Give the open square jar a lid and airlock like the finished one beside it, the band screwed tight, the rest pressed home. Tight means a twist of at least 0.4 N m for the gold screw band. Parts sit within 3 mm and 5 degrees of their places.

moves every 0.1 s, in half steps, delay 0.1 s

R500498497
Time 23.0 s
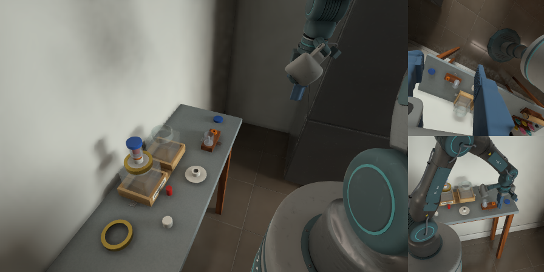C542 R572596403500600499486499401090e568467334

R494504497
R484512496497496500500
R467528493500496500500
R449542495504500501500
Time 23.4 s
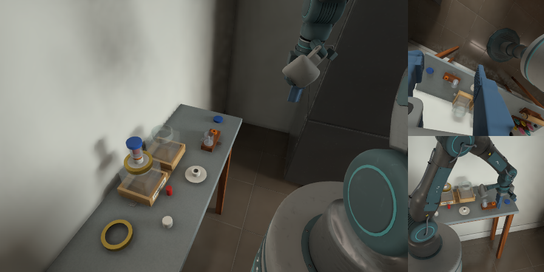C542 R569599403500600498488498401090e568468335

R435552492513508501500
R429558492523516503470
R428560491531524508500
R428560491534528514500
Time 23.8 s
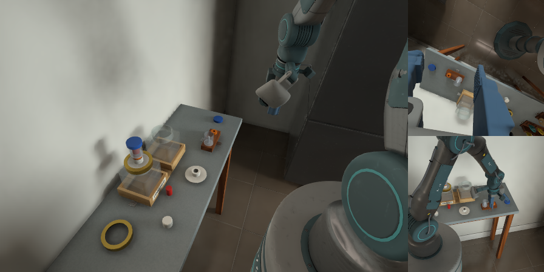C542 R555611402500600510479510403090e562470339

R441548489528524514500
R463528492517516511500
R483514494510510507500
R486512494509508506500
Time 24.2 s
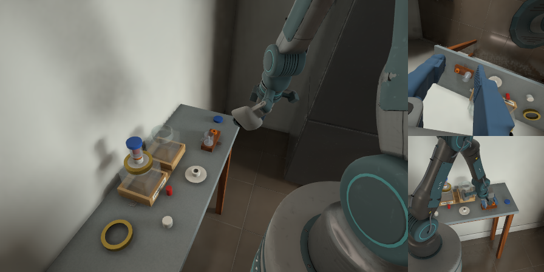C542 R545620401495596527463523410060e556472342

R476512493507506507500
R473512493509506508500
R477512495509506508500
R482514493507506507500
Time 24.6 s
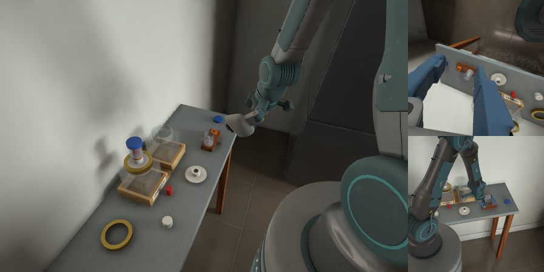C542 R540624400492594533457527414060e554474344

R473522490509510511500
R449542483516518521500
R429558478521524530500
R423562472521526535500
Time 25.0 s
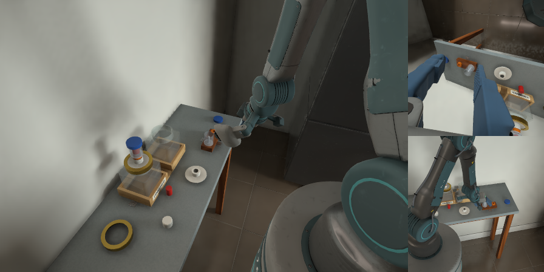C542 R534629398487590541448529420060e548479350

R425562468519524541500
R429560467517522545500
R430560465514518545500
R430560462512514545500
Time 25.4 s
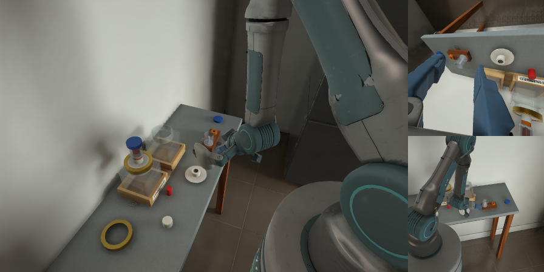C542 R517643392473578556427521435060e532498364

R430560459510508541500
R435558458507500532500
R443552461503494520500
R460538472501494510500
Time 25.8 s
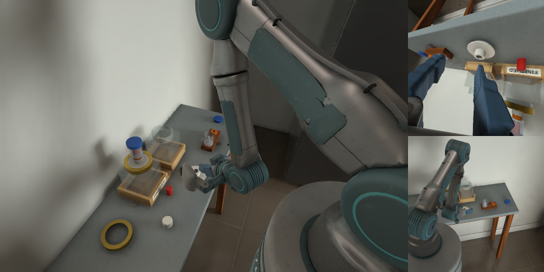C542 R502656384457565563419503442060e513526370

R476522482
R491510489
R499502496500498500500
hold
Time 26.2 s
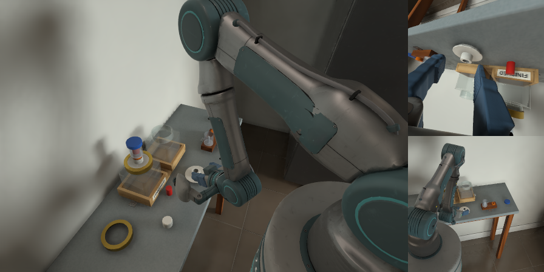C542 R496663380453562562420500440060e505535368

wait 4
R503496497
hold
R501496496
hold
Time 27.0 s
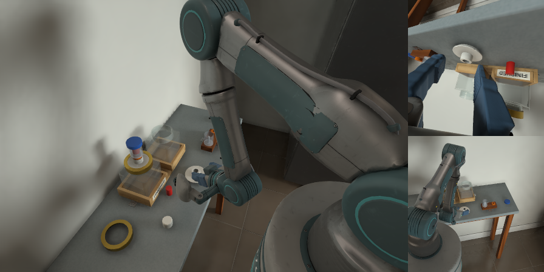C542 R496663380452563562421500439060e506535368

R503496497
hold
R500500503
R493506513
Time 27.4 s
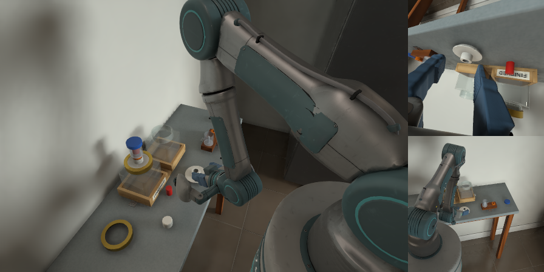C542 R496662380452563562421500439060e506534368

R487512524
R482518535
R478520540
R482518533
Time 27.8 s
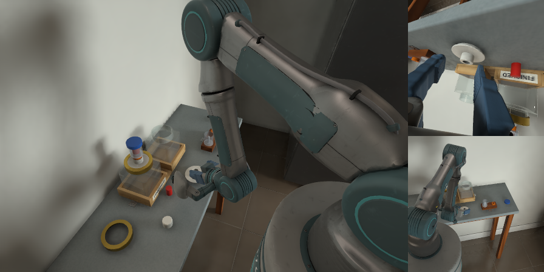C542 R493665385452562562421500439060e507535369

R492514523
R500508514
R503504508
hold
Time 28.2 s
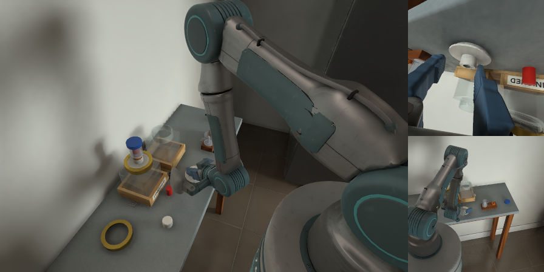C542 R491669391452563562421500439060e508537371

hold
R501498499500500500460
R501498499500500500460
R501498499500500500460
hold
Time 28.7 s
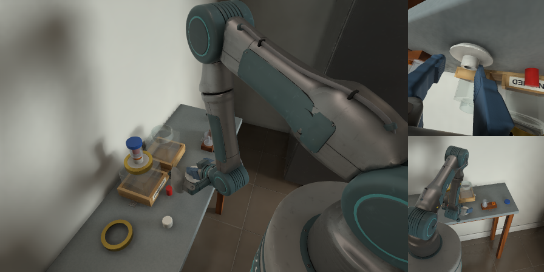C542 R491670392452563562421500439060e509538371

R501498499500500500460
R501498499500500500490
R501498499501500501490
R501498499501500501490
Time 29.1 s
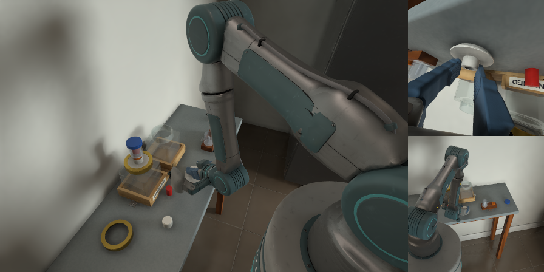C542 R491670392452563562421500439030e509538371

hold
hold
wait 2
R503482497
R501464499
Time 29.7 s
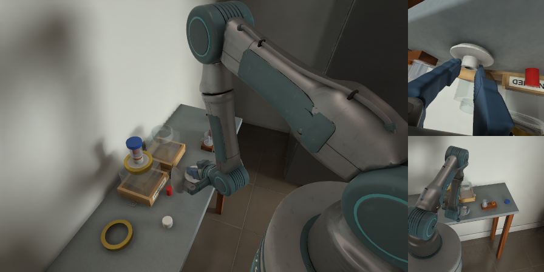C542 R491670392452562562421499439030e509538371

R497436500499498501500
R494414500496496504500
R492400503492492509500
R489396503490486510500
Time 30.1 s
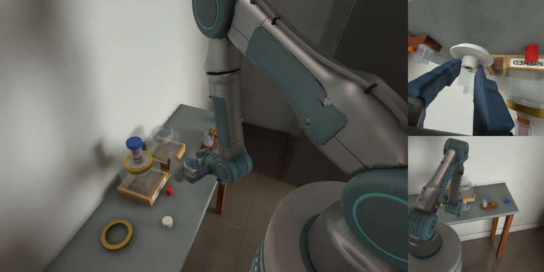C542 R490655392450563559422496438030e512524369

R480396509492480509500
R469402517494476506500
R451418530499472504500
R435438543504468501500
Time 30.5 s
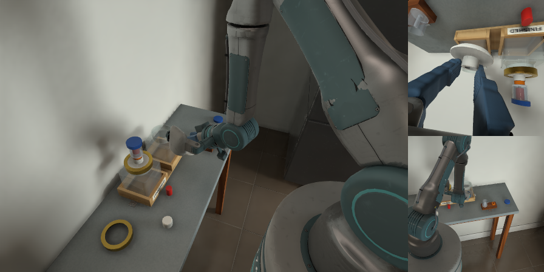C542 R484634395438563548432489427030e525501362

R425464550507468496500
R424484551507470493500
R425496550510474493500
R431500547511478494500
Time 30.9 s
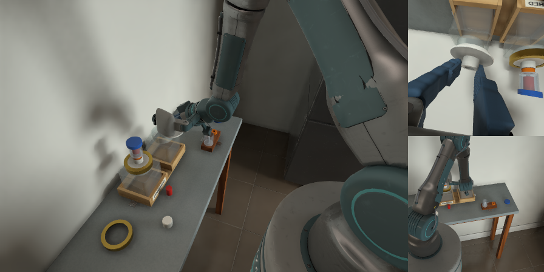C542 R468628406431563535451494413030e527496359

R452510531508488497500
R479518513504496501500
R496512501
R501504499
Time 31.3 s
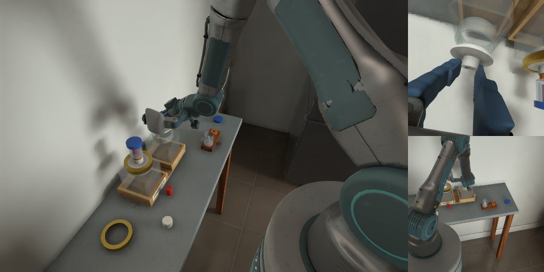C542 R459632412429562532458499409030e523502362

R501498499500500500500
hold
hold
hold
R503504497
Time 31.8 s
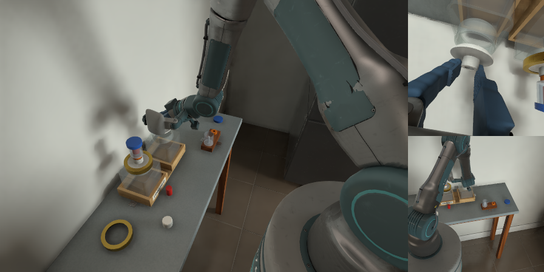C542 R459632413429562532458499409030e523503362

R506510497
R506512497
R503512497
R501512499
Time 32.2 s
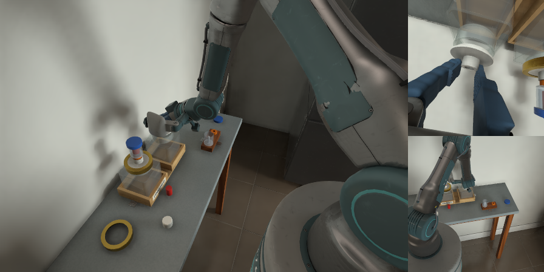C542 R459635413429562532458499409030e522504364

R501512499
R503510497
R503508497
hold
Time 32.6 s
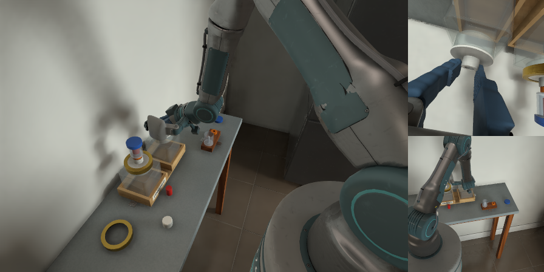C542 R459638413429562532458499409030e521507365

R503502497
hold
hold
R503502497500500500524
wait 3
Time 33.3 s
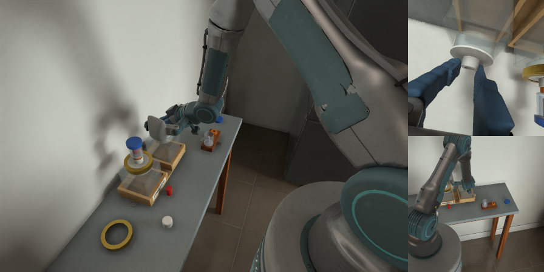C542 R459638413429562532458499409038e521507365

hold
hold
R506492491
R514484483
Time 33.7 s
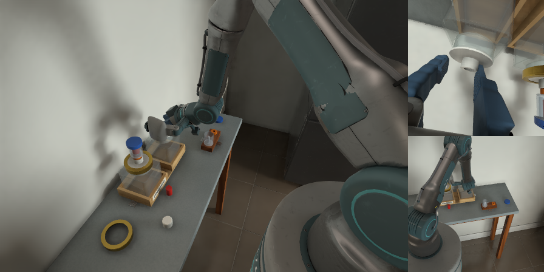C542 R459638413429562532458499409054e521508365

R534474471
R558464461499502499500
R568454449500502494500
R562446434501498487500
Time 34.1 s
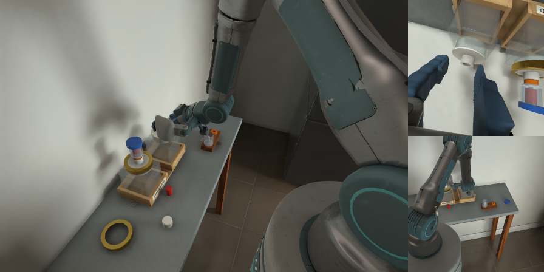C542 R466634408429563533457499410054e525502363

R546448422505492477500
R525458409510484467500
R505472404511476463536
R494482404511470463500
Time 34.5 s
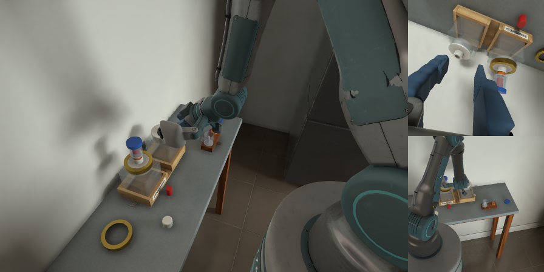C542 R476623389440573532466512407054e530485350

R488490407511468463500
R482496407510466465500
R480498407507462465500
R480500407505460466500
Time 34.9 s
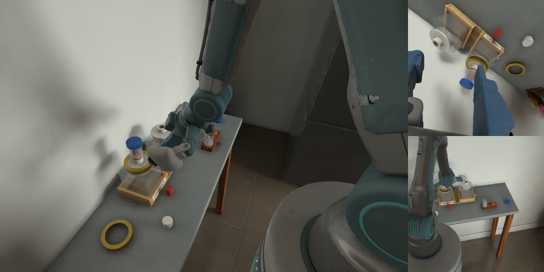C542 R474621372452584526490525404090e525477333

R477502407505460469500
R475506408503460469500
R480510421500466475500
R485512446500476483500
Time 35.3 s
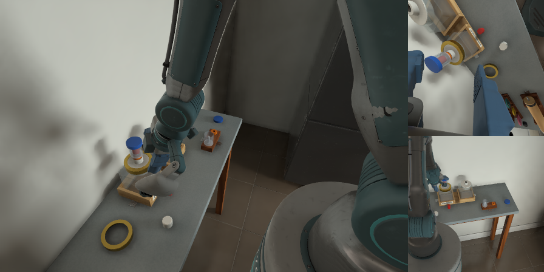C542 R469622351469594517529526408090e520474321

R491512463498484487500
R491514466497486489500
R490512465499486490500
R491512466496486490500
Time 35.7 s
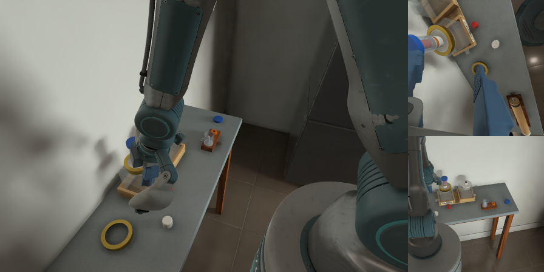C542 R466625343476596513543523413090e515475317

R486524455494480483500
R474544438491470475500
R466564435486466469500
R464578445481468468500
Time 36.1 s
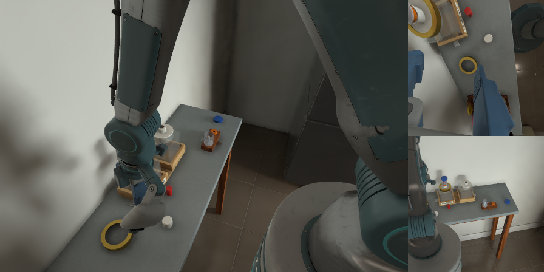C542 R461632333490599506561511421090e507480314

R464588462480474472500
R467594476480480478500
R470594485483486483500
R473590490487490490500
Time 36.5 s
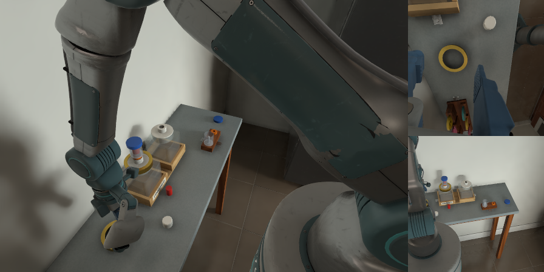C542 R453652325511599491574486434090e488499317

R477570495493494496500
R484546496
R491524497
hold
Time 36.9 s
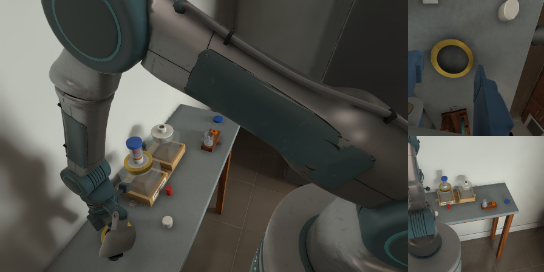C542 R449666324516598487576479438090e478516319

R500500500
hold
hold
R501508501
R503518503
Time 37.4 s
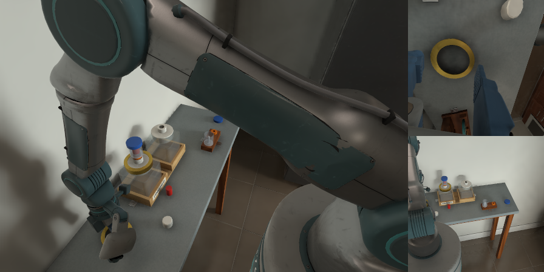C542 R449667324515598487576480438090e478517319

R503524503
R501522501
R503516500
R501510499
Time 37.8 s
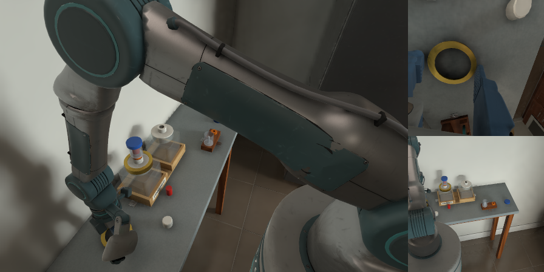C542 R449672325515598487576480438090e476522320

R500504500
R501502499
hold
R501500499500500500460
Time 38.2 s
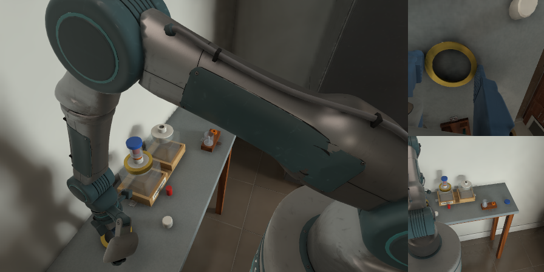C542 R448674325515598487576480438090e476523321

R501498499500500500460
R501498499501500501460
R503498497500500500490
R503496497500500500490
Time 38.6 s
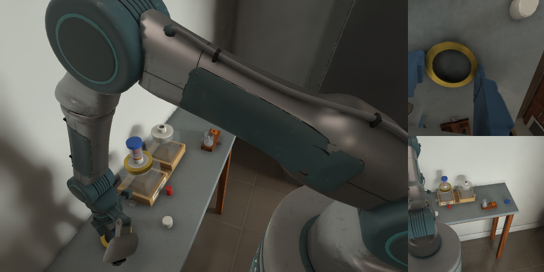C542 R448674325515598488576480438088e476523320

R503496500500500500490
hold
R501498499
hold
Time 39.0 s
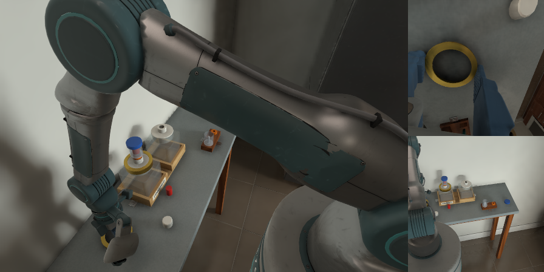C542 R449674325515598488576480438088e476523321

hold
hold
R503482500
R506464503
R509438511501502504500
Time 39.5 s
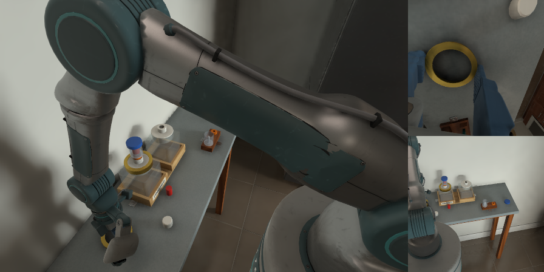C542 R449673325515598488576480438088e476522320

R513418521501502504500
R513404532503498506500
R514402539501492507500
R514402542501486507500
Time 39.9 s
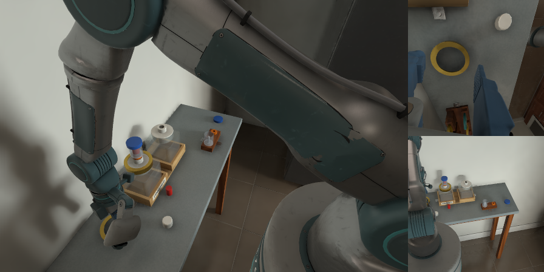C542 R451657329511599489576484437089e484508321

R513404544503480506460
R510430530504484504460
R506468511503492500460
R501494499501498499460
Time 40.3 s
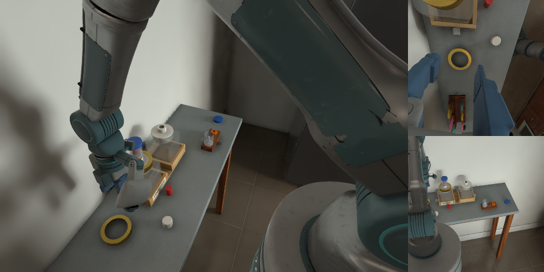C542 R453638338507599491584490446057e495493322

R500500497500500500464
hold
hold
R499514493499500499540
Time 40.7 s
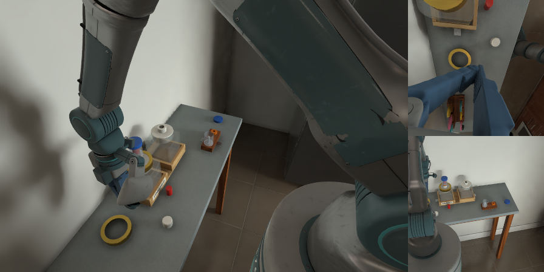C542 R453637338507599492584490447000e496493322

R494534486499502496540
R489562475499510493540
R484584468497518492540
R483594466497520492540
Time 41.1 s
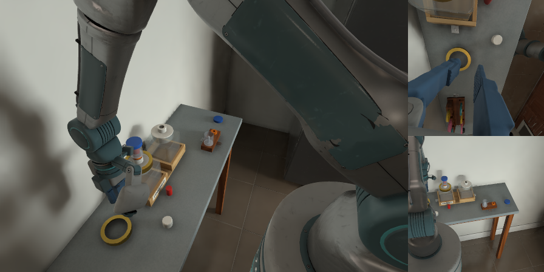C542 R451645336510599490582486445040e490499323

R484590468499518493536
R489568475499510496500
R493544482
R496520490
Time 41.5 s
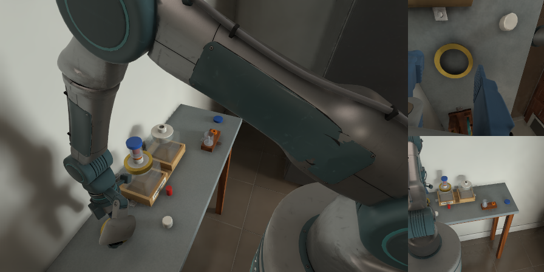C542 R448664329515598487574480436090e480516322

hold
R501498499
hold
hold
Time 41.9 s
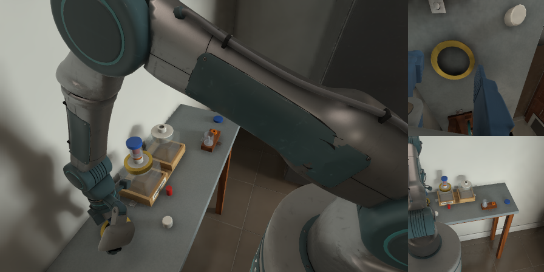C542 R447667328515598487574480436090e478518322

hold
R500508500
R500518500
R501522499501500499500
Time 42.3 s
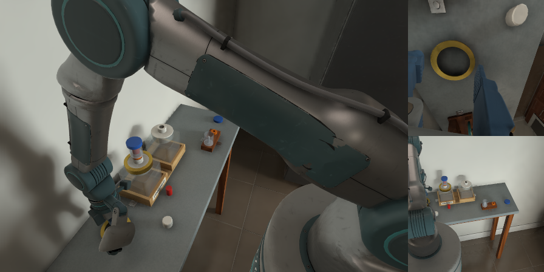C542 R447669328514598487574481436090e478519322

R503520497
R503516497500500500500
R501512499
hold
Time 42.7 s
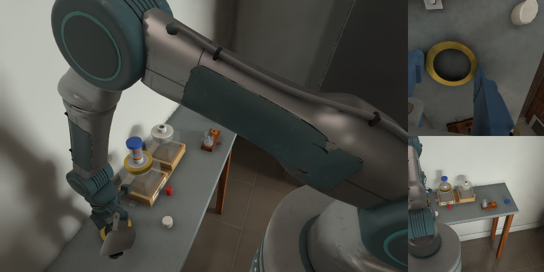C542 R447673328515598487574480436090e476523322

hold
R501498499
R501498499500500500460
R501498499500500500460
R503498500500500500460
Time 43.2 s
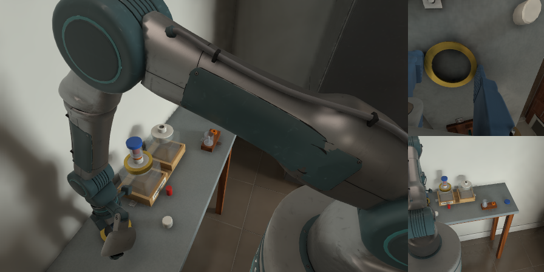C542 R447674328515598487574480436090e476524323

R504498499500500500490
R503498497500500500490
R501498499500500500490
hold
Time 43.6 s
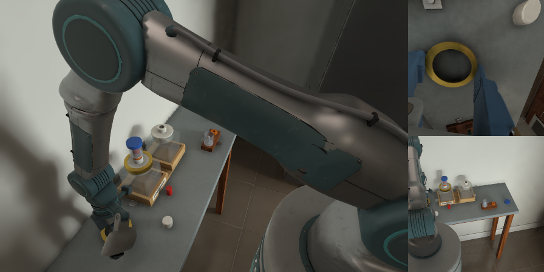C542 R447674328515598487574480436088e476524323

hold
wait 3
R501490499
R501482499
R504472499
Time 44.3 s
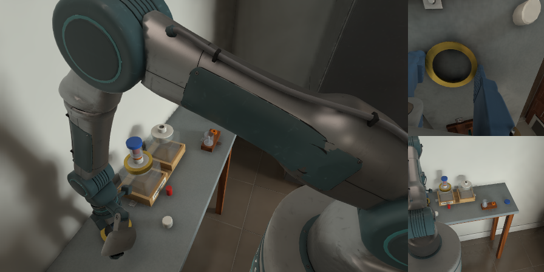C542 R447673328515598487574480436088e476524323

R506470497
R503478497
hold
hold
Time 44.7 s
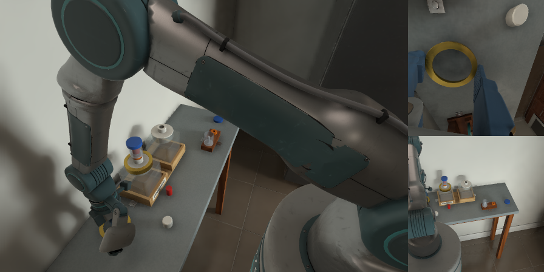C542 R447668328515598487574480436088e478520322

hold
R504496499
R504488499
R504474499
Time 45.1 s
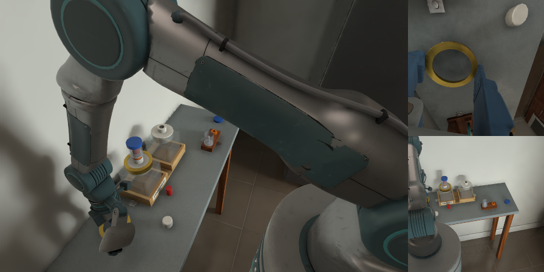C542 R447668328515598487574480436088e478519322

R507450507501500501500
R511424520501502504500
R514406531501498507500
R516402538503492508500
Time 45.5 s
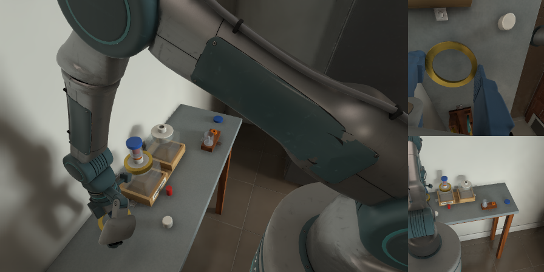C542 R448659330513598488574482435088e482511322

R516400544504486507500
R516400544504480507500
R514400545506476506500
R514402545506474506500
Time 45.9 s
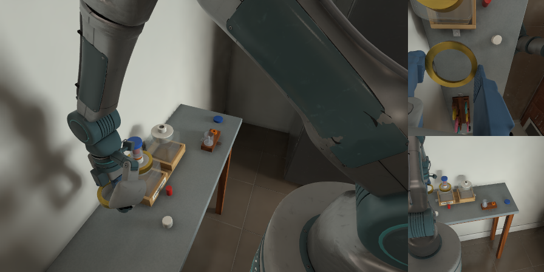C542 R451637340507599491581489443088e495494323

R517402548507472507500
R519404552510474507500
R520408559511476506500
R523416565510478504500
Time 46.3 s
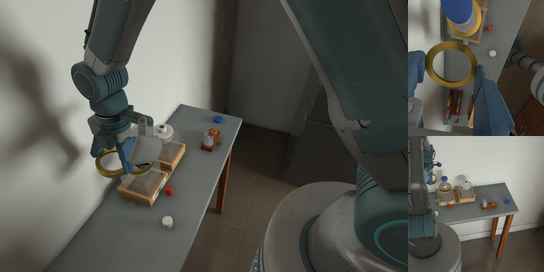C542 R454619349503600496591496458088e509481322

R525428575510480501500
R530444586510482499500
R535470593508482497500
R536496600506484494500
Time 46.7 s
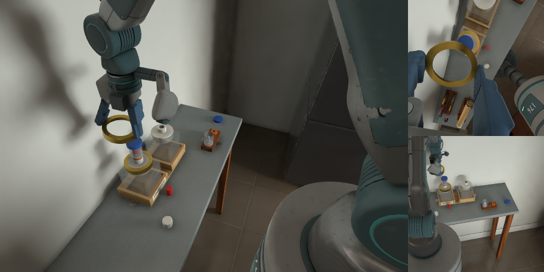C542 R460601367500600503597500475088e519475323

R536520597503484489500
R535538593501482487500
R533550586500482486500
R535560579497480486500
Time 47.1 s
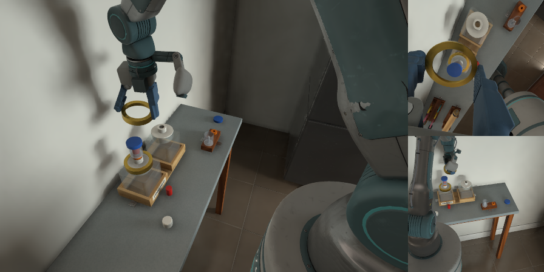C542 R467605389506600505599494488088e518481334

R532568573498480487500
R530574572497484489500
R526576565497490492500
R523578559497496494500
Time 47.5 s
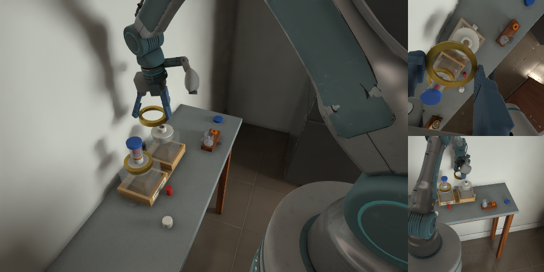C542 R473619406516599503599484502088e513495349

R519568541499500496500
R509552517
R503530500
R501512496
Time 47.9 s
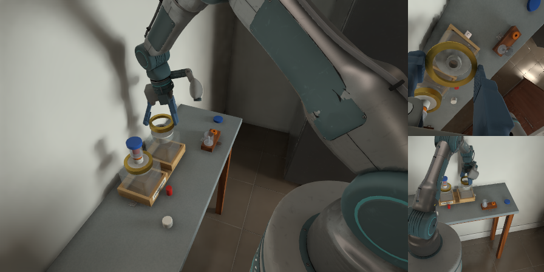C542 R477634416519598500598481504088e510509359

R501502496500500500500
hold
hold
R501496499
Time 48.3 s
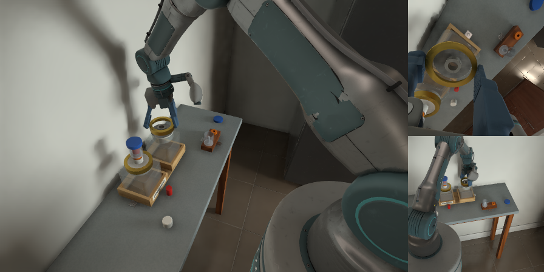C542 R477636416519598501598481504088e510510359

hold
R501500496
R500506494499500501500
R499512493
R501514496
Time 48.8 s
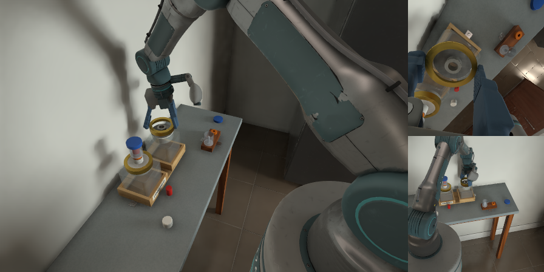C542 R476637415519598500598481504088e510510359

R501514496
R503514497
R501512493501514501500
R500506483501538501500
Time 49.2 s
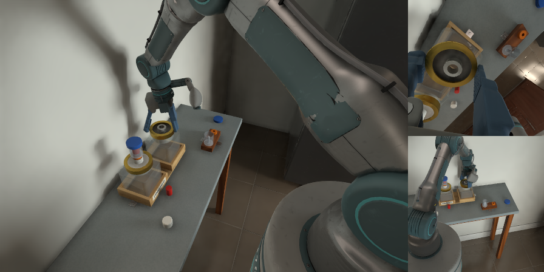C542 R476641415519598500598481505088e509513360

R497500472500564500500
R491500463499588501500
R483500461500602503500
R476500465500606503500
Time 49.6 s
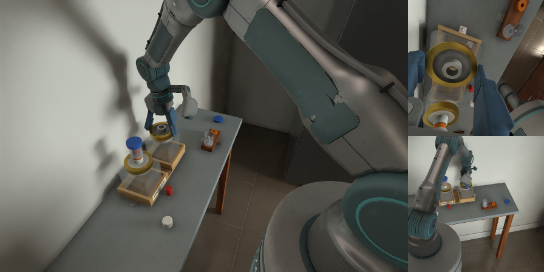C542 R476642411518598494593481470088e508513360

R470500471499606504500
R464500476499606504500
R462500485500606503500
R460500492500606503500
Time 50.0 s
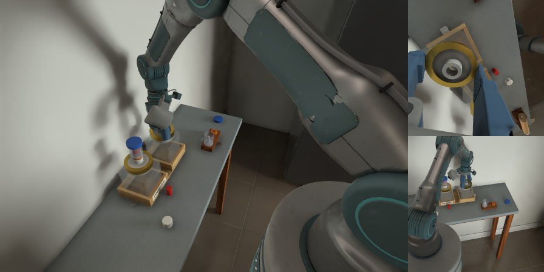C542 R470642404509598483543481412088e508514361

R465500499501596504500
R472500503503578503500
R483498503501552501500
R493498499501524501500
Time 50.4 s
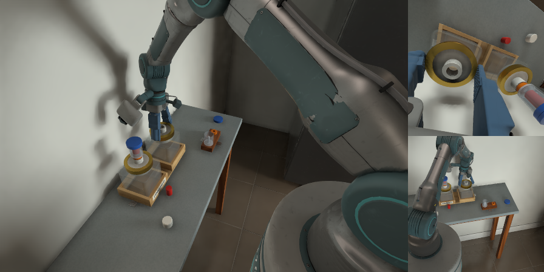C542 R461642404494598482467481408088e509514361

R500498497
hold
hold
R503498497500500500510
hold
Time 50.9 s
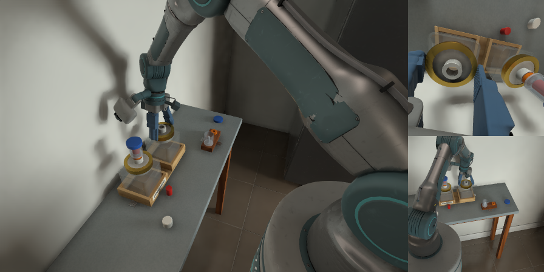C542 R459642404492598483457481411088e509513361

R501494496
R503486494500498500500
R508480494500484500500
R518482493500460500500
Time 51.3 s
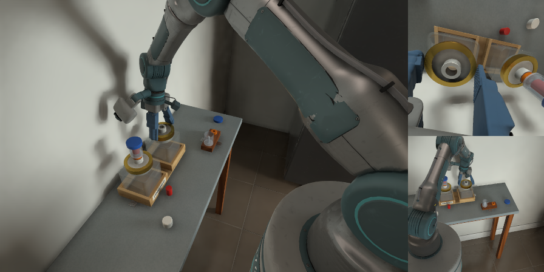C542 R459641404492598483458481411090e509513360

R527490493500434500500
R537494494500412500500
R542498500501400499500
R542496508501396499500
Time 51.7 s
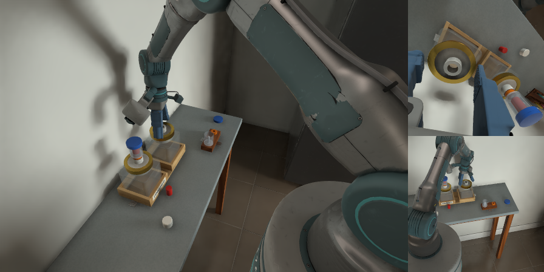C542 R464639403498598481493481402090e510512360

R540496514500394497500
R537498522500394497500
R530498529501394499500
R523496534501396499500
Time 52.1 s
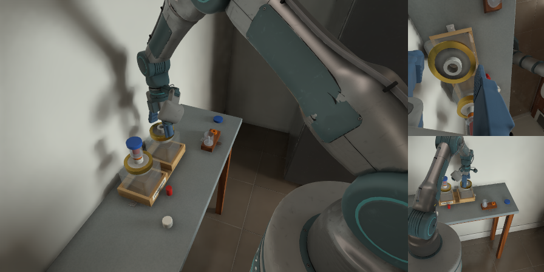C542 R473639407514598486572481433090e509512360

R516498532501406499500
R509500528501422499500
R504506518501448499500
R501512507
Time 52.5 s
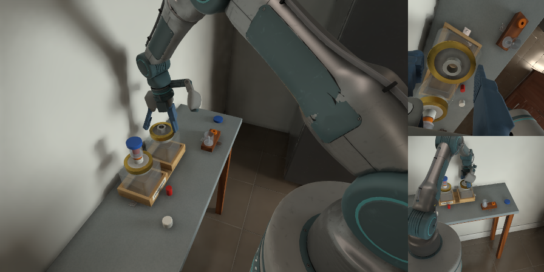C542 R476639414519598498598481496090e509512360

R501512499
R500506497
R500502497501500501460
R500500497501500501460
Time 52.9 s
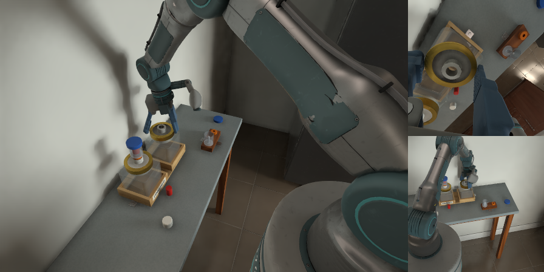C542 R476642415520598500598480505090e508514360

R500498497500500500460
R501498499500500500490
R503498497500500500490
R503498497501500499490
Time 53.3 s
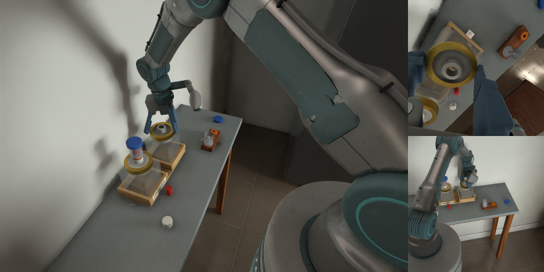C542 R476642415519598500598481506088e508514360

R501498493501514499500
R501498482500538500500
R497498472499566499500
R491498463499590499500
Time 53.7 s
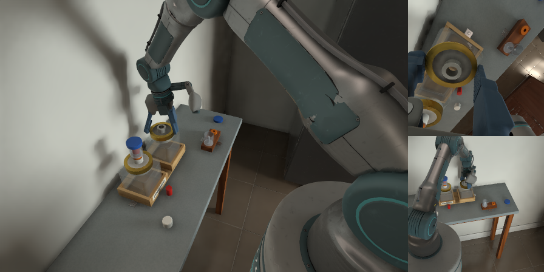C542 R476642414519598499598481493088e508514360

R484498462499602501500
R476498465499606501500
R470498471499606501500
R466498478499606501500
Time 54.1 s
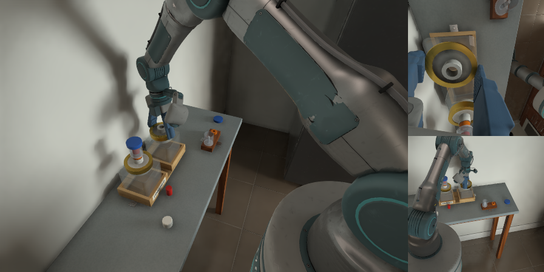C542 R473642406514598487568481429088e508514360

R462498485499606501500
R462498493500606503500
R465498499500596503500
R472498503500578503500
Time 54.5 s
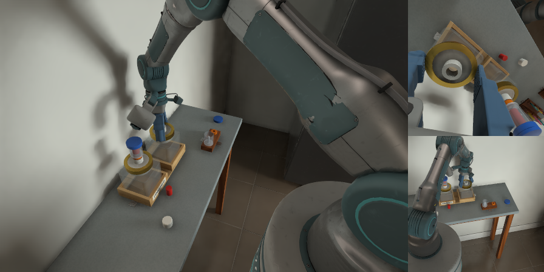C542 R464642403501598481496481402088e508514361

R483498503500552503500
R494498500500522503500
hold
hold
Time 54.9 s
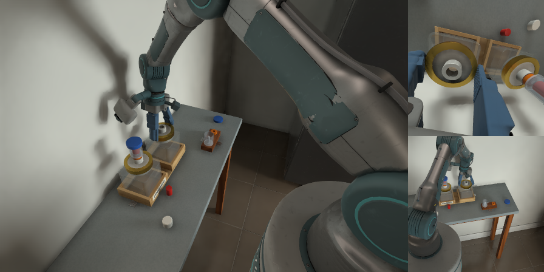C542 R460643404493598483458481411088e509514361

R503498497499500501510
hold
R501494496
R501484496
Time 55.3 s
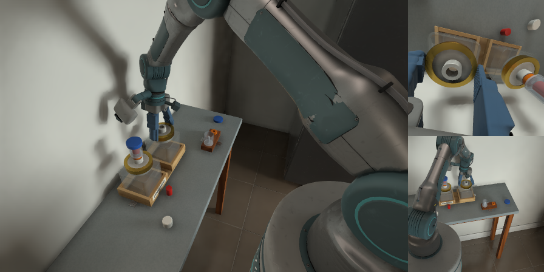C542 R460643404492598483458481411088e509514361

R507478496500486500500
R516482493500462500500
R525488491500434500500
R537494494500412500500
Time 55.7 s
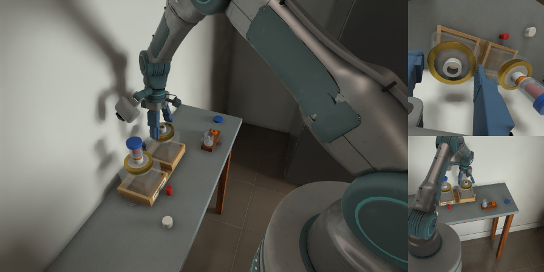C542 R461640403495598481470481406090e509512360

R542496500500400500500
R544498507501396499500
R541498515501394499500
R536496521501394499500
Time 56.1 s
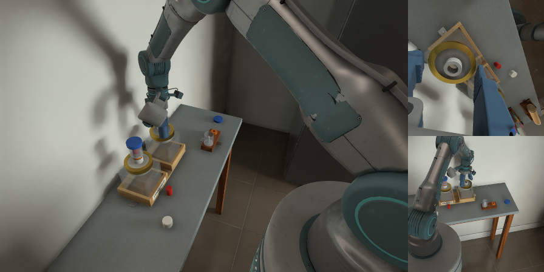C542 R469639404507598482540481410090e509512360

R530496529501394499500
R523498534501394499500
R516500532501406499500
R509500528501424499500
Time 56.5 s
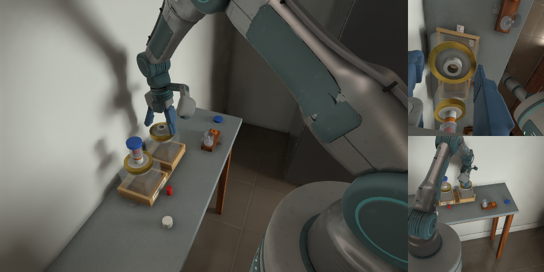C542 R475639411517598493592481467090e509512360

R504504518501450499500
R503512506501478499500
R501512499
R500506497
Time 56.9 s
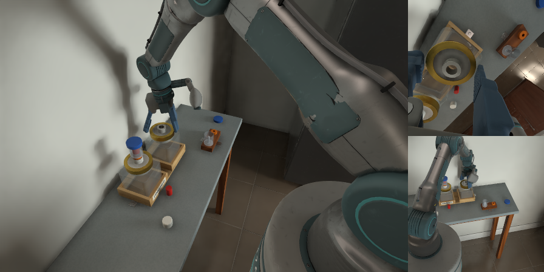C542 R476641415519598500598481506090e509513360

R500500497503500500460
R501498499500500500460
R501498499500500500460
R501498499500500500460
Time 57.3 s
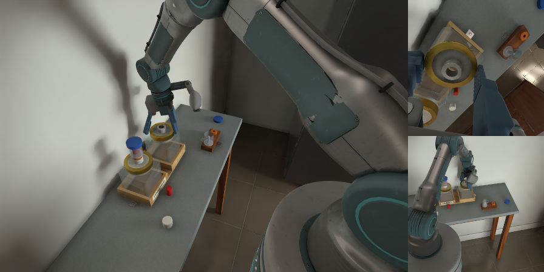C542 R476643415520598501598480506090e508514360

R501498499500502500490
R503498497500502500490
R501498493500514500490
R503498483500538500500
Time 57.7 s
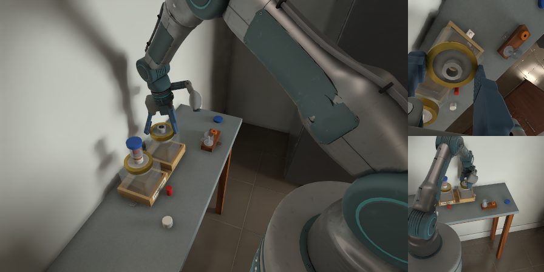C542 R476643415519598500598481505087e508514361

R498498473500566500500
R493498465500590500500
R484498462500604500500
R476498465500606500500
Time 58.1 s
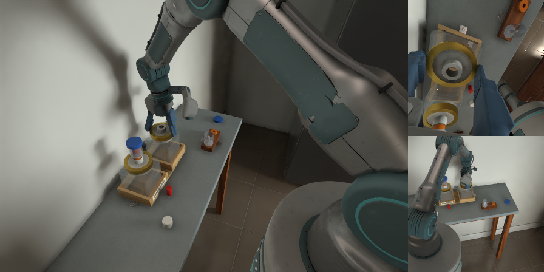C542 R475643410518598492590481462087e508514361

R470498471499606501500
R467498476499608501500
R463498483499608501500
R462498493500606503500
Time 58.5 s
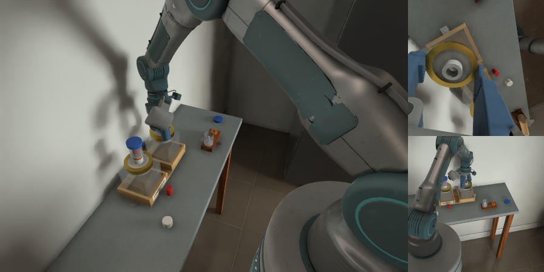C542 R469643404508598482535481408087e508515361

R465498499500596503500
R472498503500578503500
R483498503500552503500
R493498499500524503500
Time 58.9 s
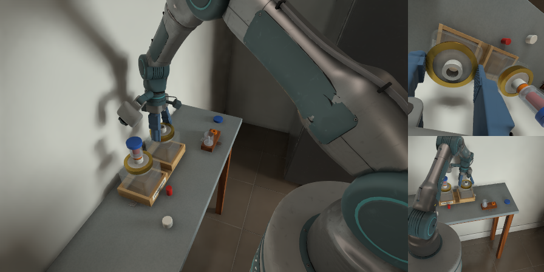C542 R461643404495598482468481407087e509515361

hold
hold
R501498496500500500510
hold
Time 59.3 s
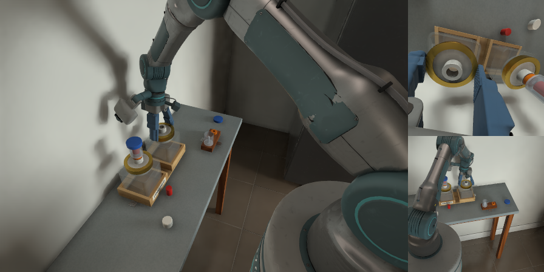C542 R460643404493598483458481411087e509514361

hold
R501488496
R504480496500496500500
R511480494500474500500
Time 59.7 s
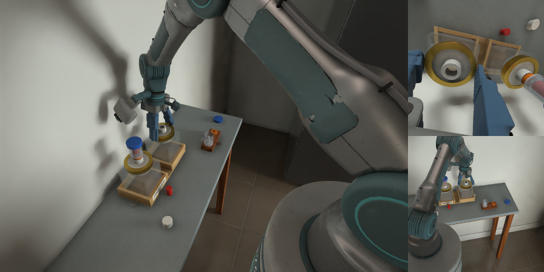C542 R460642404493598482458481411090e509514361

R521486493501448501500
R532490493500422500500
R541494495500404500500
R544498504499396499500
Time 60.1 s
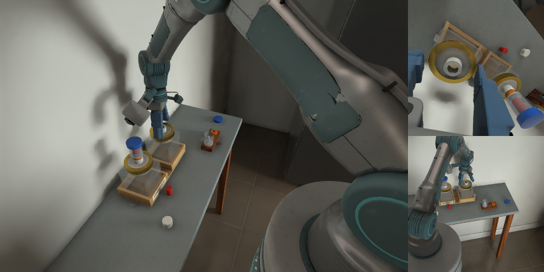C542 R465639403501598481502481402090e509512360

R543498511500394497500
R538498518501394499500
R533496524501394499500
R527496532501396499500
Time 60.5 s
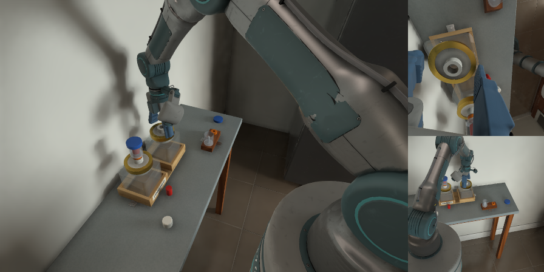C542 R472640406512598485565481426090e509512360

R519498535501398499500
R512500531501414499500
R506502523501434499500
R503508511501464499500
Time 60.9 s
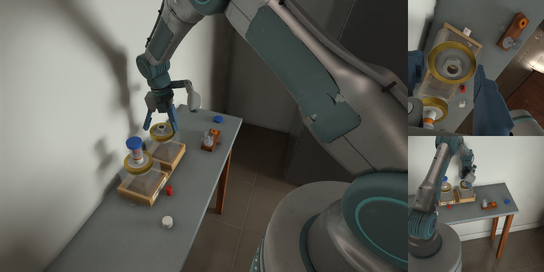C542 R476640413519598497598481490090e509512360

R503514503
R501510499
R501504499501500501460
R500500497500500500460
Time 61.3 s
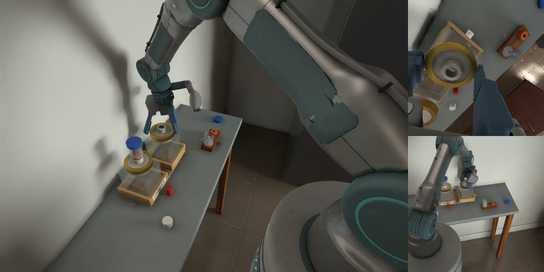C542 R476643415520598501598480506090e508514361

R500498497500502500460
R500498497500502500490
R501498496500504500490
R501498487500526500490
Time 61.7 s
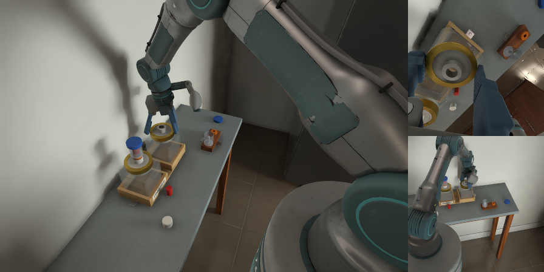C542 R476643415519598500598481505088e508514361

R500498477500552500500
R493500468500578500500
R487500462500598500500
R479500462500606500500
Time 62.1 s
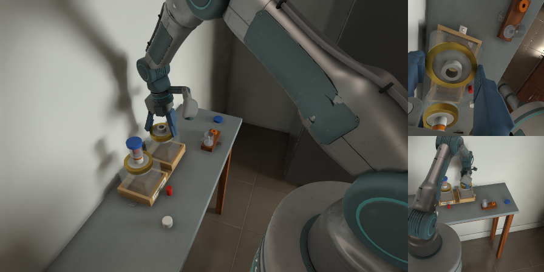C542 R475643410518598493590481462088e508514361

R473500468499606501500
R467500473497606503500
R463502480497606503500
R460502489500606503500
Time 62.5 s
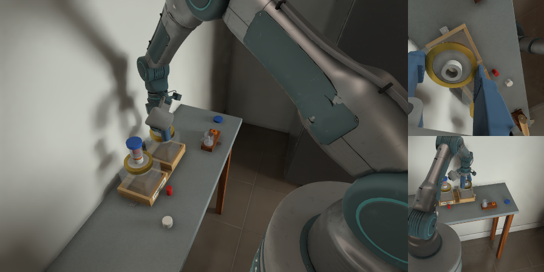C542 R469643404508598482535481408088e508515361

R460504497500604503500
R466504503500588503500
R476504504500566503500
R489504503500540503500
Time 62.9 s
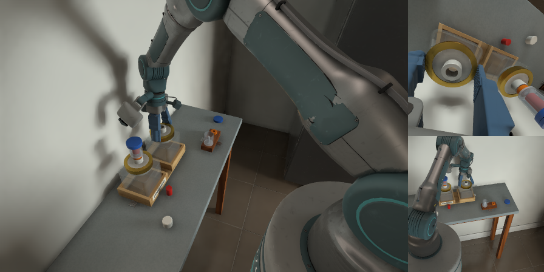C542 R461643404495598482470481407087e508515361

hold
R503504497499514501500
hold
hold
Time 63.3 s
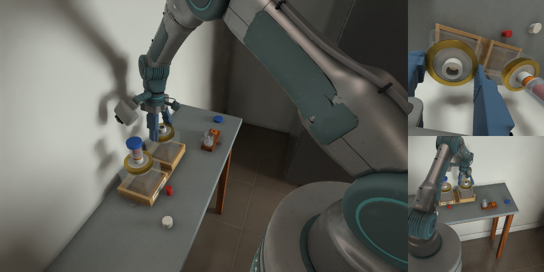C542 R459643404493598483463481409087e508515361

R504504496499512501510
hold
R503500497
R504484499
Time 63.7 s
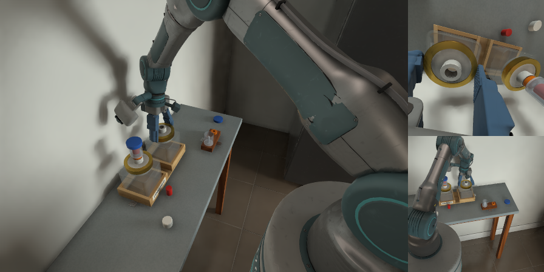C542 R460644404492598483460481410090e509515361

R507466499
R523442500501502499500
R541430501506502497500
R565436505518502493500
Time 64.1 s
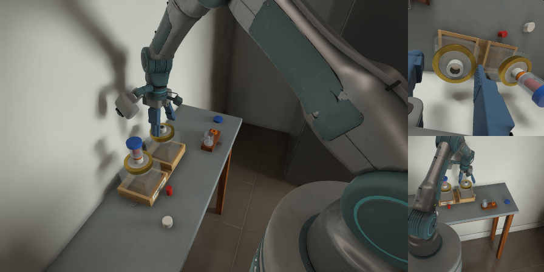C542 R463636405492598483458482411090e511510360

R582452511531500488462
R586468515540496488500
R584482521544494493500
R585496528544494504500
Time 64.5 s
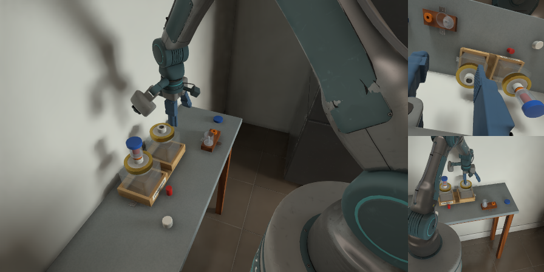C542 R479627408498600507458506409074e519494352

R589508535540494517500
R588522539533494527500
R581534543524496532500
R571546545521498535500
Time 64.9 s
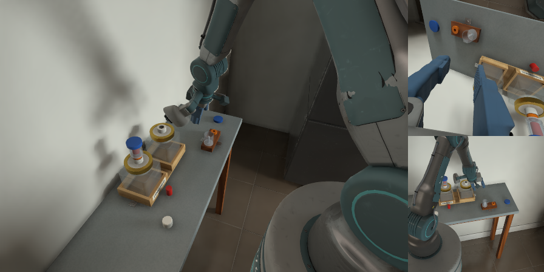C542 R498630416483593533459524412052e530487352

R564550549520500539500
R554550545513502544500
R544546538506502548500
R534546534502498549500
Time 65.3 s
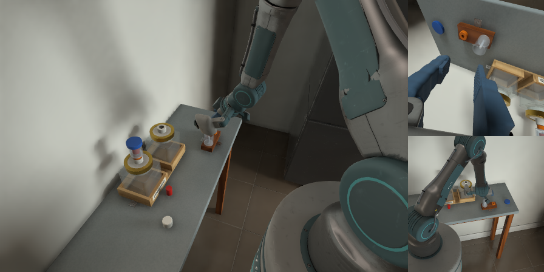C542 R509641426457580542452519414052e543497367

R531548534499496547500
R534554537499496541500
R536558538499496533500
R530548529502498518500
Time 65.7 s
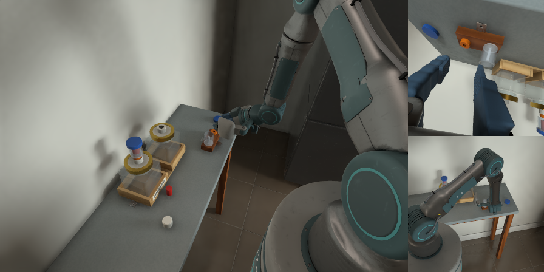C542 R516653434432562539451502413052e560518382

R520530520
R510514510
hold
R503500500500502500500
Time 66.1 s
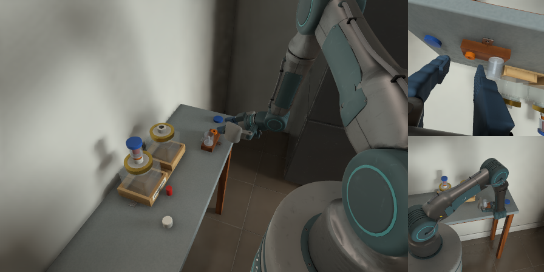C542 R519659438429558539452500413052e566529387

hold
hold
hold
R492504503
R480510511
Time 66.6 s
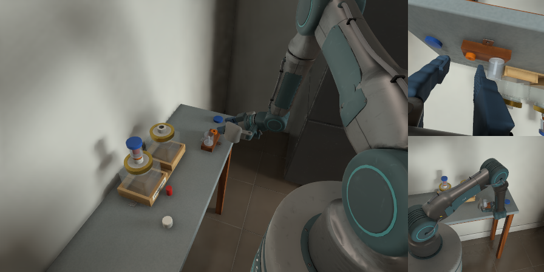C542 R520659438429558540451500413052e566530387

R469520517500502500500
R463522520
R469522517
R477514514
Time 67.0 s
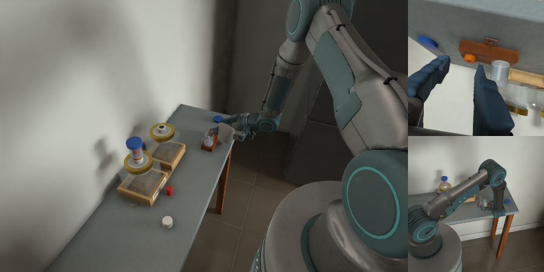C542 R513664442429558540450499413052e561535388

R490510510
R497506509
R500502503
hold
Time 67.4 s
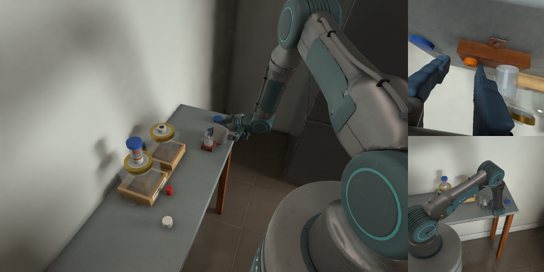C542 R510667445429558540450500413052e559539389

R501498499500500500460
R501498499500500500460
R501498499500500500460
R501496499500500500460
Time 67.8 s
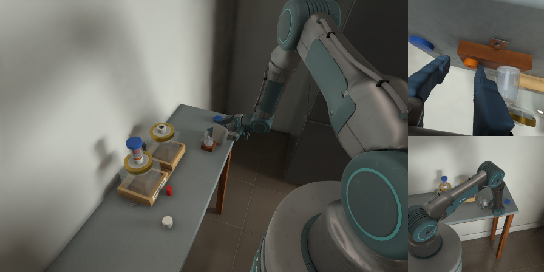C542 R510667445429558540450500413046e558539389

R501496499500500500474
hold
hold
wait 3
R501482496
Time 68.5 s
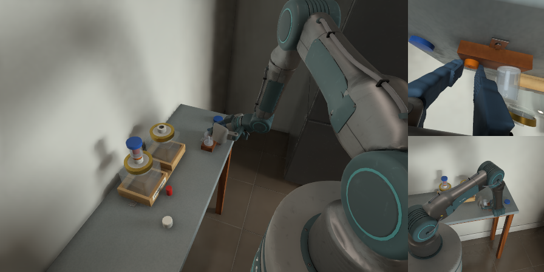C542 R510667445429558540450499413026e558539389

R500464497
R491440494503500500500
R480422489503498500500
R463414480
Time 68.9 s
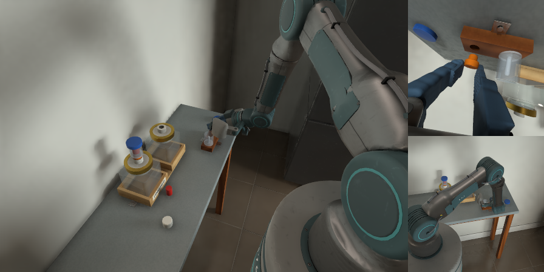C542 R508658444430558541450501413026e558533388

R449416472
R438424467501500501500
R432430464
R429434461
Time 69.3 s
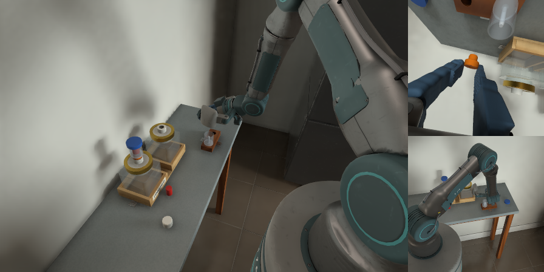C542 R497641439430558541450501413026e550516381

R428438457501498501500
R425446451
R423452447501496501500
R422460445499496501500
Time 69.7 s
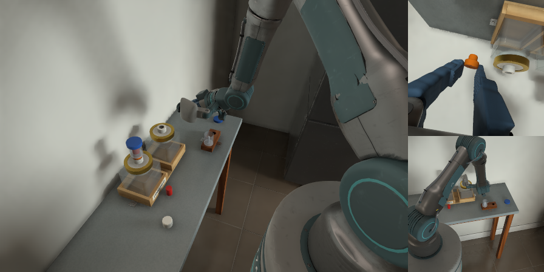C542 R480629429429557541451502413026e539504371

R423468441499496501500
R426482438499492501500
R433494443499490501500
R456510462497492500500
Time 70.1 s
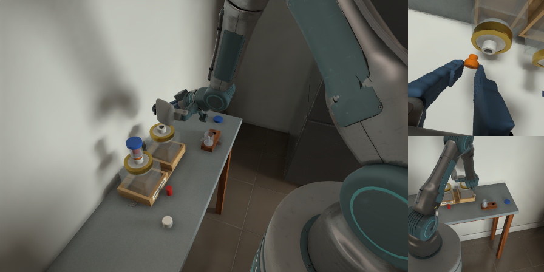C542 R466624418428558538454501411026e529498362

R480518480
R497512492
R501502496
hold
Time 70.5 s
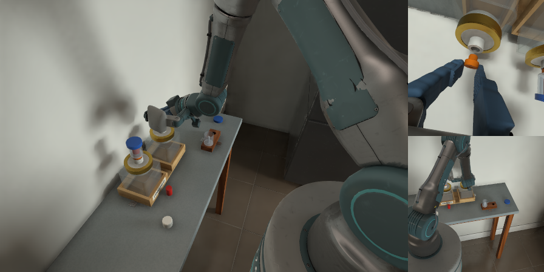C542 R459627413427558535457500410026e524500362

hold
hold
R504504499
R506512497
R504514499
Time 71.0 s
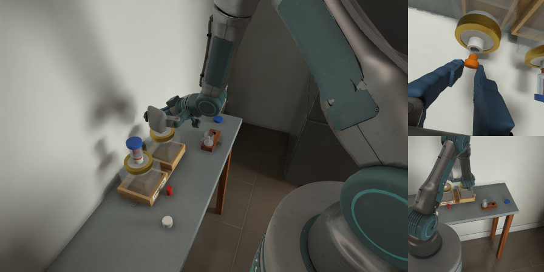C542 R459628413427558535457500410026e524501362

R501514499
R503514497
R503514497
R501514499
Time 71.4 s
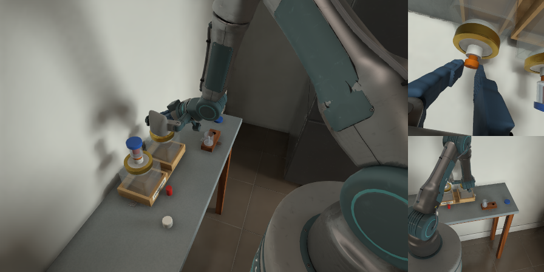C542 R460632413427558535457500410026e523504364

R503514497
R503518497499498499500
R503524497
R501524499
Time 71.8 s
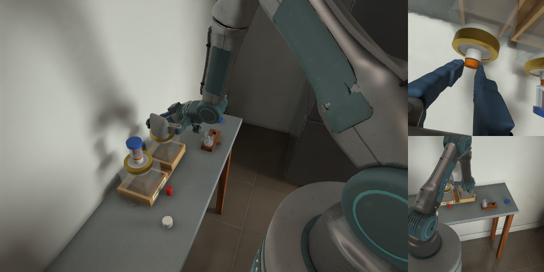C542 R460633413426557535457500410026e523506365

R501522499
R501508499
R501494499
R501492499
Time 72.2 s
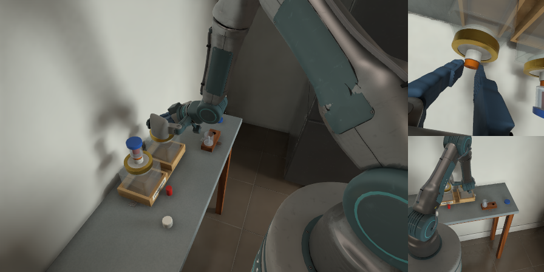C542 R460634413426558535457500410026e523506365

hold
R501494496
R501498496
hold
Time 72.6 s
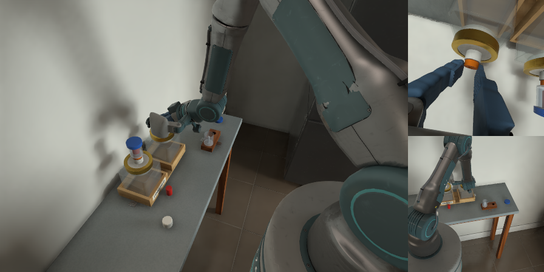C542 R460634413427559534457499410026e523505365

hold
R501498499499500501525
hold
R501498499500500500500
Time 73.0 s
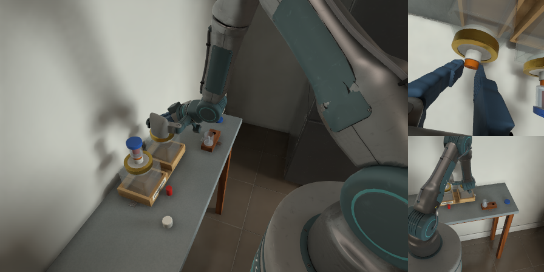C542 R460634413426559534457499410026e523506365

hold
R503496497
R510490490
R521484481
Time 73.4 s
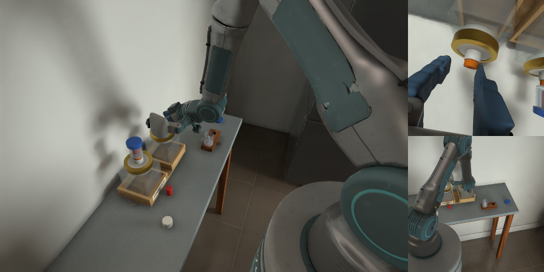C542 R460634413427559534457499410051e523505365

R548482474500504500500
R572490475497508500515
R582512491493522501500
R581536509492538503500
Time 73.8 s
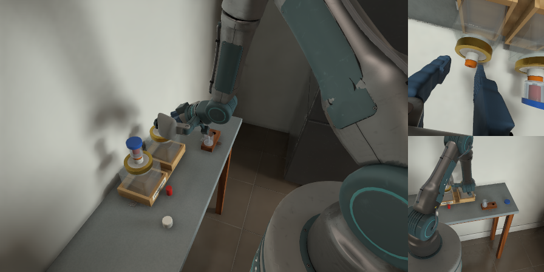C542 R469631409428559536454499411051e528501364

R575550521494546503500
R571554525499548501500
R574556528501548499500
R577558528504548496500
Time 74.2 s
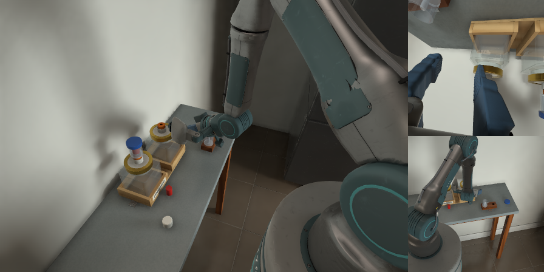C542 R484639412438560551433494426066e529508369

R575558526507544493500
R569554524506536491500
R552540515503522494500
R534524511503512497500
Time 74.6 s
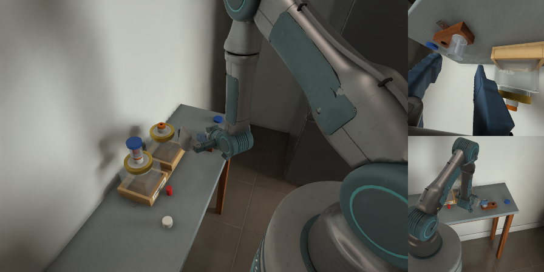C542 R501653419462560571411499454066e525520374

R518512504
hold
R503498497500500500500
hold
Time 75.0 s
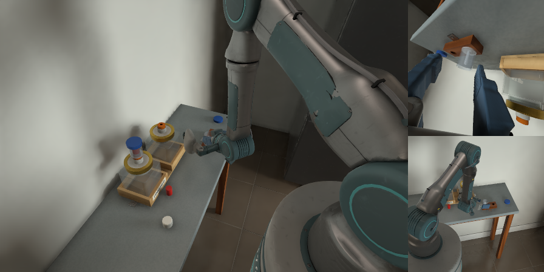C542 R506657421467560573409500458066e526524377

hold
R501498499
R500498500
R497504509
R493510518
R488518533
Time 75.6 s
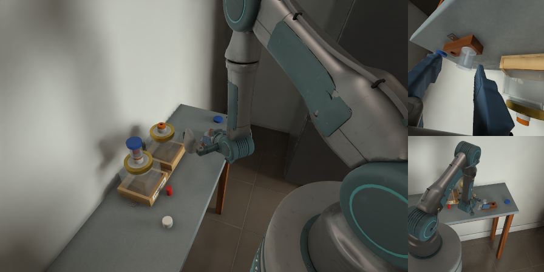C542 R505658422467560573409500458066e526525377

R485524538
R489522534
R493514524
R500510514
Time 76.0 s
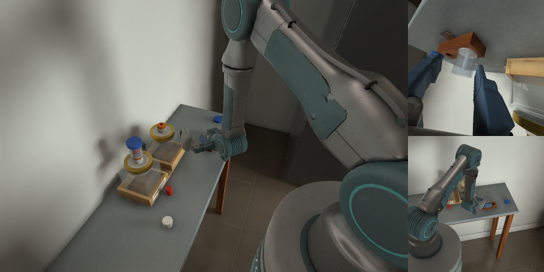C542 R502663429467560573409500458066e526530378

R504508507
R504502504
hold
hold
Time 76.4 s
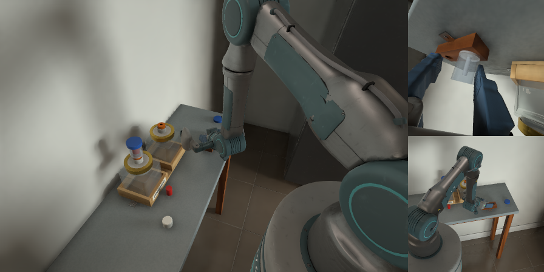C542 R502665432467560573409500458066e526532380

R500496497500500500460
R501496499500500500460
R501498499500500500460
R503498497500500500460
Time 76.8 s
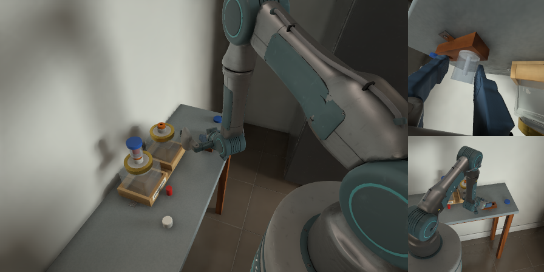C542 R502665432467560573409500458042e526532379

R501498499500500500490
R501498499500500500490
R501498499500500500490
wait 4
R500482497
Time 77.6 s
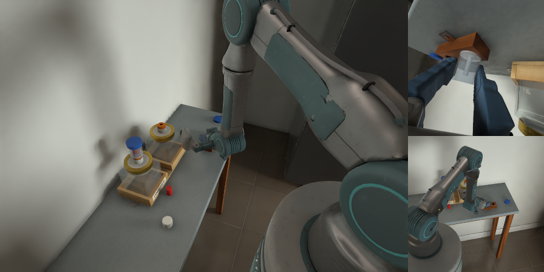C542 R502665432467560573409501458037e526532379

R500462497
R496432496501498501500
R489408494503496503500
R473400490501490504500
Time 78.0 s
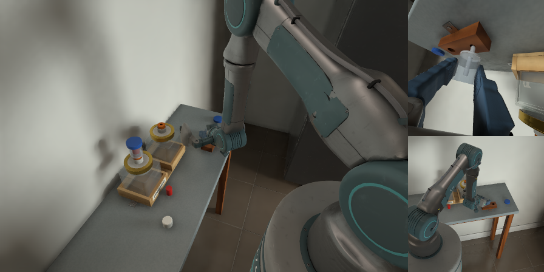C542 R502658432466559573409501458037e527525377

R456402485500482506500
R442408479499476504500
R432412475499472504500
R425420471500468503500
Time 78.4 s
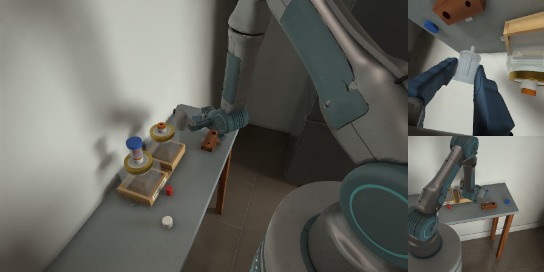C542 R493637429456558569415498448037e529506369

R421428467500466500500
R415436461500466497500
R412446455501466496500
R412464453503468497500
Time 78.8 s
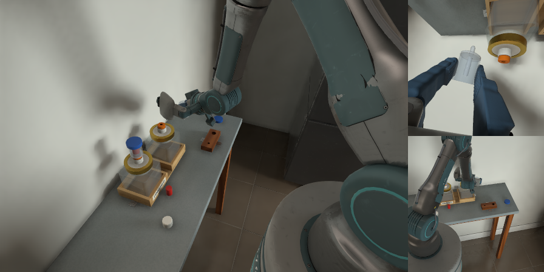C542 R478624424443558558427498431037e528494359

R416482454501472499500
R443502466499482499500
R473516482500490500500
R493514493
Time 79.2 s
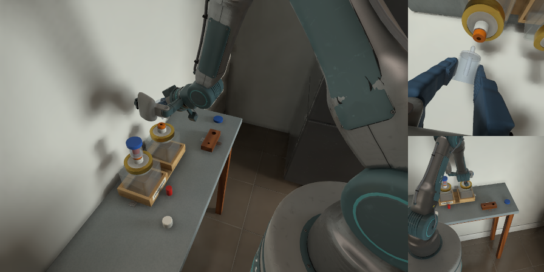C542 R459618414434560545444500417037e523492353

hold
R501498496
hold
hold
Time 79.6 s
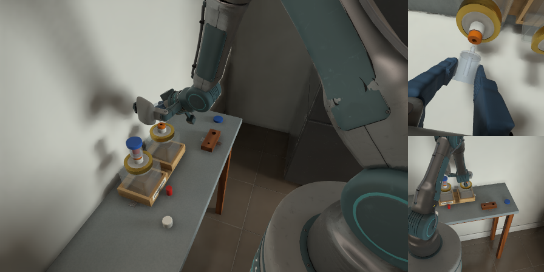C542 R457621413432559544446500416037e522494355

hold
R503504500499500499500
R504510501500500497500
R504514501
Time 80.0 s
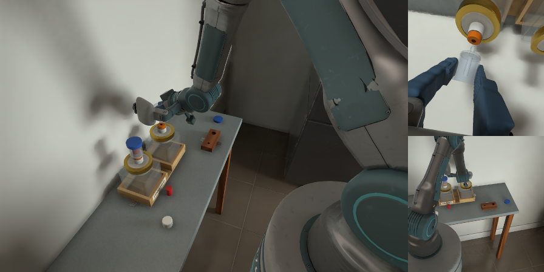C542 R457621413433560544446500416037e522495355

R503514500
R501514499
R503512497
R503512497
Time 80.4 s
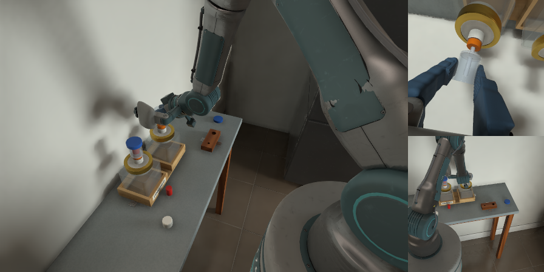C542 R458625413433560544446501416037e521497357

R503514497
R503516497
R503514497499500499500
R503516497497500497500
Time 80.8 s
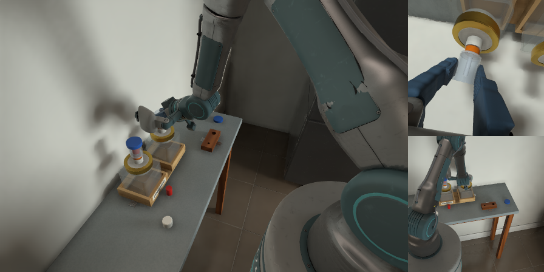C542 R458628413433560544446501416037e520500358

R503522497
R503524497496500499500
R503520497
R503508497497500500500
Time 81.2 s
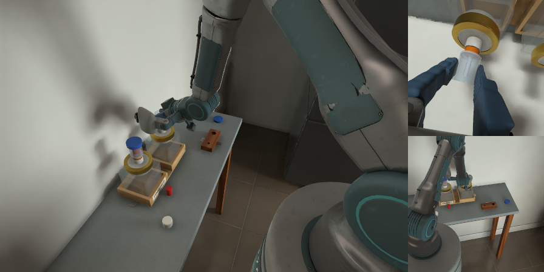C542 R458629413434561544446501416037e519501359

R503494497499500501500
R503492497
R503492497501500501500
R503496497
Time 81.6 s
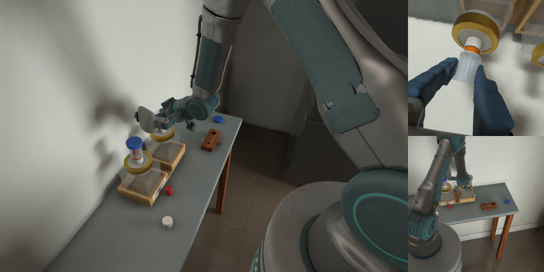C542 R458629413433560543446500416037e520500358

R503498497
hold
R501500499
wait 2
R501498499500500500525
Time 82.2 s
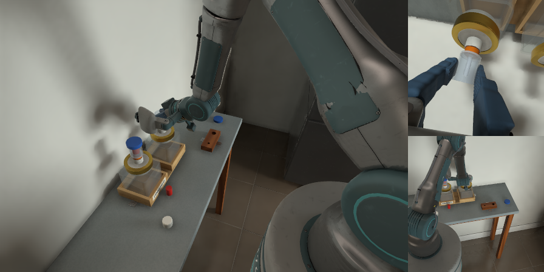C542 R458629413433560544446501416037e519500359

hold
hold
hold
R503498497
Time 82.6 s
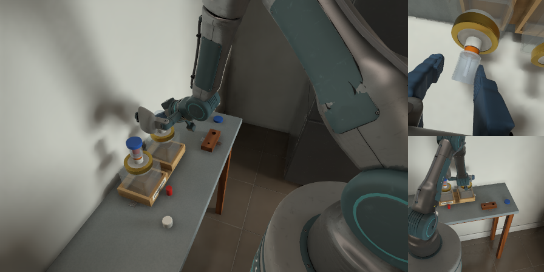C542 R458629413433560544446501416063e519500359

hold
R507494493
R515486482
R531484463499500499500
R552488442497498497500
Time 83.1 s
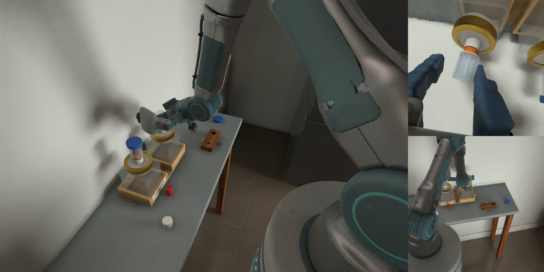C542 R460627411433560544446501416062e520499358

R557508427497494497486
R549538419499486496500
R536562415501478496500
R530572415503476497500
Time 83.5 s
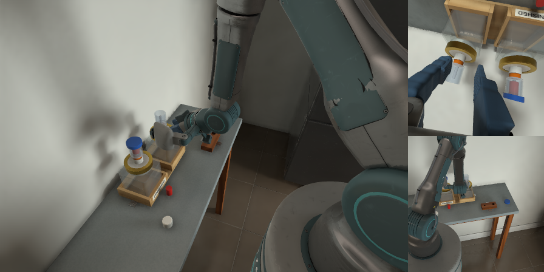C542 R471632395432563538452501412048e523497358

R528572415501478499500
R529570414501478501500
R528568415500480503500
R528568418497484503500
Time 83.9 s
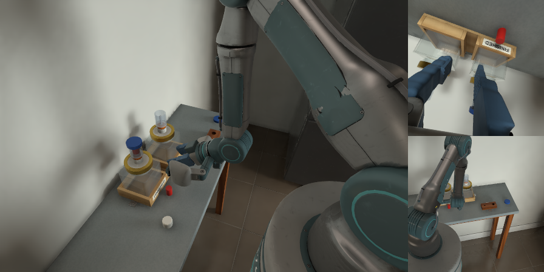C542 R476646380427562529465503406048e520511367

R522556432496490501500
R518538450496494499500
R511522472
R506508486
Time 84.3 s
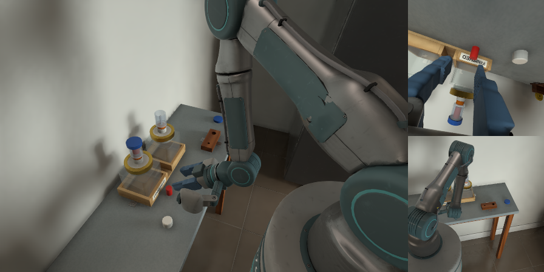C542 R481659365425563521474501404048e517527373

R503500494497500500500
hold
R503498500500500500500
R501498499
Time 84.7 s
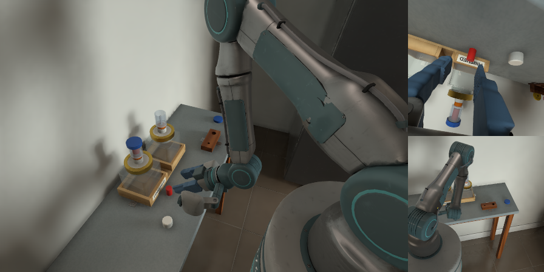C542 R481660364425563520474499404048e517528374

hold
R494502500
R484508504
R470516507
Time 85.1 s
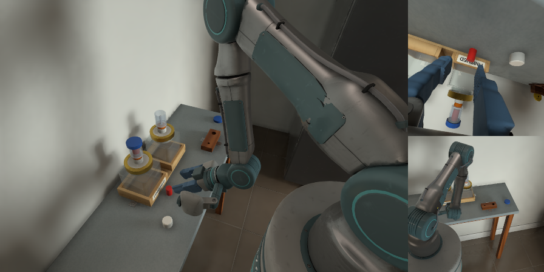C542 R480660364425563520473500404048e517528373

R459522510
R459524510
R468518510
R480512509
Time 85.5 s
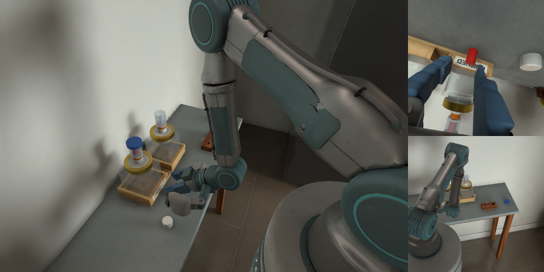C542 R472666367425563520474499404048e510532370

R492510509
R497506506
hold
hold
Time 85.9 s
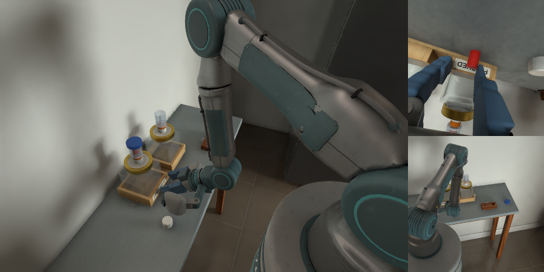C542 R470668369425563520474500404048e508534370

R503496497501500501460
R501498499501500501460
R501498499500500500460
R501498499500500500476
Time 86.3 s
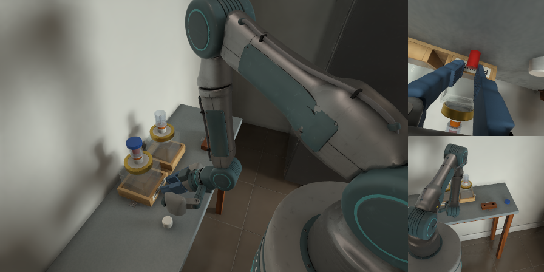C542 R469668369425563520474500404021e508535370

hold
hold
R501482499
R503462500
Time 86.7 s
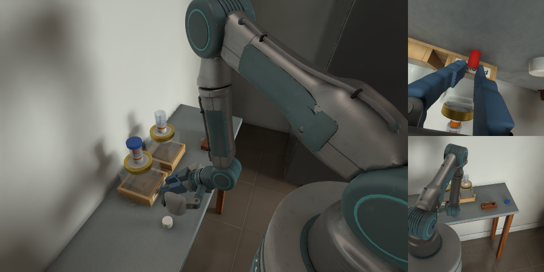C542 R470668369425563520474500404020e508535370

R507434504501504499500
R513412510503508497500
R517400517503512491500
R517398523503518489500
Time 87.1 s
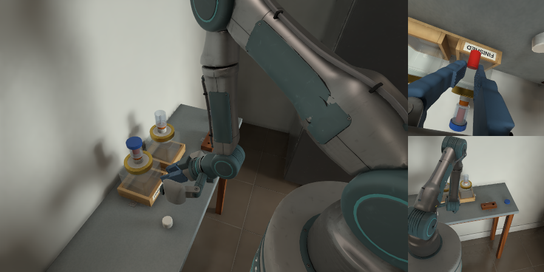C542 R471653371427564524470501405020e511521366

R513398532503522489500
R503400542504524493500
R495404554504526496500
R489410562504526499500
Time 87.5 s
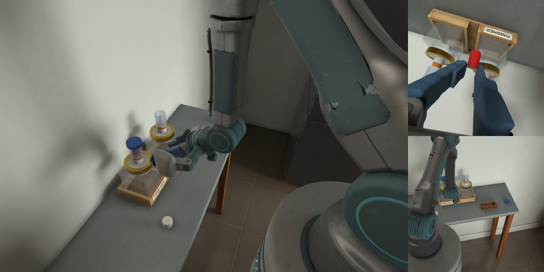C542 R473632379437568537455506411020e517495353

R482418569503528503500
R477426578500530506500
R471436584499530507500
R465446587497528509500
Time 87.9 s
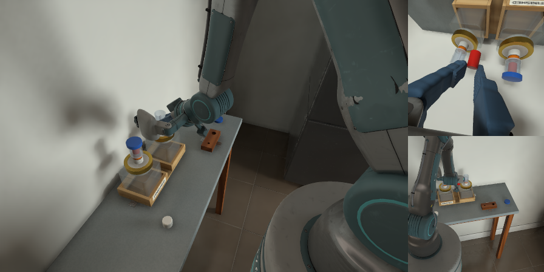C542 R468615395444567550437505423020e523483341

R464458585500524508500
R467470579503518508500
R478490554503510506500
R489508526
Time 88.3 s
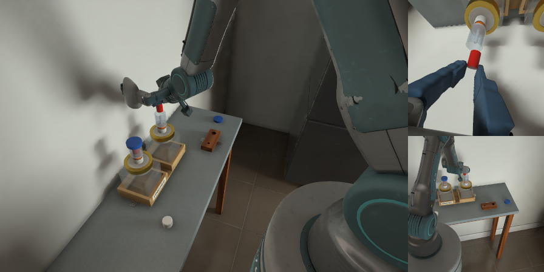C542 R461608412449564557426501433020e523482341

R497510509503500503500
hold
R503500497
hold
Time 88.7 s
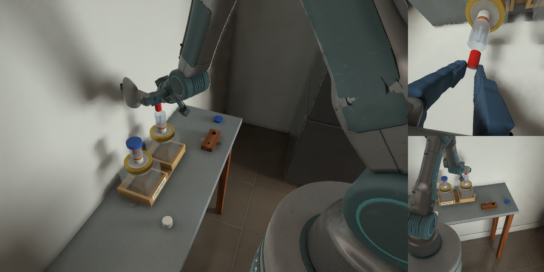C542 R459610416449563559425500434020e521485344

hold
hold
R504502496501500501500
R506508494501500504500
R506514494501500504500
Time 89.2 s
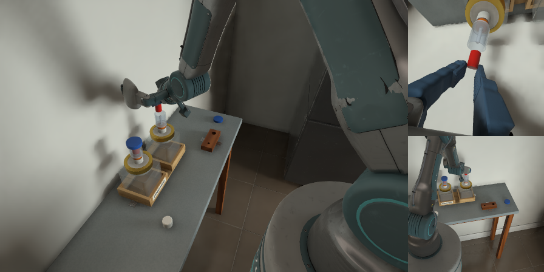C542 R460611416448562559425500434020e521486344

R504516496
R503514497
R503512497
R503514497
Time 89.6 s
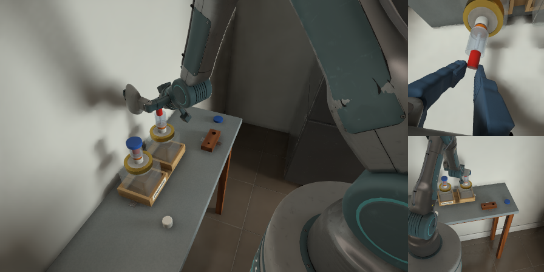C542 R460615415448561559425499434020e520488346

R503514497500500500508
R501508499
R501502499
hold
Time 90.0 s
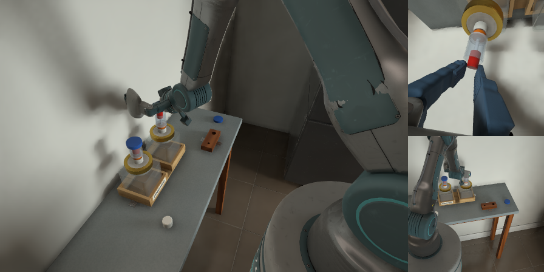C542 R460618415448561559425499434021e518490348

R501498496
hold
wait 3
R503496497500500500510
hold
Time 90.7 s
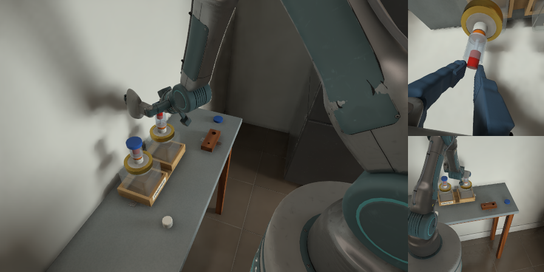C542 R460618415448561559425499434021e518491348

R506492494
R511482489
R528478474
R552484459499502499491
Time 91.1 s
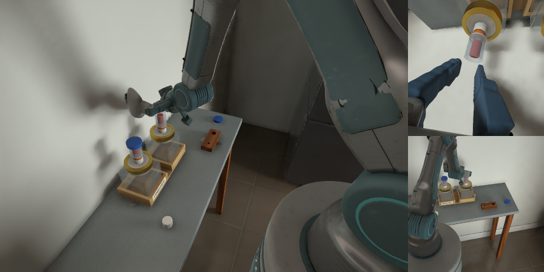C542 R461617414448561559425499434031e519489347

R570506468496506496500
R581532498494510494500
R579556525491514494540
R575564540491514494540
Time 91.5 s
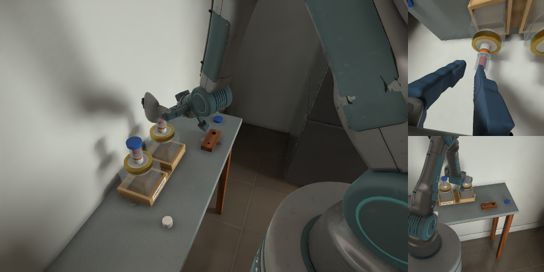C542 R477620410453565560421499438022e524486347

R570562546493512496540
R567560549496512496540
R563558556497512497500
R557556562499510499500
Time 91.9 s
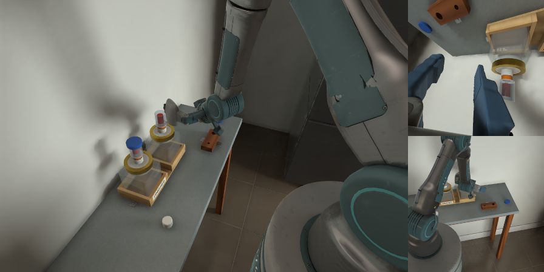C542 R491634421460569560416499446062e528496360

R554556565500510500500
R553554566503510500500
R551552570504510501500
R549548573506510503500
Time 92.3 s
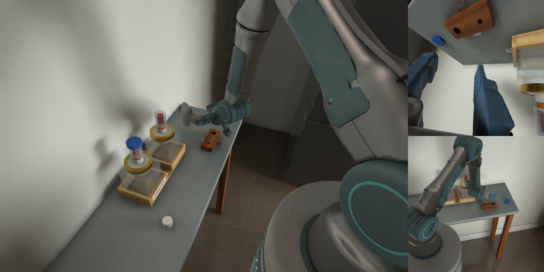C542 R502647436464569563412499452072e534508372

R547546575507508501500
R546544576510508501500
R544542577510508501500
R540538576510508501500
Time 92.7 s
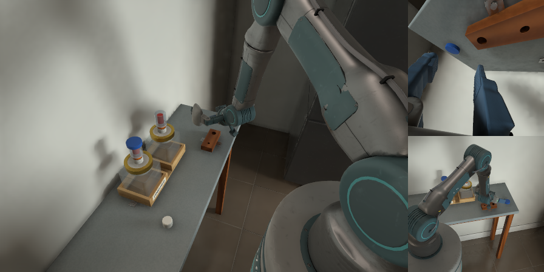C542 R512658454467565568410499457072e540523381

R532528562510506501500
R523518542
R514508523504502501500
R506500508
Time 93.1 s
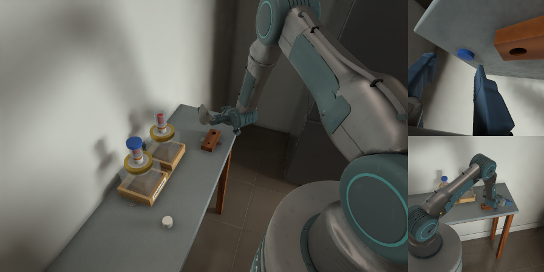C542 R518665466469561572408501460072e545535386

R503498500
hold
hold
hold
R494504509
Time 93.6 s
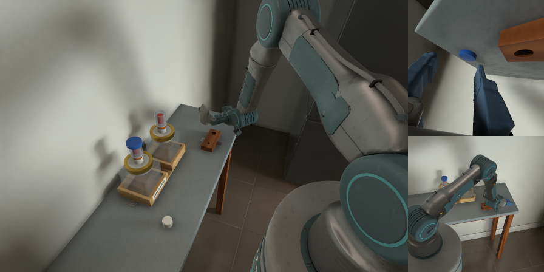C542 R518665467469561573408501461072e546536387

R490512521
R485520533
R485524538
R488522533
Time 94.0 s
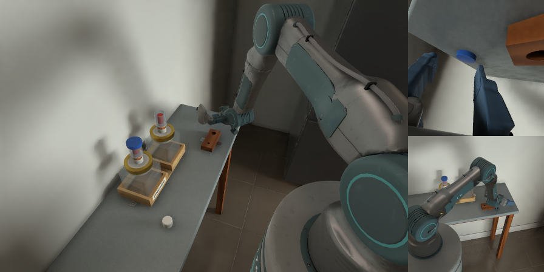C542 R516669472469561573408501461072e545541388

R493516524
R499510516
R504506510
hold
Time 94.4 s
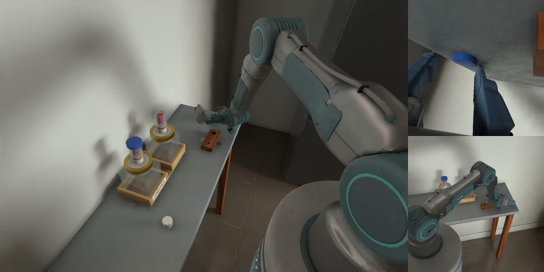C542 R514673478469561573408501461072e544548388

hold
hold
R501496499500500500460
R501498499500500500460
R501498499500500500460
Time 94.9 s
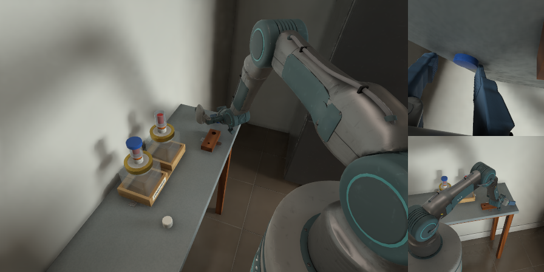C542 R514673478469561573408501461072e544549389

hold
R501496499500500500460
R501496499500500500490
R501496499500500500490
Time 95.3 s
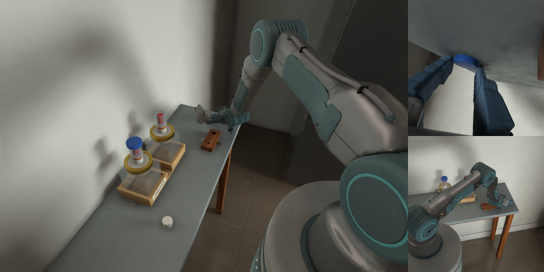C542 R514674478469561573408501461046e544549389

R500496497500500500490
hold
hold
R503496497
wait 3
R500480497
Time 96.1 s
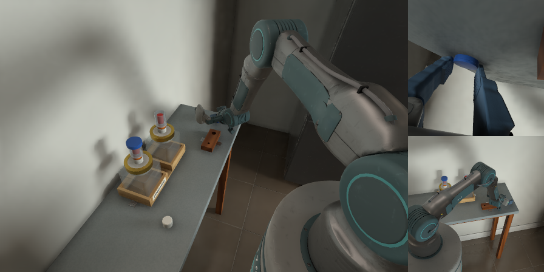C542 R514674478469561573408501461046e544549389

R497460492
R487438473497498500500
R477424455496496499500
R468416441496494499500
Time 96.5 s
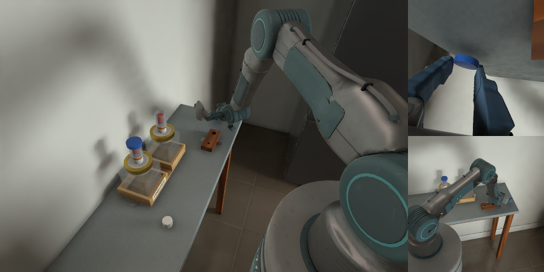C542 R513666476469562572408500460046e543541387

R464416434496494499500
R461418431496496499500
R460420430497496500500
R458420428497494500500
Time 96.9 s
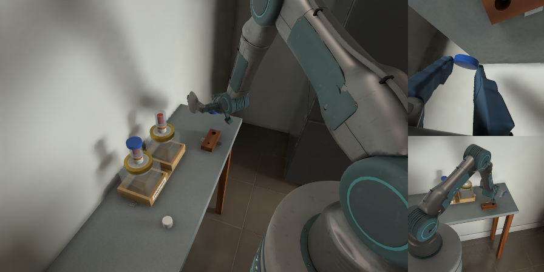C542 R506649463467564570410501457046e539521380

R457422430497494500500
R453424428500492500500
R450426428501492501500
R446428430501492501500
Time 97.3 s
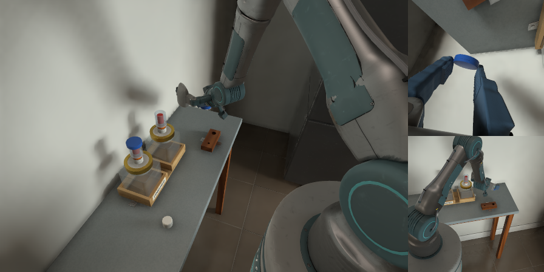C542 R497632448465564568412500453046e534503369

R441430428501490501500
R437436427504488501500
R432442427504488501500
R425454428503486503500
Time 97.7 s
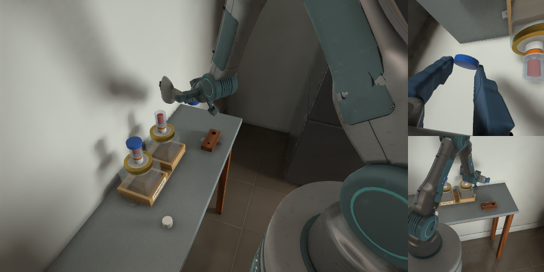C542 R484618432459563566415501447046e530490355

R417466433503484503500
R413482440503482503500
R416496445501484501500
R440512464499488501500
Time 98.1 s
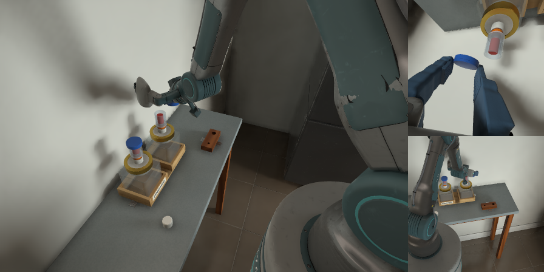C542 R467611418452561563421501439046e523486345

R472520480
R493514493
R501504496
hold
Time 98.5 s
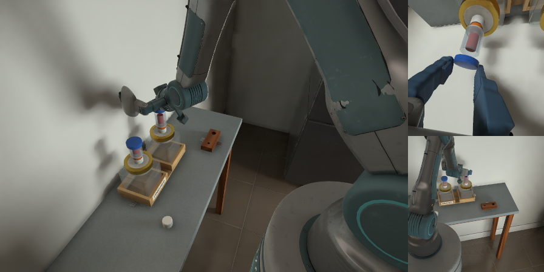C542 R458614413448561560424500435046e518488345

R503498497
hold
hold
R503504500
R503510500500500497500
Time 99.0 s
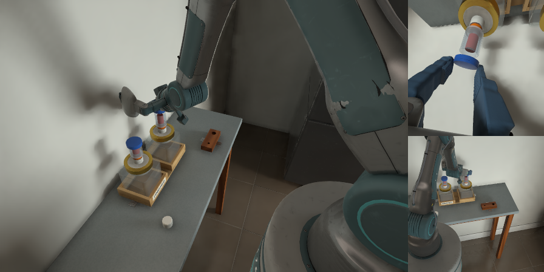C542 R458615413448561560424500434046e518488345

R503514500
R501514499
R501514499
R501514496
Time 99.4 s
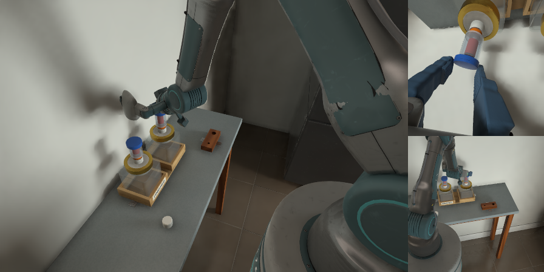C542 R458618414449562560424501434046e516491347

R501514496499500501500
R503514497497500500500
R503516497
hold
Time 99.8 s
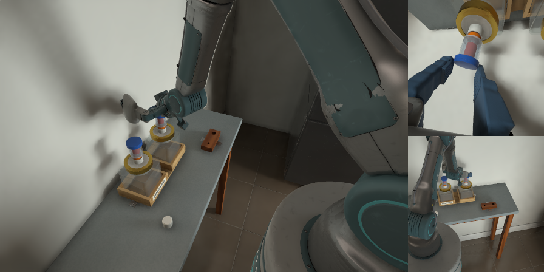C542 R458620414449562560425501434046e515493348

R503504497
R503494497500500500500
R504492499
hold
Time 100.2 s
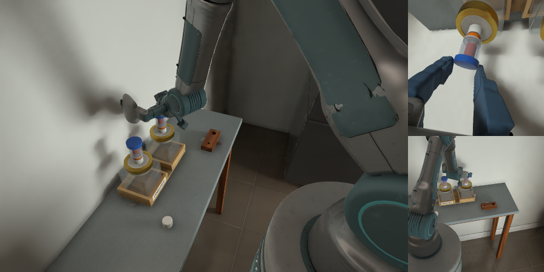C542 R458620414449562560424501435046e515492348

R501494499
R503498497
hold
hold
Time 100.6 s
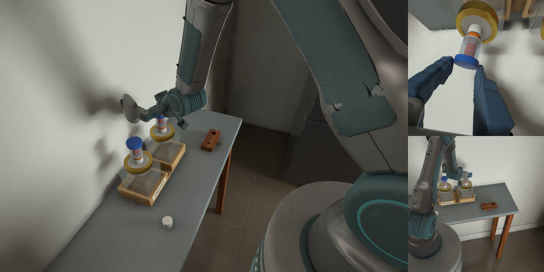C542 R458620414449562560424501435046e515492348

hold
R501498499500500500524
hold
hold
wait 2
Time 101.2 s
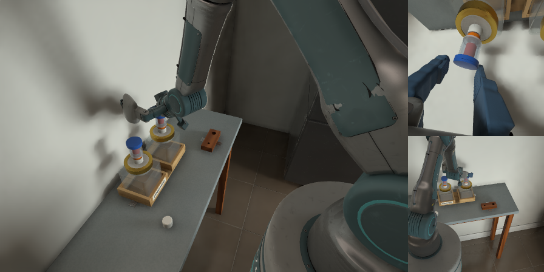C542 R458620414449562560424501434064e515492348

hold
R504494493
R507488484
R520480469499498499500
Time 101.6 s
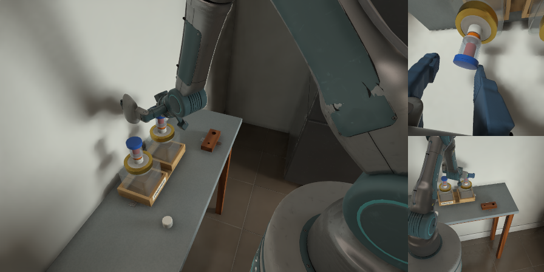C542 R458620413449562560424501435070e515492347

R535472450496498496500
R548464440493500493500
R555458436487500490500
R555456439487500490500
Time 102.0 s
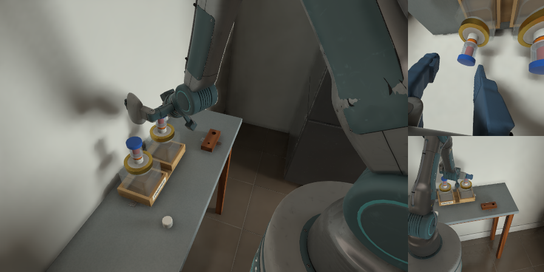C542 R466614403451566557425501434070e520484341

R555456444490500490500
R545464454493500493500
R531474469
R517484483
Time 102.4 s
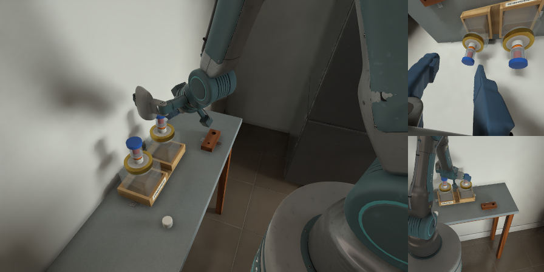C542 R477606392455572552425501434070e530473330

R508490491
hold
hold
hold
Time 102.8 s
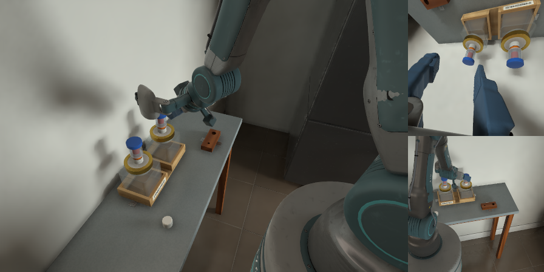C542 R478604391455572552425501434070e533471328

hold
hold
hold
hold
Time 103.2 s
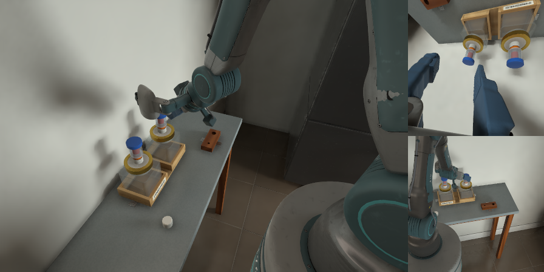C542 R478604391455572552425501434070e533471328

hold
hold
hold
hold
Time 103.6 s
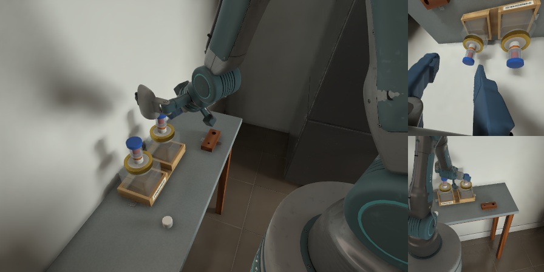C542 R478604391455572552425501434070e533471328

done
